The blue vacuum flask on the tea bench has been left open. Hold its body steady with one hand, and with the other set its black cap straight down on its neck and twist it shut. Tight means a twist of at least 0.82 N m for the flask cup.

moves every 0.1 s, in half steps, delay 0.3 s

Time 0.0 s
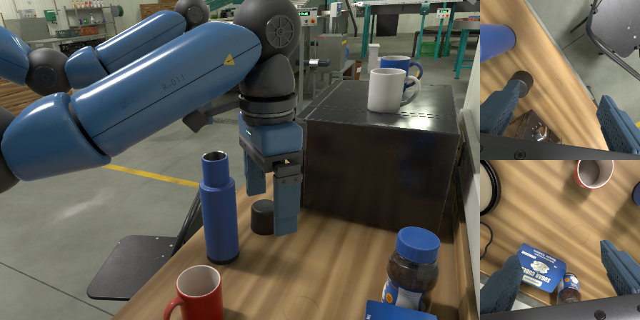C524 R506565352500600500470500595094e433528328 L474563454500600500470500595094e401527431

hold
R498500506501500496500 L505498498500504496500
R498502516504498491500 L512498496499508491500
R491504533505496481500 L523496490499516480500
R484502552510494469500 L536490484497526469500
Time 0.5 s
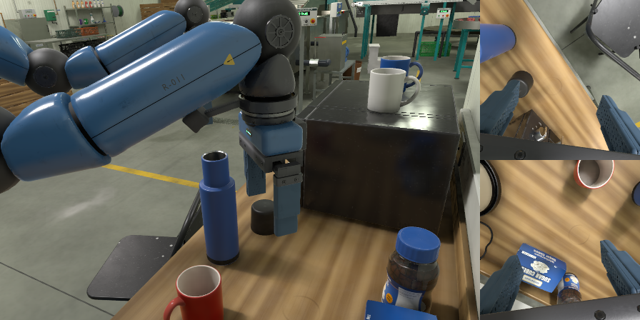C524 R506565352501600500470500595094e433529328 L475563454501600500471501596094e401528431

R473494564515494461500 L547490480497534458500
R460482570519494456500 L553492474497540452500
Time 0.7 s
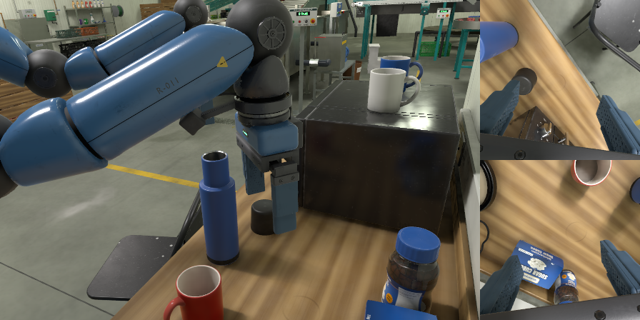C524 R506565354505600502469500595094e432530329 L476563454505600499474502597094e401528431

R450474568522492455500 L556506468498544450500
R444470562522494455500 L556526466498544450500
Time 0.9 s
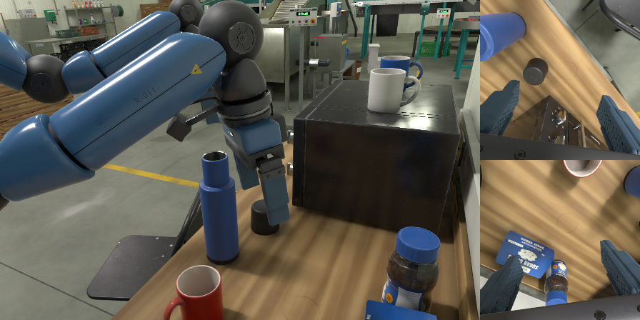C524 R503565363523597508466500594094e422540330 L483561451523597496490507599094e397532431

R444476560523498453500 L553538469497538452500
R452490561524502449500 L544540476498530456500
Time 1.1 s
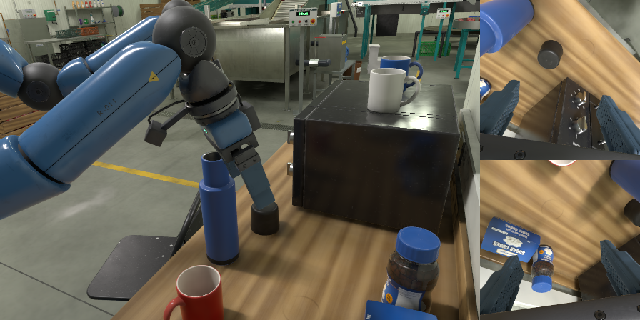C524 R498562371539591517463499593094e412547330 L489562447540591489508508599094e394536430

R457506565523504447500 L531534486501520466500
R453516570522500444500 L518522492501512477500
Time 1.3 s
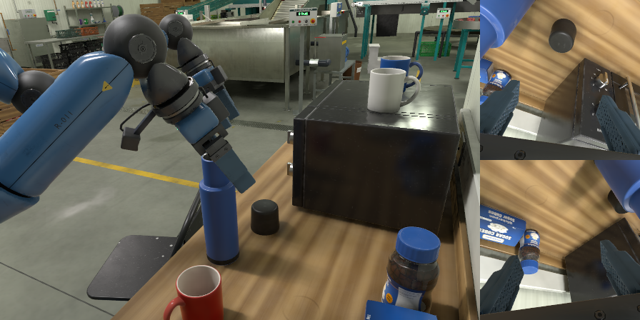C524 R491559378554580524462498592094e401554329 L495566444554582481525506597094e391540430

R440516571522492444500 L508510497501506487500
R425508570522482449500 L501504498500500496500
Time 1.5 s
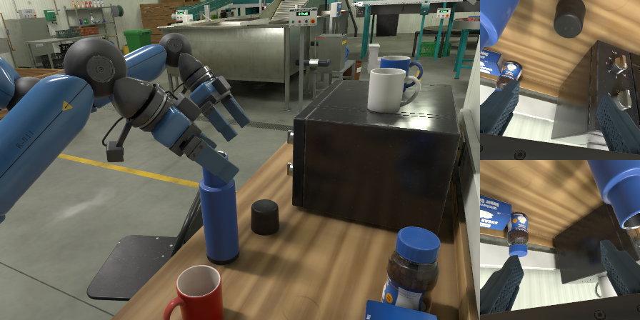C524 R487560385570565529463498593094e389559326 L498570442562575476533502594094e388542430

R425504559518478460500
R438502542513480473500
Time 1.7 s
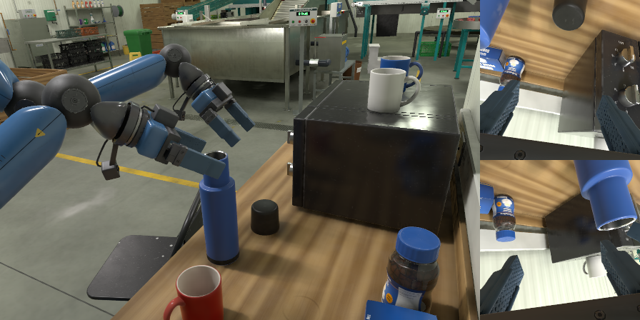C524 R480561393581546536460498592094e378563321 L499571442565571475536500593094e387543429

R462502526508486484500
R485502511
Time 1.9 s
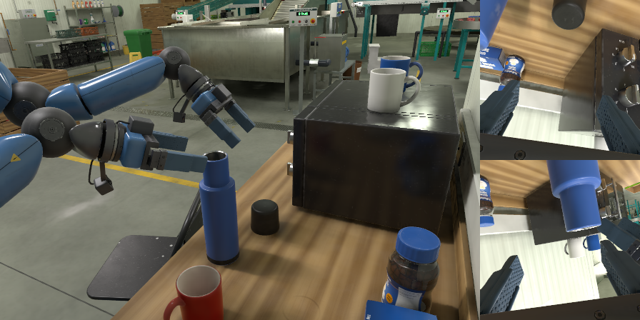C524 R474562398584533543454499589094e374564318 L499571442566571475535500594094e387543429

hold
hold
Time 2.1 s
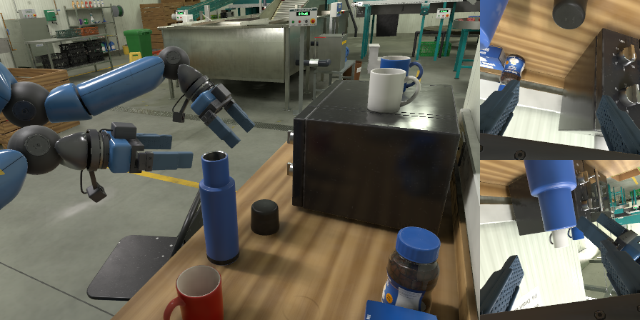C524 R467562403583523551448500585094e369565313 L499571441566571475535500594094e387543429

hold
R498500499
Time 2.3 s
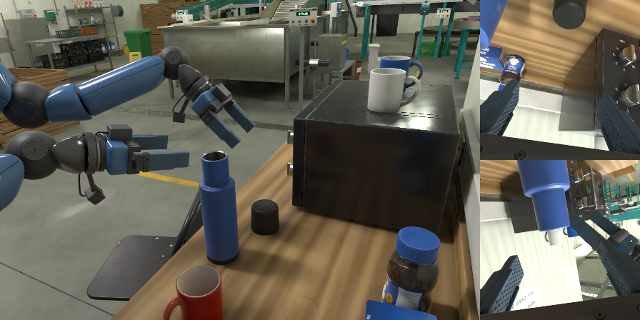C524 R467562403583522551447500585094e368565313 L500571441566571475535500594094e387543429

hold
hold
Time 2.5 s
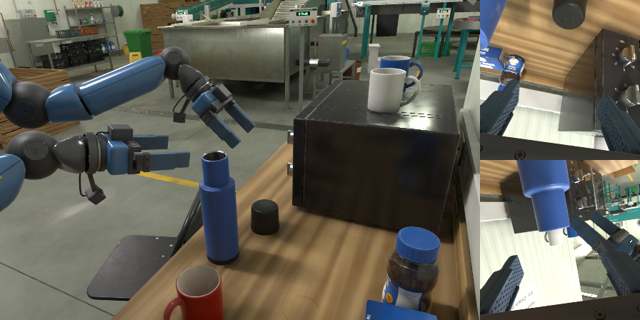C524 R467562403583523551447500585094e368565313 L500571441566571475535500594094e387543429

L500500500
R500508500e500508500 L500508500e500508500
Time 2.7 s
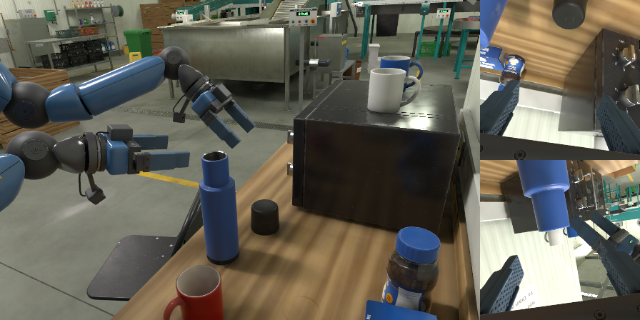C524 R467562403583523551447500585094e368565313 L499571441566571475535500594094e387543429

R500518500e500520500 L500518500e500518500
R500530500e500532500 L500530500e500530500
R500538500e500538500 L500540500e500538500
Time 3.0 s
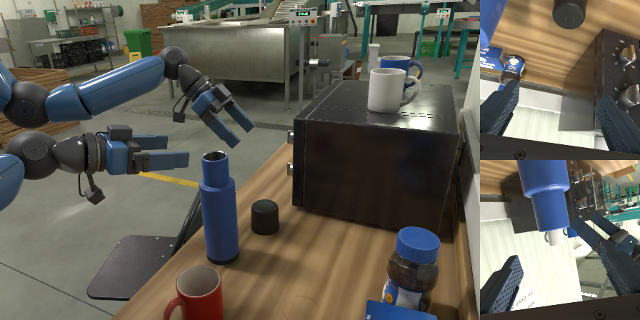C524 R467562403583523551447500585094e368566313 L499571441566571475535500594094e387544429

R500548500e499540497 L500548500e498542499
R500548500e499540497 L500546500e498540499
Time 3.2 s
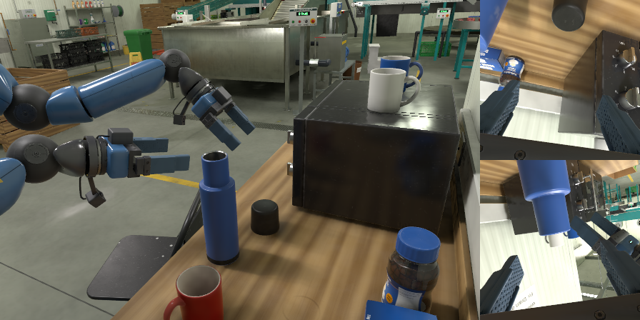C524 R467565403583523551447500585094e368569313 L499574441566571475535500594094e387547429

R500540500e500540500 L498540499e500540500
R500536500e500540500 L498538499e500540500
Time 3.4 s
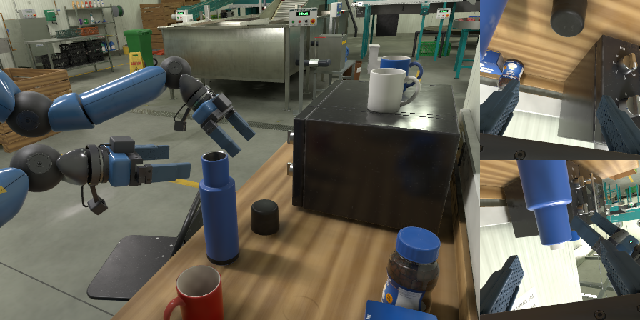C524 R467570403583523551447500585094e368574313 L499580441566571475535500594094e386552429

R500538500e500540500 L500538500e500540500
R500540500e500540500 L500538500e500540500
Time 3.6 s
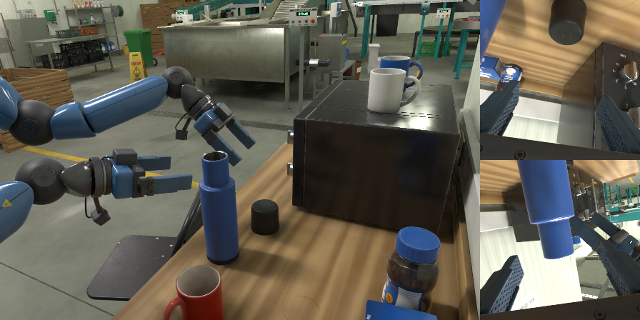C524 R467576403583523551447500585094e368578312 L500585441566571475535500594094e386556429

R500540500e500540500 L500540500e500540500
R498538499e500540500 L500540500e500540500
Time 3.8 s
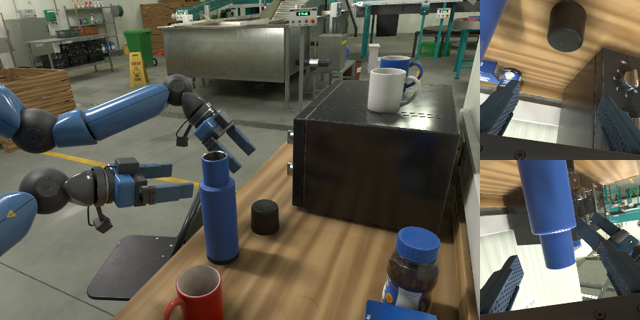C524 R467580403583523551447500585094e368583312 L499589441566571475535500594094e386561429

R498538499e500540500 L500538500e500540500
R500540500e500540500 L498538499e500540500
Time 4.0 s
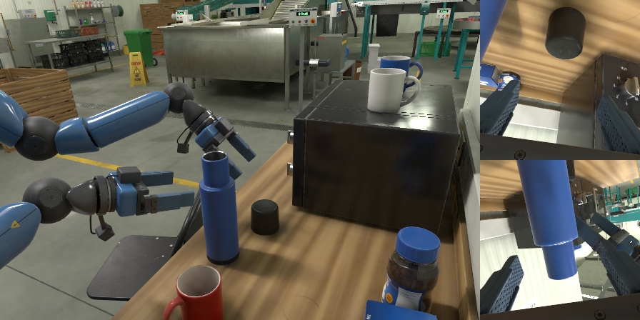C524 R467583403583523551447500585094e368585312 L499593441566571475535500594094e386563429

R500540500e500540500 L498538499e500540500
R500536500e500540500 L500538500e500540500
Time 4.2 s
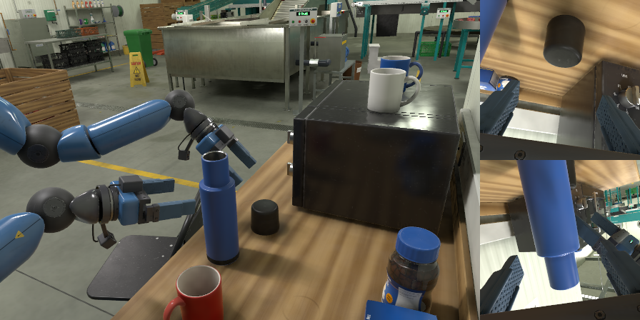C524 R467589403583523551447500585094e368592312 L500598441566571475535500594094e386570429

R500538500e500540500 L500540500e500540500
R500536500e500540500 L500536500e500540500
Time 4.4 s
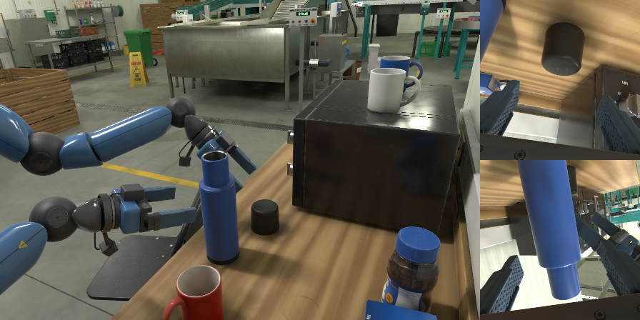C524 R467594403583523551447500585094e368596312 L499603441566571475535500594094e386574429

R500528500e500540500 L500528500e502538501
R498516499e502528501 L500516500e502526501
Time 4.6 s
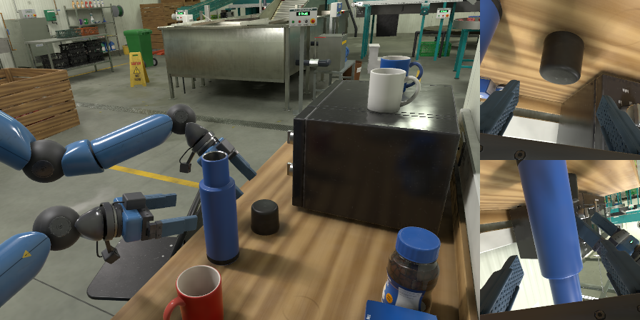C524 R467598403583523551447500585094e368601313 L499607441566571475535500594094e386579429

hold
hold
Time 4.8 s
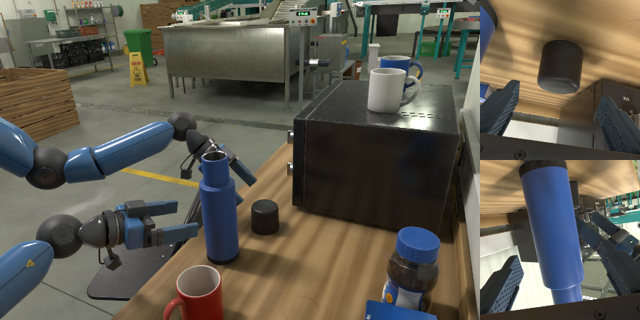C524 R467602403583523551447500585094e368605313 L499611441566571475535500594094e386583429

hold
hold
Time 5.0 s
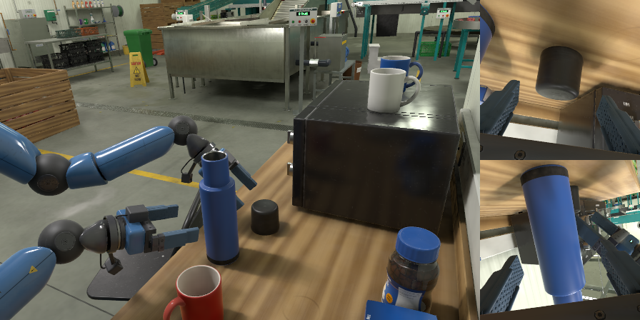C524 R467603403583523551447500585094e368607313 L500613442566571475535500594094e387585429

hold
R513500505 L510508495
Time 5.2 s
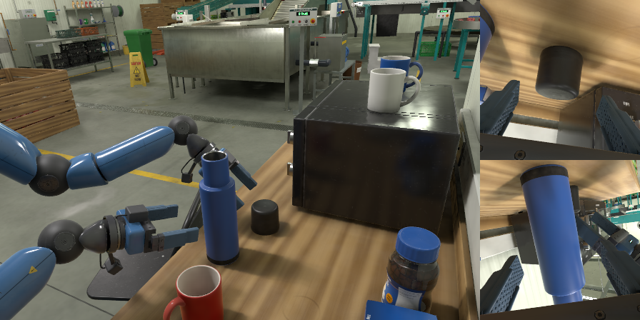C524 R467603403583523551447500585094e368606313 L500612441566571475535500594094e387584429

R528498511 L521518491
R546496520500502500500 L534534485
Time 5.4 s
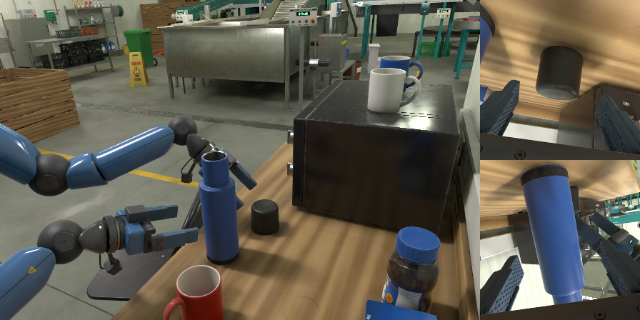C524 R467603403583523551447500585094e368606313 L499613441566571475535500594094e387584429

R560496528 L543546483
R564498534 L545546483
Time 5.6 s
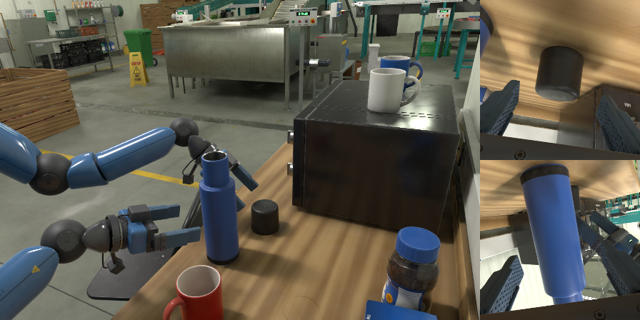C524 R470603404583523551447500585094e370606315 L502614440566571475535500594094e388583429

R562500535 L541544484
R550498531 L532534489
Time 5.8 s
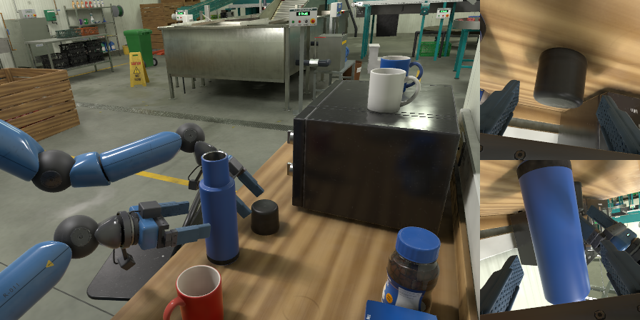C524 R476602407583523551448500586094e375605319 L507619438566571475535500594094e392580429

R538498524500500500460 L523524492500500500460
R526498517500500500460 L511514494500500500460
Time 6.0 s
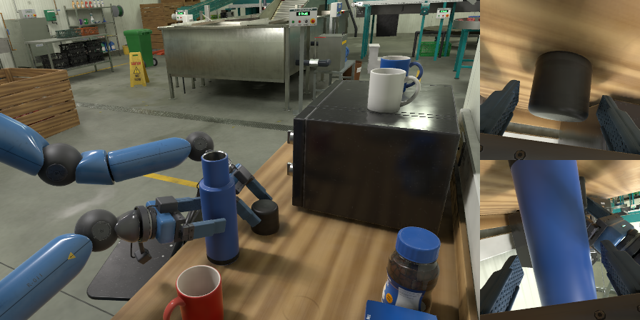C524 R484603411583523551448500586094e380603325 L511625436566571475535500593094e396575429

R515500510500500500460 L505506498501500498460
R507500505500500500466 L503502499
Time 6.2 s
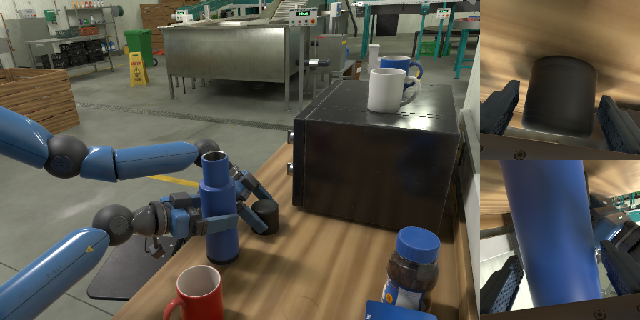C524 R487602414583523550448500586094e383602326 L514627436566571475535500594094e398573429

hold
L500498500500500500470
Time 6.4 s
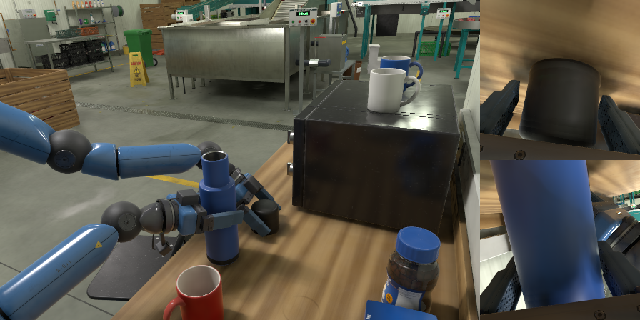C524 R490602415583522551448500586077e386601329 L515629435566571475536500593094e401570429

hold
hold
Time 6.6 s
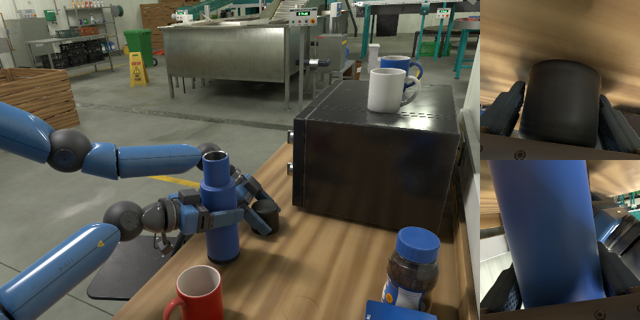C524 R490602416583523550448500586077e386601330 L515629435566570475536500593077e401570429

hold
hold
hold
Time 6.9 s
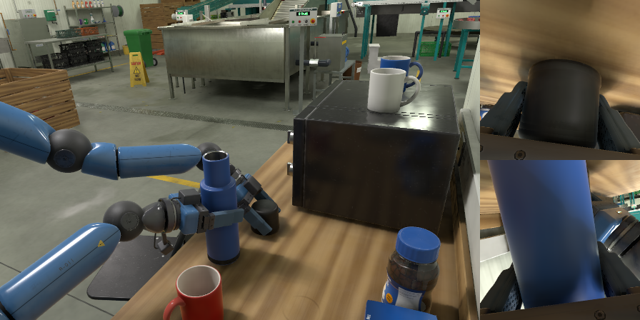C524 R490602416583523550448500586077e386601330 L515628435566570475536500593077e401570429

R500500500 L500498500
R500502500 L500494500e502492501
Re498488499 L500486500e502484501
Re498482499 L500480500e502478501
Re499476497 L498476499e500474500
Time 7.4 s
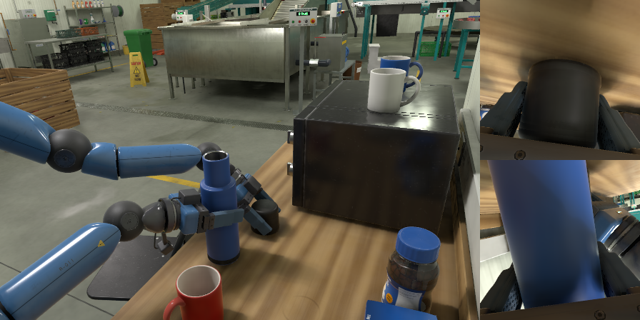C524 R490602416583523550448500586077e386600329 L515628435566570475536500593077e401569429

Re499472497 L498470499e500470500
Re498468499 L500466500e500466500
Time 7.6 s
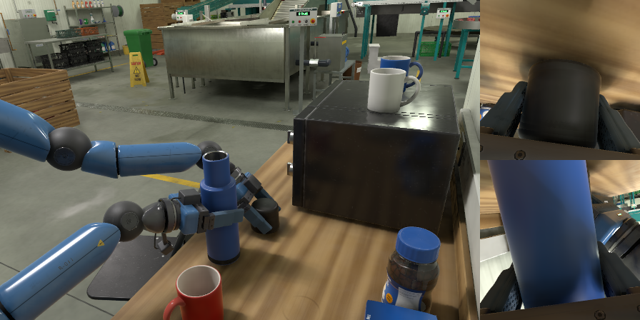C524 R491602416583522550448500586077e386598329 L515626435566570475536500593077e401567429

Re498464499 L500462500e502462501
Re500460500 L500460500e502458501
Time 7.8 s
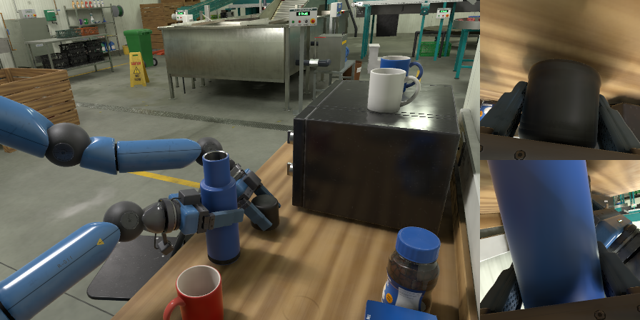C524 R491602416583522550448500586077e386595329 L515623435566570475536500593077e401564429

Re500460500 L500460500e502458501
Re502460501 L500460500e500460500
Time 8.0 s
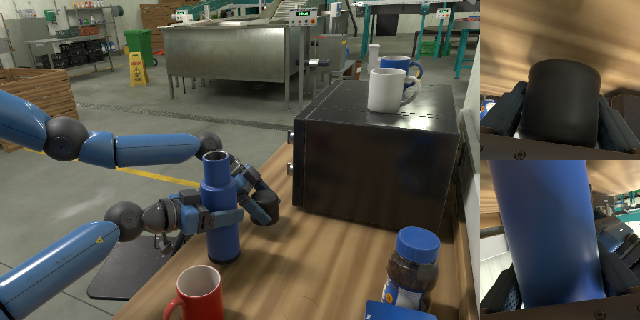C524 R491602416583522551448500586077e386593329 L515620435566570475536500593077e401562429

Re501460503 L498462499e500462500
Re501462503 L500464500e500462500
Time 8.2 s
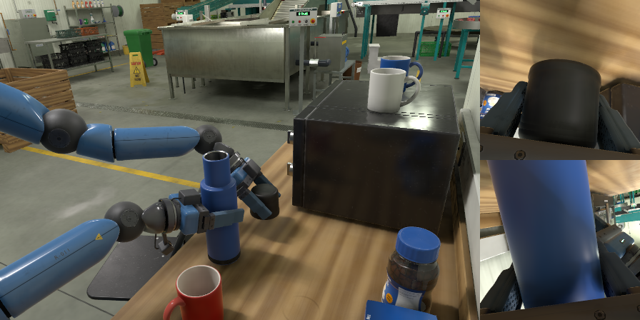C524 R491602416583522551448500586077e386586329 L515615435566570475536500593077e401555429

Re503466503 L500468500e502466501
Re503472503 L500472500e500472500
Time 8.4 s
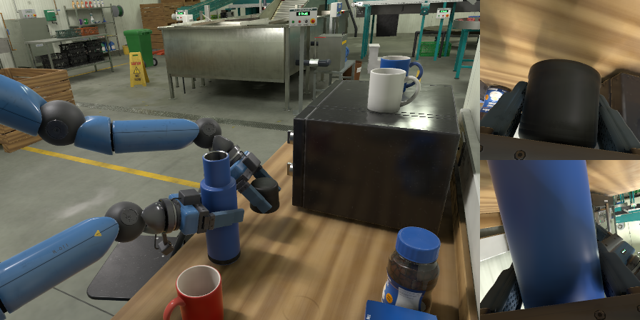C524 R491602416583522551448500586077e386584329 L515611435566570475536500593077e401553429

R500500500e503478503 L500476500e500478500
Re501484503 L500482500e500482500
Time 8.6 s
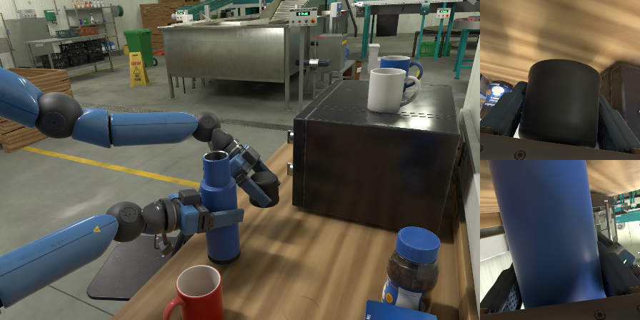C524 R491602416583522551448500586077e386579329 L515607435566570475536500593077e401548429

L500488500e500490500
hold
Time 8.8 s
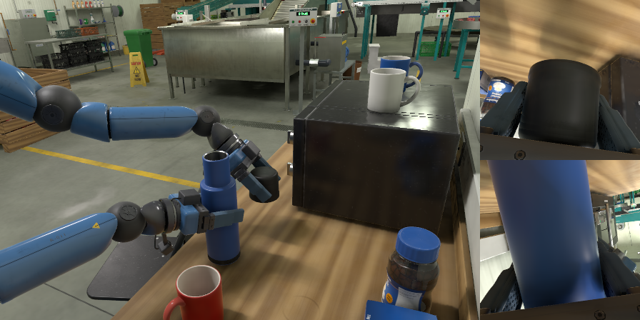C524 R491602415583522551448500586077e386575330 L515603435566570475536500593077e401544429

hold
hold
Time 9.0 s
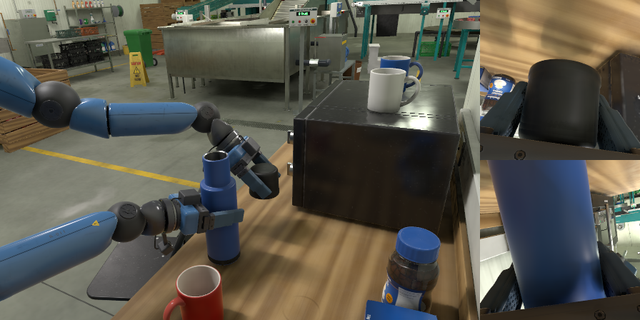C524 R491602415583522551448500585077e387573330 L515602435566571475536500593077e401543429

L500492494500498504500
L502480490502494507500
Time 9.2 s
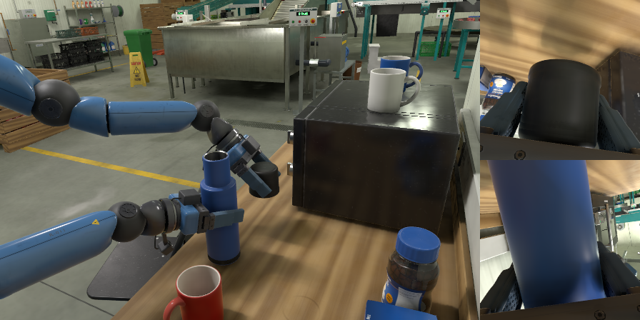C524 R491602415583522551448500586077e387573330 L515602435566570475536500593077e401543429

R498500499 L504462484505484510500
L503444482505470515500
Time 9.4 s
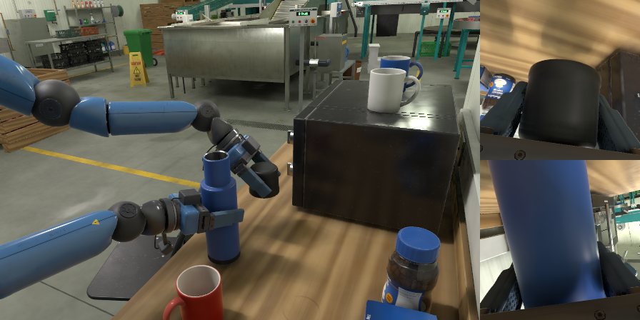C524 R491602416583522551448500586077e387573330 L515602435566571475535500594077e401543428

L498422484506454513500
L492402493508440507500
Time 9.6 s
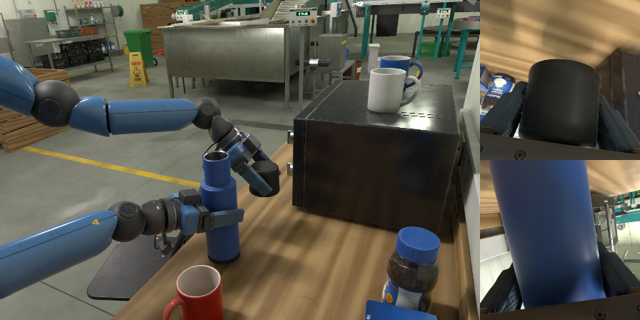C524 R491602415583522551448500586077e386573330 L515599434564573478532500595077e401544426

L480390501507428498500
L469388503504424489500
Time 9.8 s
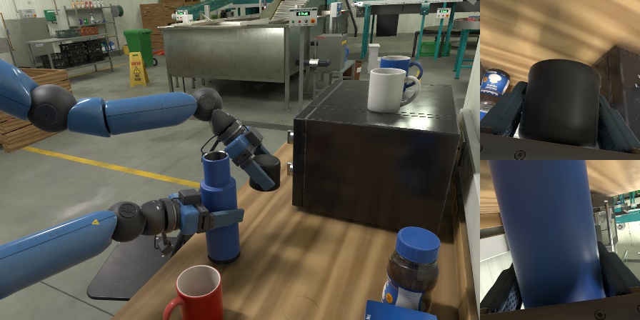C524 R491602415583522551448500586077e386573330 L516592432562577488519500598077e400546422

L454408491503428486500
L442434473501438487500
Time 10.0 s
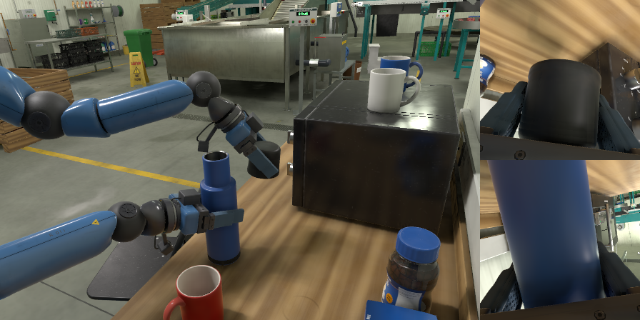C524 R491602415583522551448500586077e386573330 L514580431562578506494497600077e399548416

L434464455501448492500
L429488444501458496500
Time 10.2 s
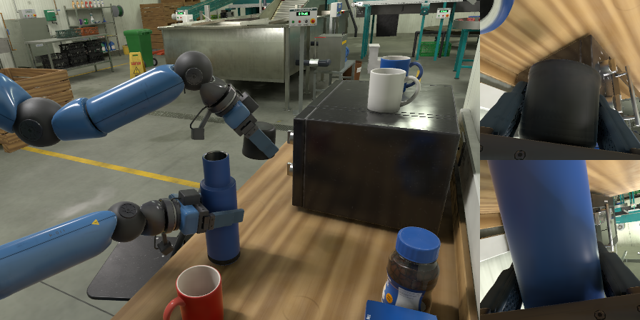C524 R491602415583522551448500586077e386573330 L510568432562575525465497594077e398550411

L433498446501470498500
L441500453501478498500
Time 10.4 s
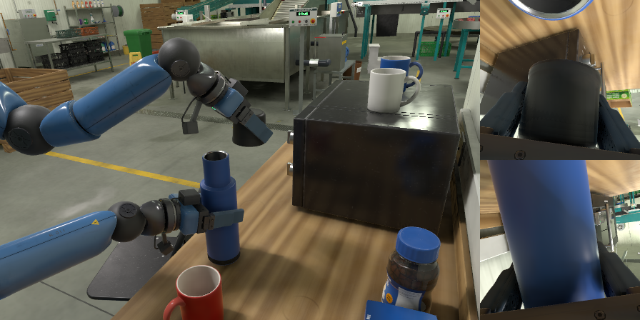C524 R490602415583522551448500586077e386573330 L503562428558572538445499584077e395552406

L459502469500488500500
L476504480
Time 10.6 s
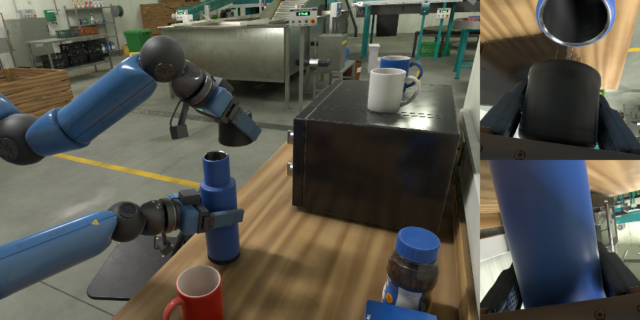C524 R490602415583522551448500586077e386573330 L495561422553571547434500575077e392555401

L489504489
hold
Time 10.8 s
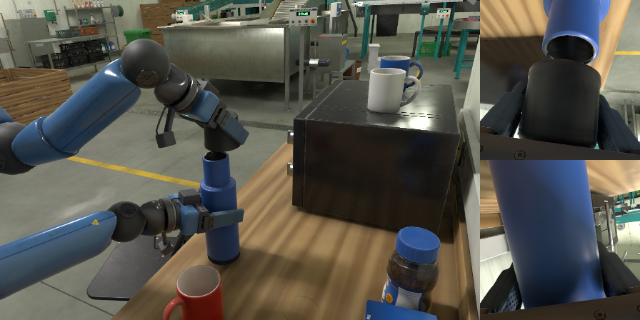C524 R490602415583522551448500586077e386573330 L489561417550570551429501570077e390557399

hold
L500504500
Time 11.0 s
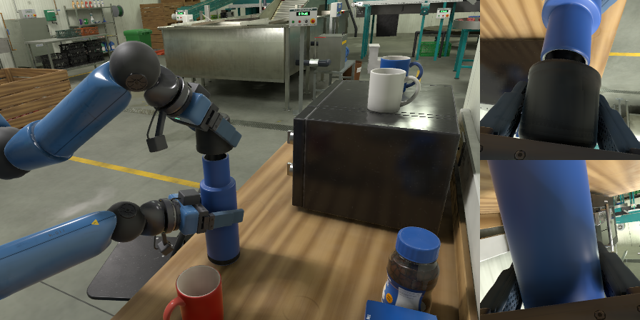C524 R490602415583522550448500586077e386573330 L487561415549571551428500570077e389558398

L502512501
L502518501
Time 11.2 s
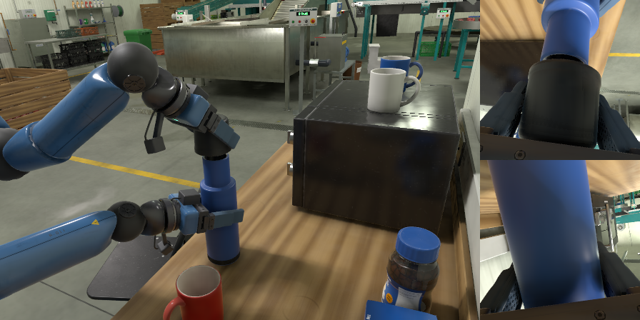C524 R490602415583522550448500586077e386573330 L487561415549571551428500570077e389558398

L500520500
L500524500501500498500
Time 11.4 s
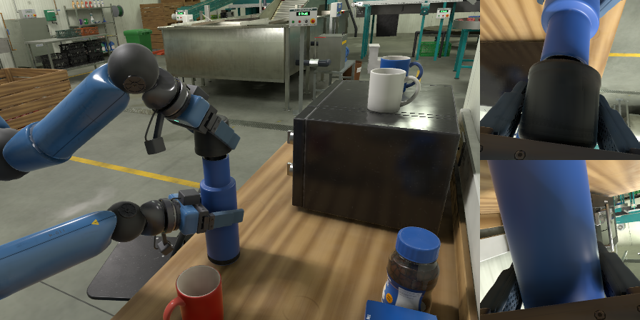C524 R490602415583522550448500586077e386574330 L487562415549571551428500570077e389558398

L500528500
L500534500
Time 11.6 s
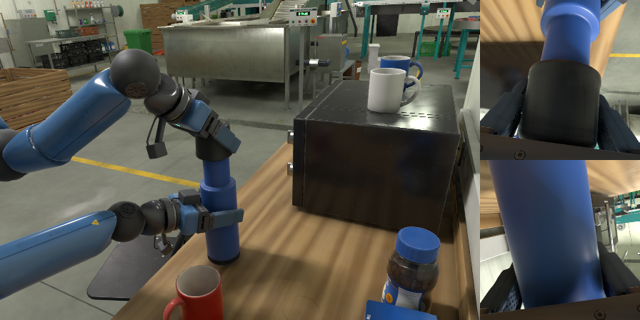C524 R490602415583522550448500586077e386574330 L487565415549571551428500570077e388559398

L498538499
L498538499
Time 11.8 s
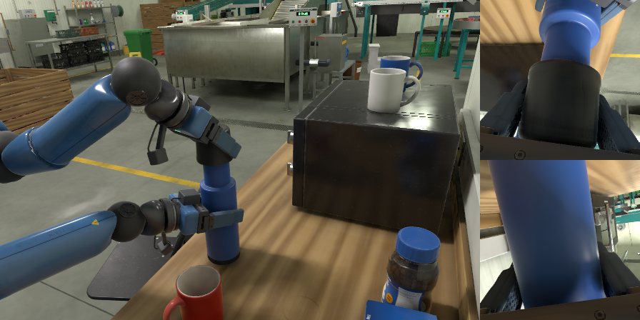C524 R490602415583522550448500586077e386574330 L488568415550570551428500570077e387560399

L498534499
L500524500
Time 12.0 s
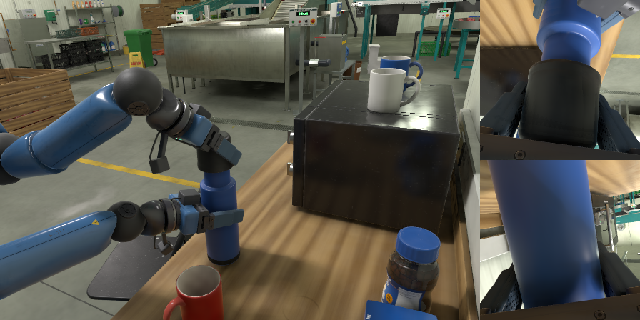C524 R490602415583522550448500586077e386574330 L488572415550570551428500570077e386560399

L500514500
hold
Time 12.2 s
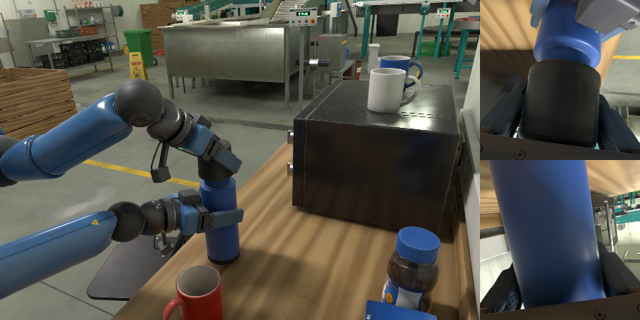C524 R490602415583522550448500586077e386574330 L488576415550570551428501570077e384561399

hold
L500506500499510502500
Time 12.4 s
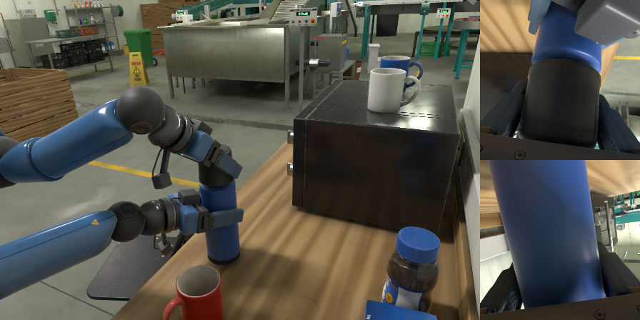C524 R490602415583522550448500586077e386573330 L488578415550570551428500570077e384562399

L501506498499524502500
L502506494499538502500
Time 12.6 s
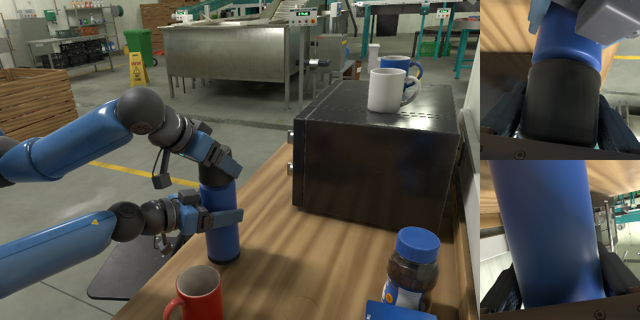C524 R490602415583522550448500586077e386573330 L488578415550570551428500570077e384562399

L505506493499550502500
L503508493500556500500
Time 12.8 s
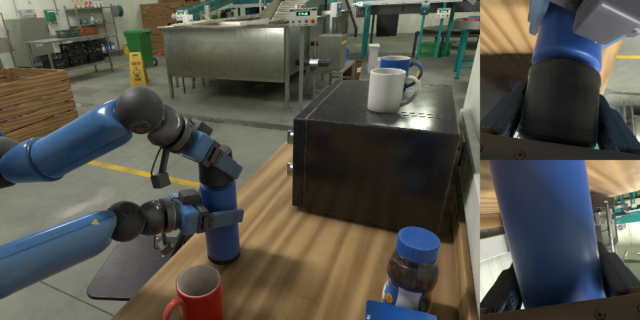C524 R490602415583522550448500586077e386573330 L488578415554570547434500575077e382563400

L503506493500558500500
L502508490499558502500
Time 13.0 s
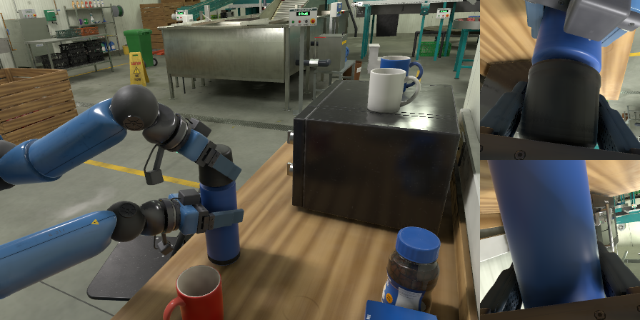C524 R490602415583523550449500586077e386573330 L489578414561571536449500586077e379565403

L502508490499558502500
L500508489500558500500
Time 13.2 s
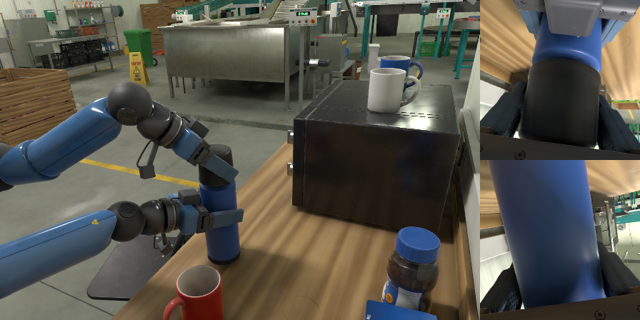C524 R490602415584522550448500586077e386573330 L489578413568570522469500595077e376568406

L499506491500554500500
L498506493500542500500
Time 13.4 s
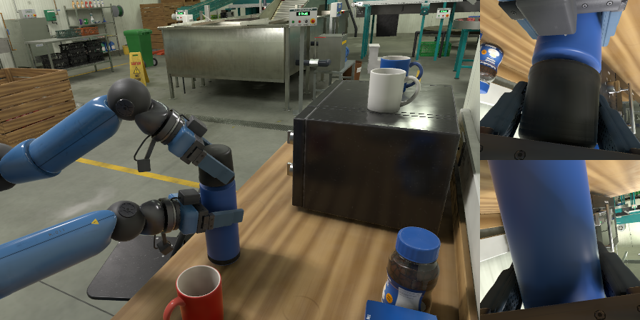C524 R490602415583523550448500586077e387573330 L489578412571570507491500600077e374568409

L500506496500528500514
hold
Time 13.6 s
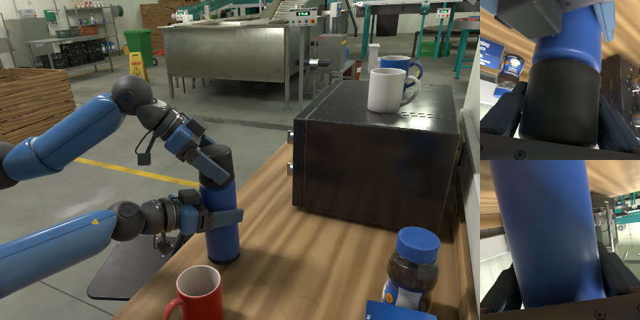C524 R490602415583523550448500586077e387573330 L489578411571570492511500599077e374568411

L498506499500504500500
hold
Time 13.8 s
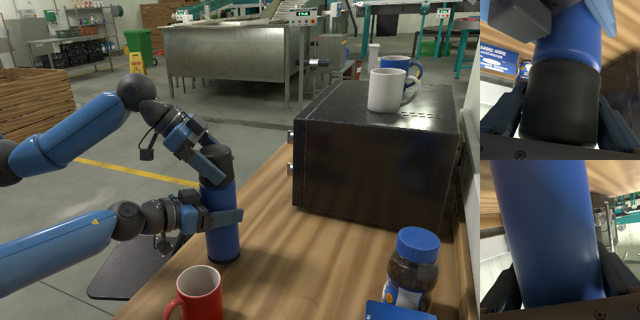C524 R490602415583523550448500586077e387573330 L489578410570570486520500598077e375568412

hold
hold
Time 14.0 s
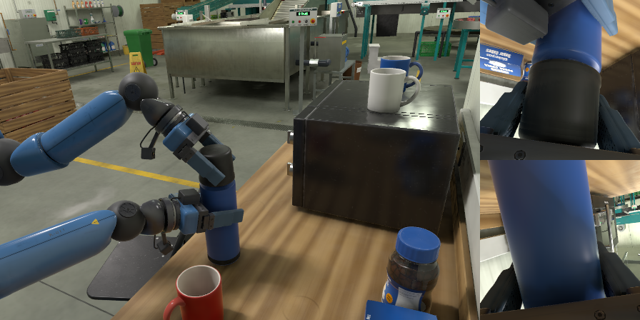C524 R490602415583523550448500586077e386573330 L489579410569570483524500597086e375568413

L500498500499498502500
L501500503502488507500
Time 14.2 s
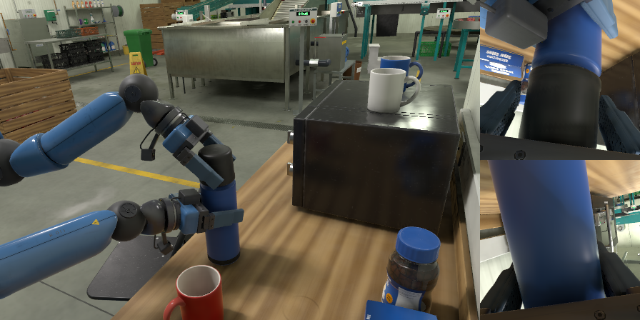C524 R490602415583523551448500585077e387573330 L489579410569570483524500597091e375568413

L500502504500474515500
L497504507499452525500
L494502510498434533500
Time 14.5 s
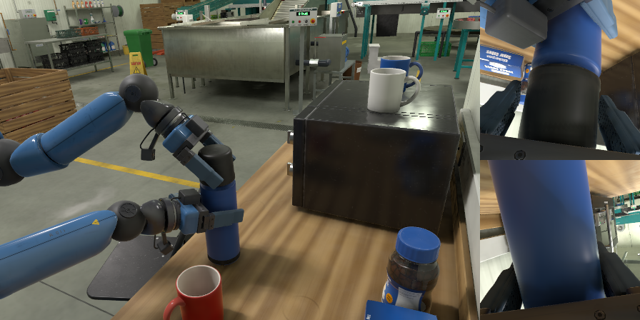C524 R490602416583523550448500585077e386573330 L489579410569571485522500598091e376568413

L492502510494422538500
L488502508488418541500
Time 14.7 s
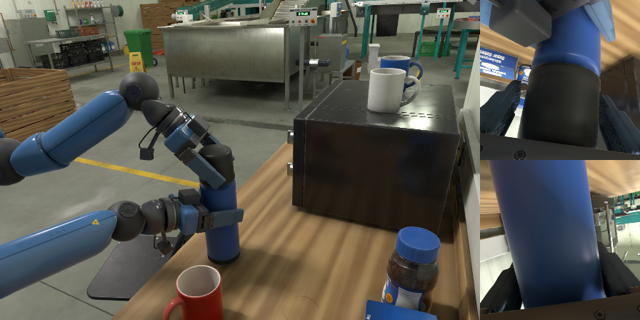C524 R490602416583523550448500586077e386573330 L489579411565576493509501600091e379566411

L488502504482418536500
L487502501477418532500
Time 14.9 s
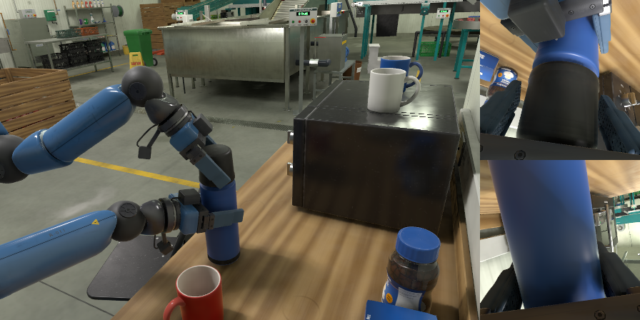C524 R490602415583523550448500586077e386573330 L488580412553584509481502598091e386561407

L487502499472420528500
L491500496469420524500
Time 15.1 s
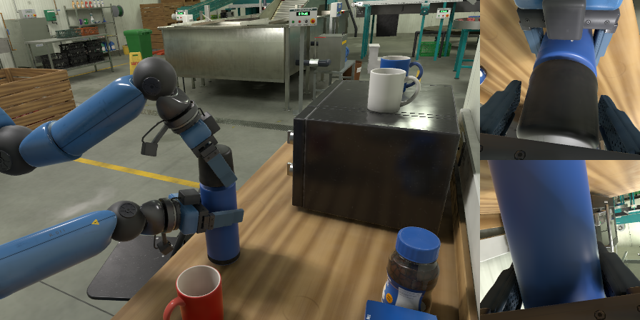C524 R490602415583523550448500586077e387573330 L487580413540590517458502591091e390558406

L491498494470416516500
L494498493475414509500
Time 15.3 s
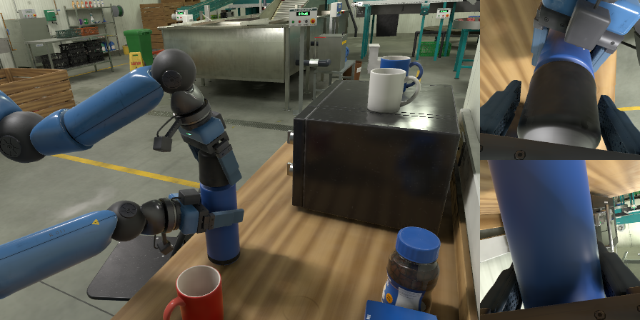C524 R490602415583523550448500586077e387573330 L485580413518597518426502567091e400547406

L497500497483410504500
L501498498491408501500
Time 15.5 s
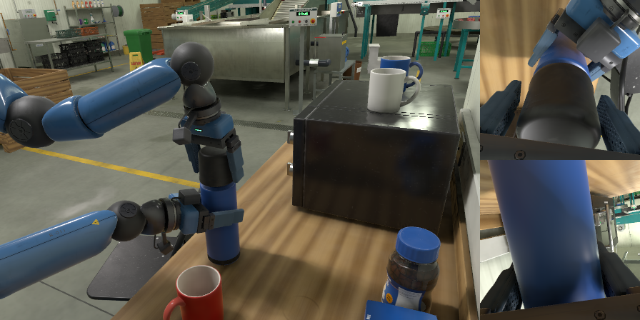C524 R490602415583523550448500586077e386573330 L484580412505599510409501541091e404542408

L500500500496406499500
L500500500498406499500
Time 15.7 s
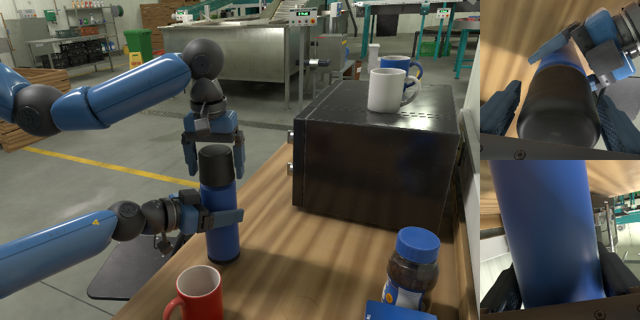C524 R490602416583523550448500586077e386573330 L484580412500600503400500508091e406539410

L500500500500408500500
L500500500500410500500
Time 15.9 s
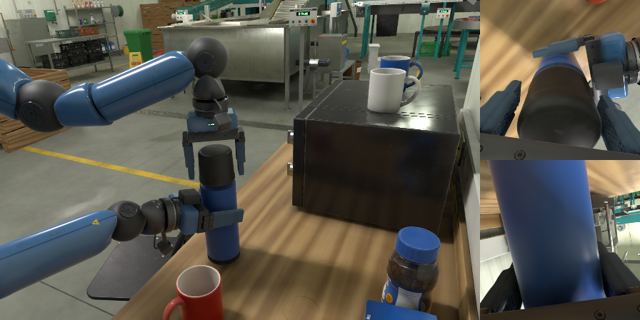C524 R490602415583523550448500586077e386573330 L484580411499600500402500481091e406539410

L500500500500420500500
L499500502500438500461
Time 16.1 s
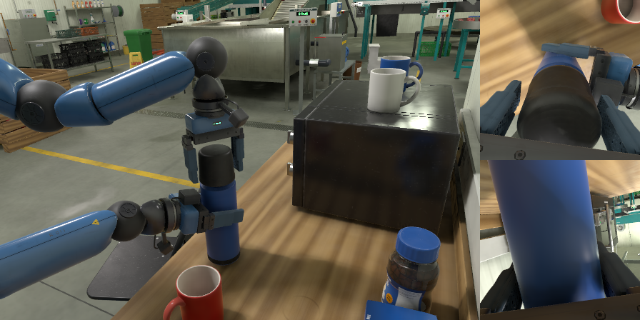C524 R490602415583523551448500586077e386573330 L484580411500600499415499447091e406539410

L500500500500464500500
L500500500500484500500
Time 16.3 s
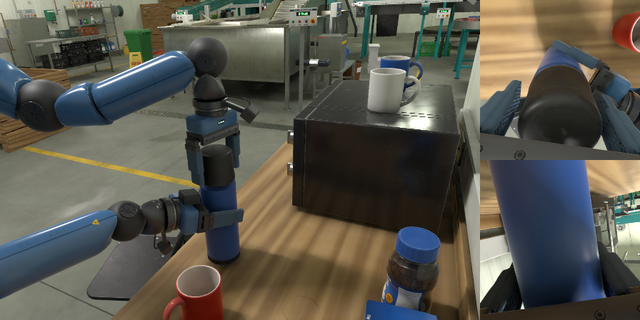C524 R490602415583523550448500586077e387573330 L484580411500600499439499421091e406539410

hold
hold
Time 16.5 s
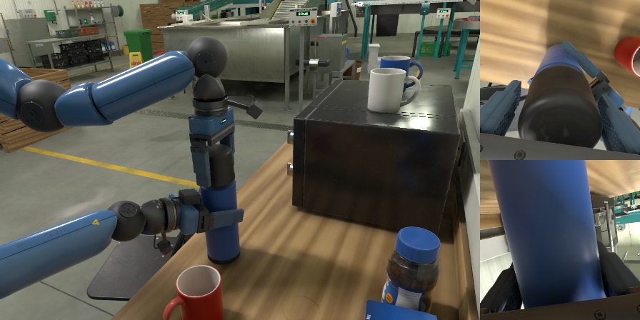C524 R490602416583523551448500586077e387573330 L484580412500600499463499407091e406539410

hold
hold
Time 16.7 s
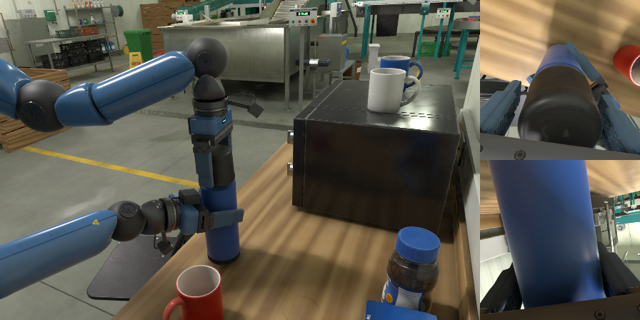C524 R490602416583523551448500586077e386573330 L484580411500600499466499406085e406539410

hold
hold
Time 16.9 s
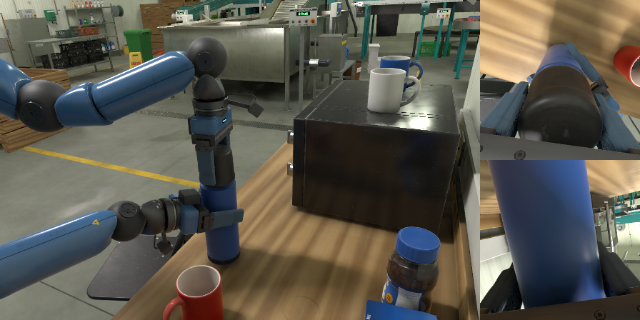C524 R490602415583523550448500586077e387573330 L484580411500600499467499406074e406539410

L500500500500524500500
L500500500500552500500
L500500500500576500500
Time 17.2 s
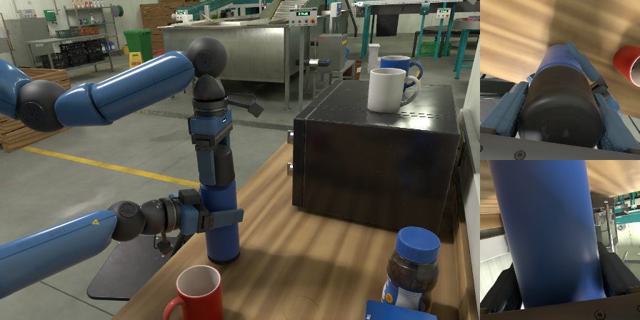C524 R490602415583523550448500586077e386573330 L484580411500600499467499406074e406539410

L500500500500594500500
L500500500500602500500
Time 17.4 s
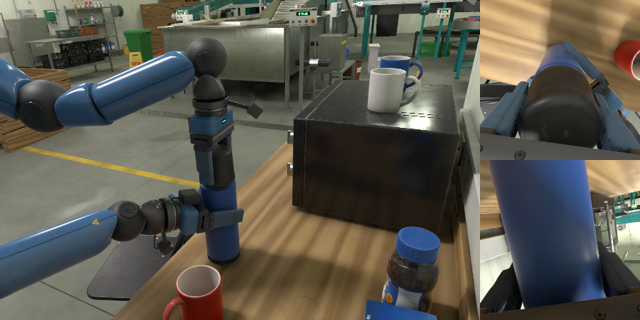C524 R490602415583523550448500586077e386573330 L484580411500600499449499414074e406539410

L500500500500604500500
L498500499500602500500
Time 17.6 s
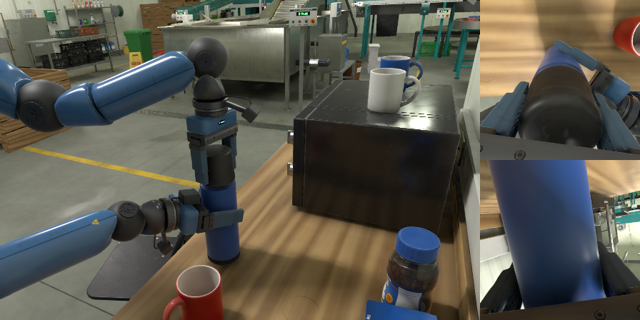C524 R490602415583523550448500586077e386573330 L484580411500600500429499430074e406539410

L498500499500602500500
L498500499500604500500
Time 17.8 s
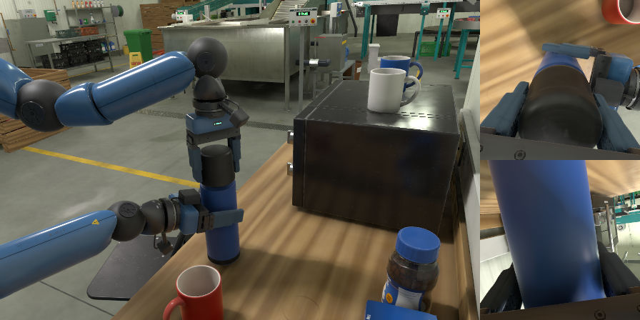C524 R490602415583523550448500586077e386573330 L484580412500600500404500473074e406539410

L500500500500604500500
L500500500500602500500
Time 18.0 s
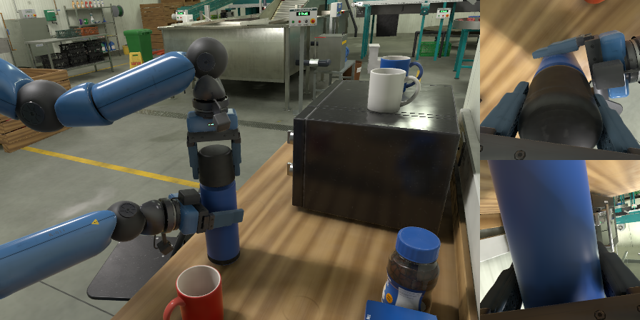C524 R490602415583522550448500586077e386574330 L484580411500600500401500511074e406539410

L500500500499602502500
L498500499499604502500
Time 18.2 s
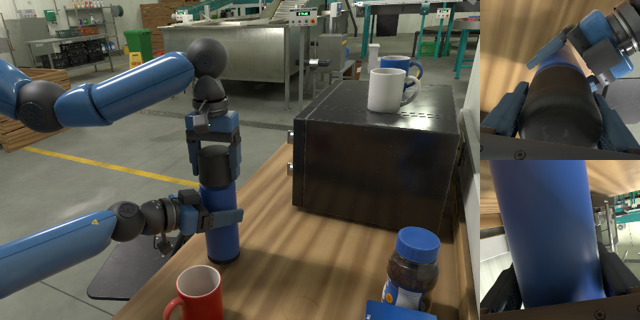C524 R490602415583522550448500586077e386574330 L484581411500600500413500549074e406539410

L498500499500604500500
L498500499500604500500
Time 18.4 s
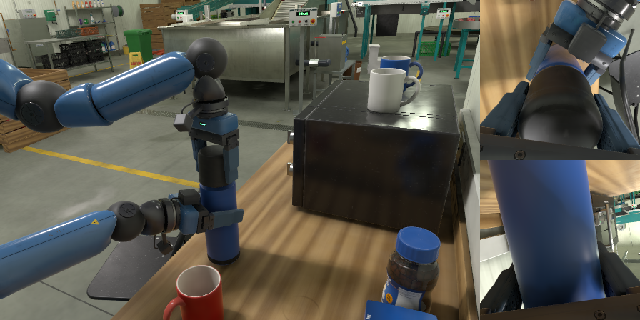C524 R490602415583523550448500586077e386573330 L484581412500600501438499579074e406539410

L497500501499604502500
L497500501499602502500
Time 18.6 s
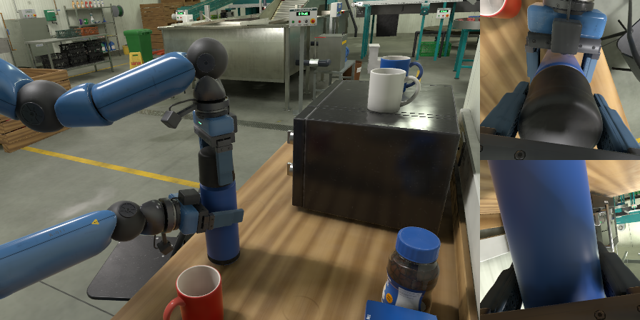C524 R490602415583522550448500586077e386574330 L484581411500600501474499597074e406540410

L498500499499602502500
L498500499499602502500
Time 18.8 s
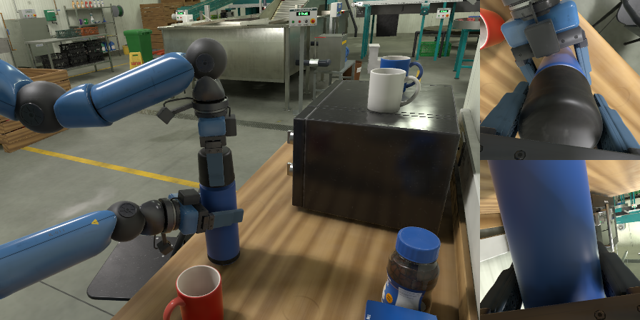C524 R490602415583522550448500586077e386573330 L484581411500600501514499599074e406540410

L498500499499604502500
L497500501499604502500
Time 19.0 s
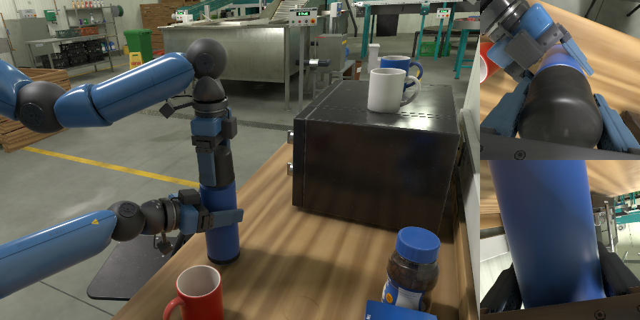C524 R490602416583523550448500586077e386573330 L484581411500600500551499586074e406540410

L497500501499604502500
L497500501499602502500
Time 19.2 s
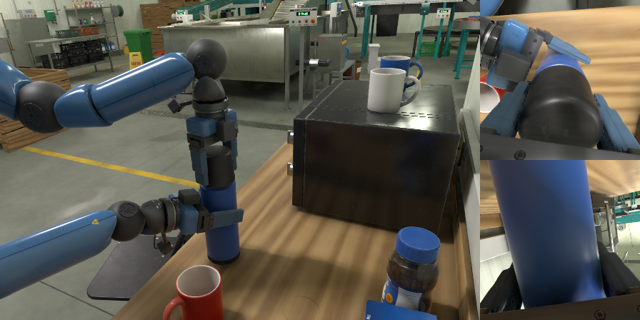C524 R490602415583523550448500586077e386573330 L484581411501600500580499560074e406540410

L497500501499600502500
L497500501499592502500
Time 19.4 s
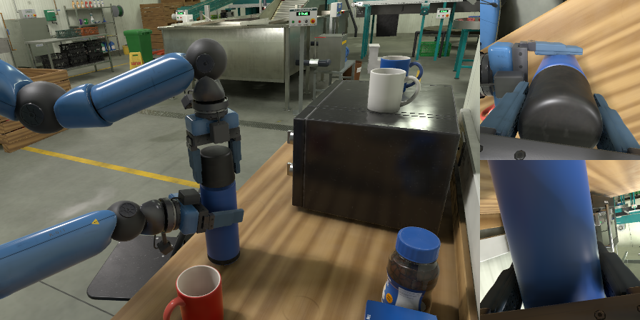C524 R490602415583523550448500586077e386573330 L484581411501600500597499524074e406540410

L497500501499578502500
L497500501499562502500
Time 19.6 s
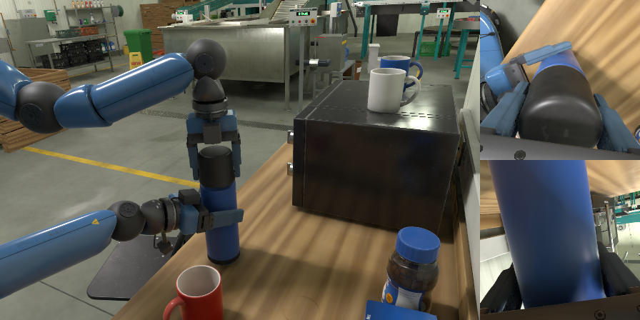C524 R490602415583523550448500586077e386573330 L484581411501600500600499495074e406540410

L499500502502548501500
L499500502502534501500
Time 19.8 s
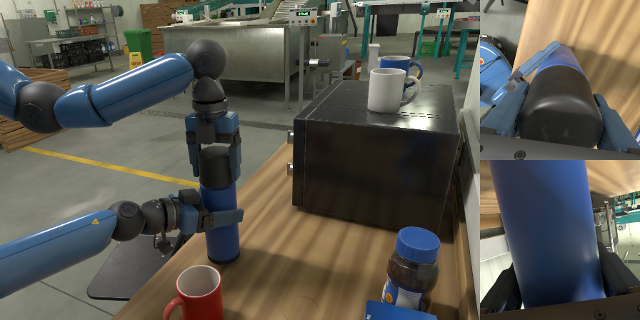C524 R490602415583523550448500586077e386573330 L484581411501600500593499462074e406540410

L499500502500524500500
L499500502500516500500
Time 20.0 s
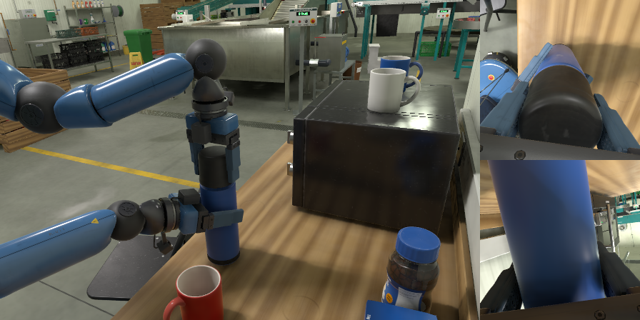C524 R490602415584523549450500586077e386573330 L484581411501600500583499444074e406540410

L499500502502510501500
R499500504
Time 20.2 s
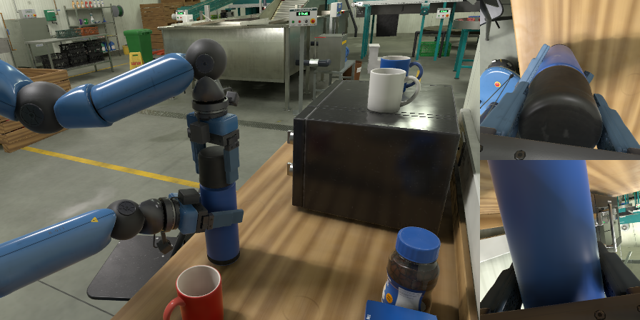C524 R491602415585523548451500587077e386573330 L484581411501600499577499436073e406540410

hold
R500498500500500500500 L498498499500500500500
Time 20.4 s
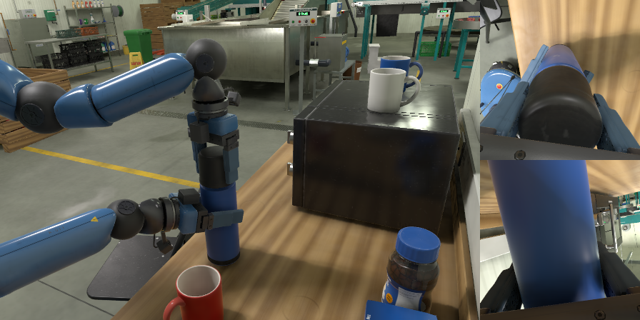C524 R491602415585523548451500587077e386573330 L484581411501600499576499435073e406540410

hold
hold
hold
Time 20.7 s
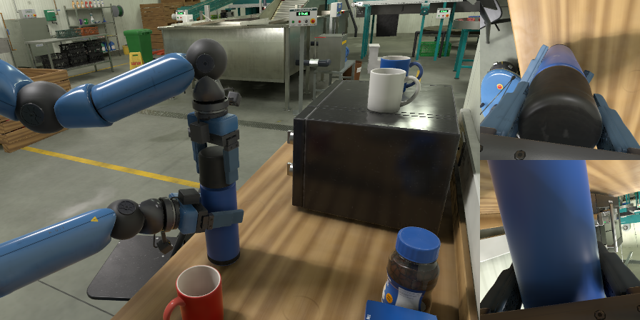C524 R491602415585523547451500587077e386573331 L484581411501600499576499435073e406540410

R498498499
hold
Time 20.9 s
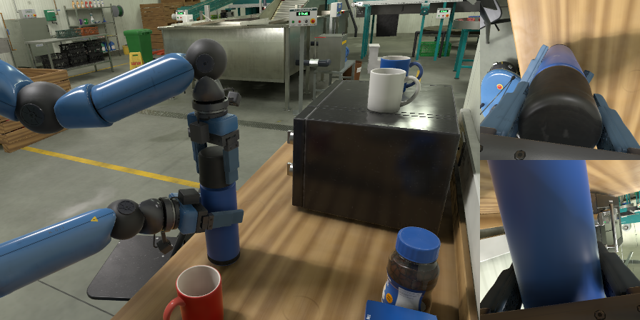C524 R491602415585523547451500587077e386573330 L484581411501600499576499435073e406540410

hold
hold
R500498500500500500514 L500498500500500500517
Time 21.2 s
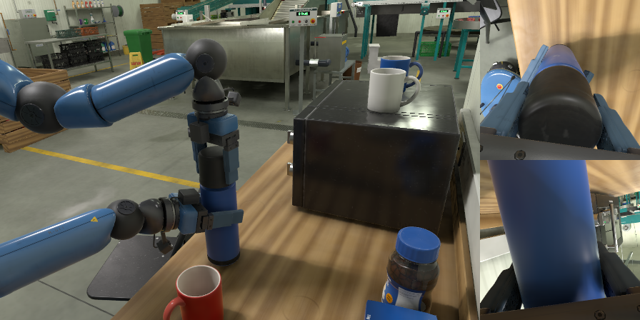C524 R491602415585523547451500587077e386573330 L484581411501600499576499435073e406540410

hold
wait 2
L498500499
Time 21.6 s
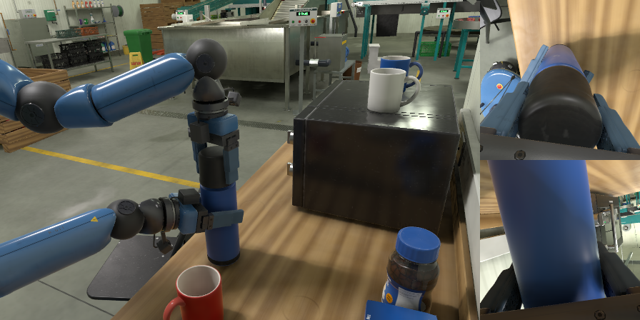C524 R491602415585523547451500587077e386573330 L484581411501600499576499435074e406540410

L498500499
R498502499500500500504 L498500499500500500504
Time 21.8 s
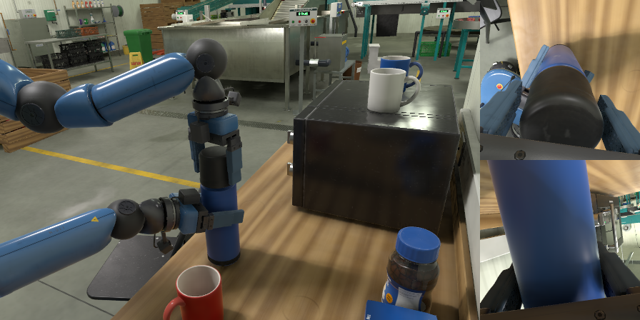C524 R491602415585523547451500587083e386573330 L484581411501600499576499435090e406540410

R493502497500498500500 L499492502500504500500
R484502496500494500500 L499480502502506501500
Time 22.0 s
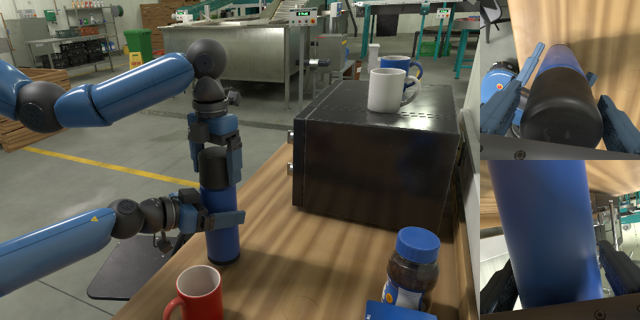C524 R491602415585523547451500587091e386573330 L484581411501600499576499435090e406540410

R469498486 L501460503502504494500
R453494471 L504440500500502483500
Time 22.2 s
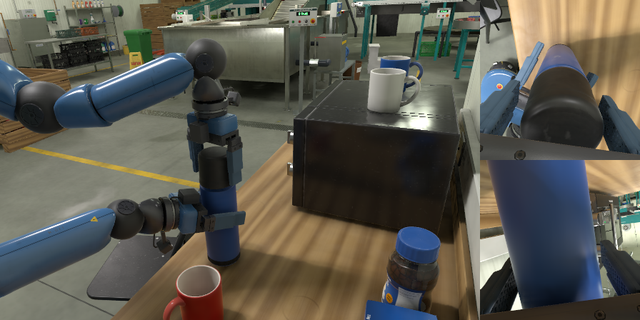C524 R490602415585523548451500587094e386573330 L484581411500600499575499434094e406540410

R436488460 L506426507501500475500
R424480453 L507418516502500468500
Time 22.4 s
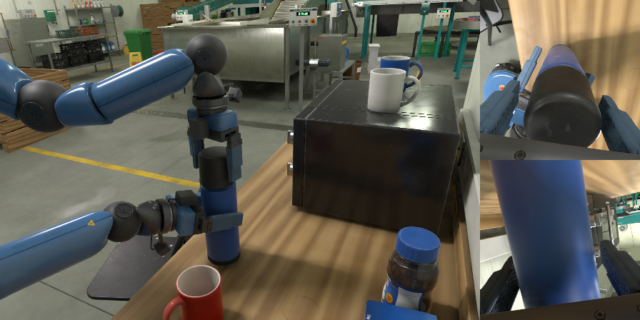C524 R487603413584523550449500586094e383575327 L484576411502600500574498432094e406539410

R420474451 L506418528502500467500
R420472451 L505422543504500467500
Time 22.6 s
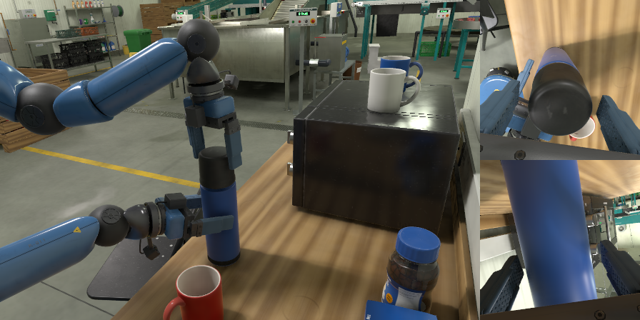C524 R482602410584523550449500586094e381576325 L485571412509600500573493432094e405541410

R438476461 L504440540503498475500
R461484474 L502464529503498486500
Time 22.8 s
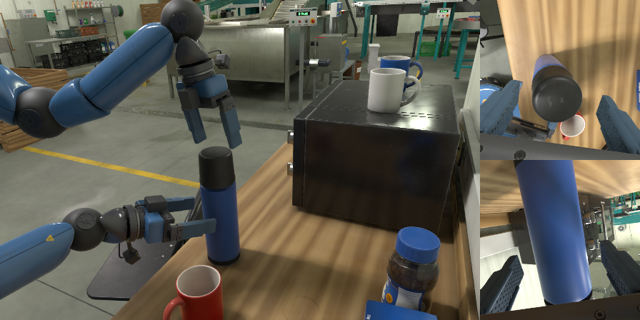C524 R471599404584523550449500586094e370579314 L486559415525597501571482432094e403544412

R482492486 L502482516502500494500
hold
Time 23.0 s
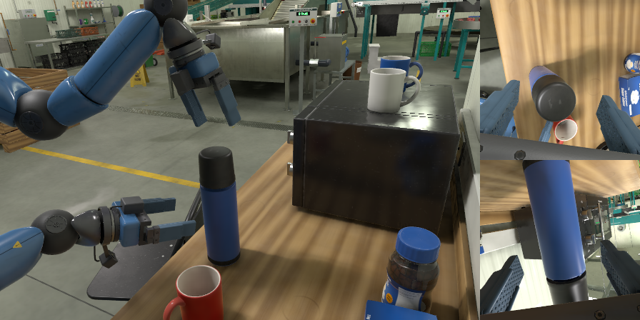C524 R463596399584523550449500586094e364580308 L486552420535594502570476432094e402545414

hold
hold
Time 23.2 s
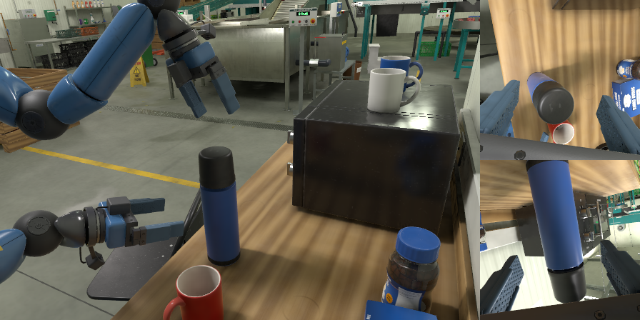C524 R461595397584523550449500586094e362580305 L486549422537593503569475432094e402545415

hold
hold
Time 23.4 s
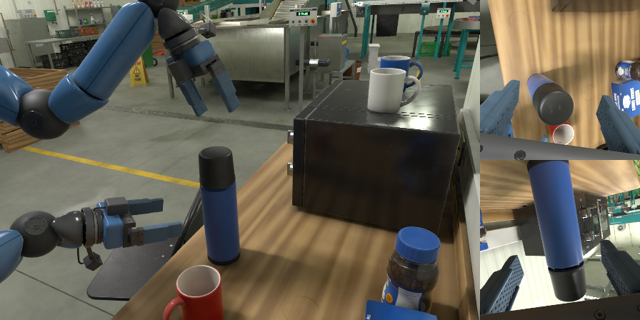C524 R461595397584523550449500586094e362580305 L487549422537593503569475432094e402545415

hold
hold
hold
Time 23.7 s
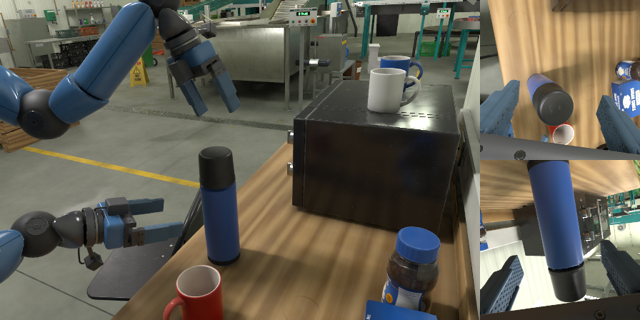C524 R461595397584523550449500586094e362580305 L486549422537593503569475432094e402544415

hold
hold
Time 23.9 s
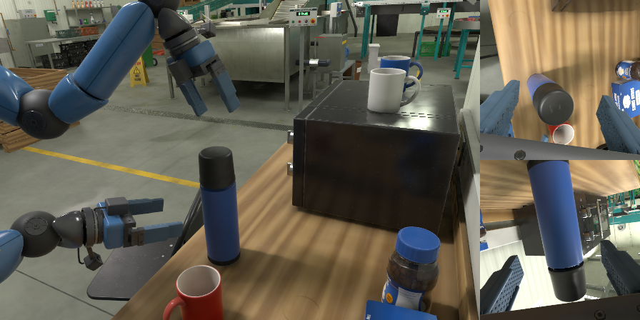C524 R461595397584523550449500586094e362580305 L486549422537593503569475432094e402544415

hold
hold
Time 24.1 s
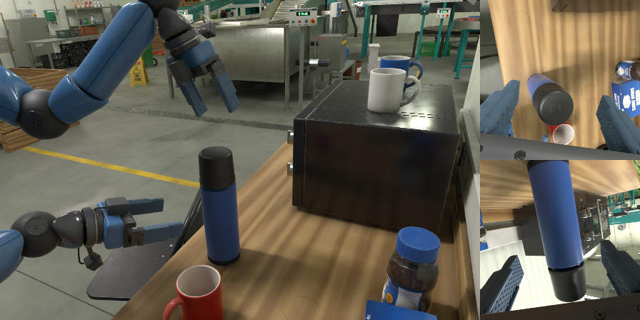C524 R461595397584523550449500586094e362580305 L487549422537593503569475432094e402544415

hold
hold
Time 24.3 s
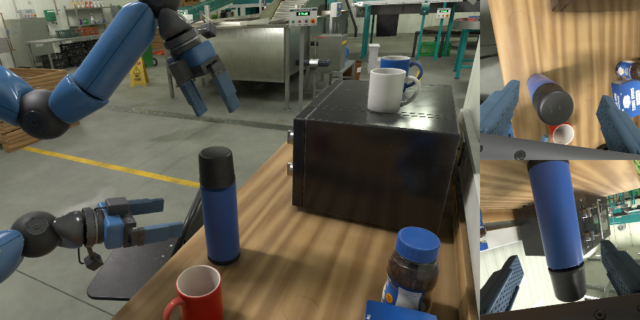C524 R461595397584523550449500586094e362580305 L487549422537593503569475432094e402544415

hold
hold
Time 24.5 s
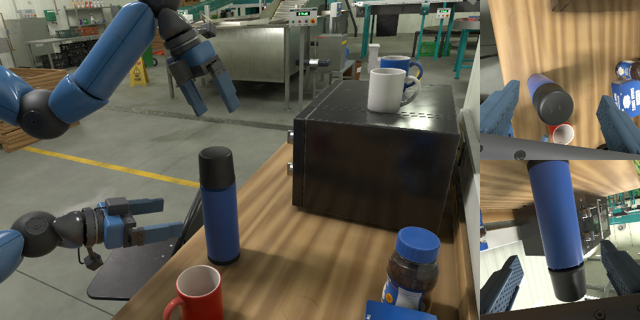C524 R461595397584523550449500586094e362580305 L486549422537593503569475432094e402544415

done
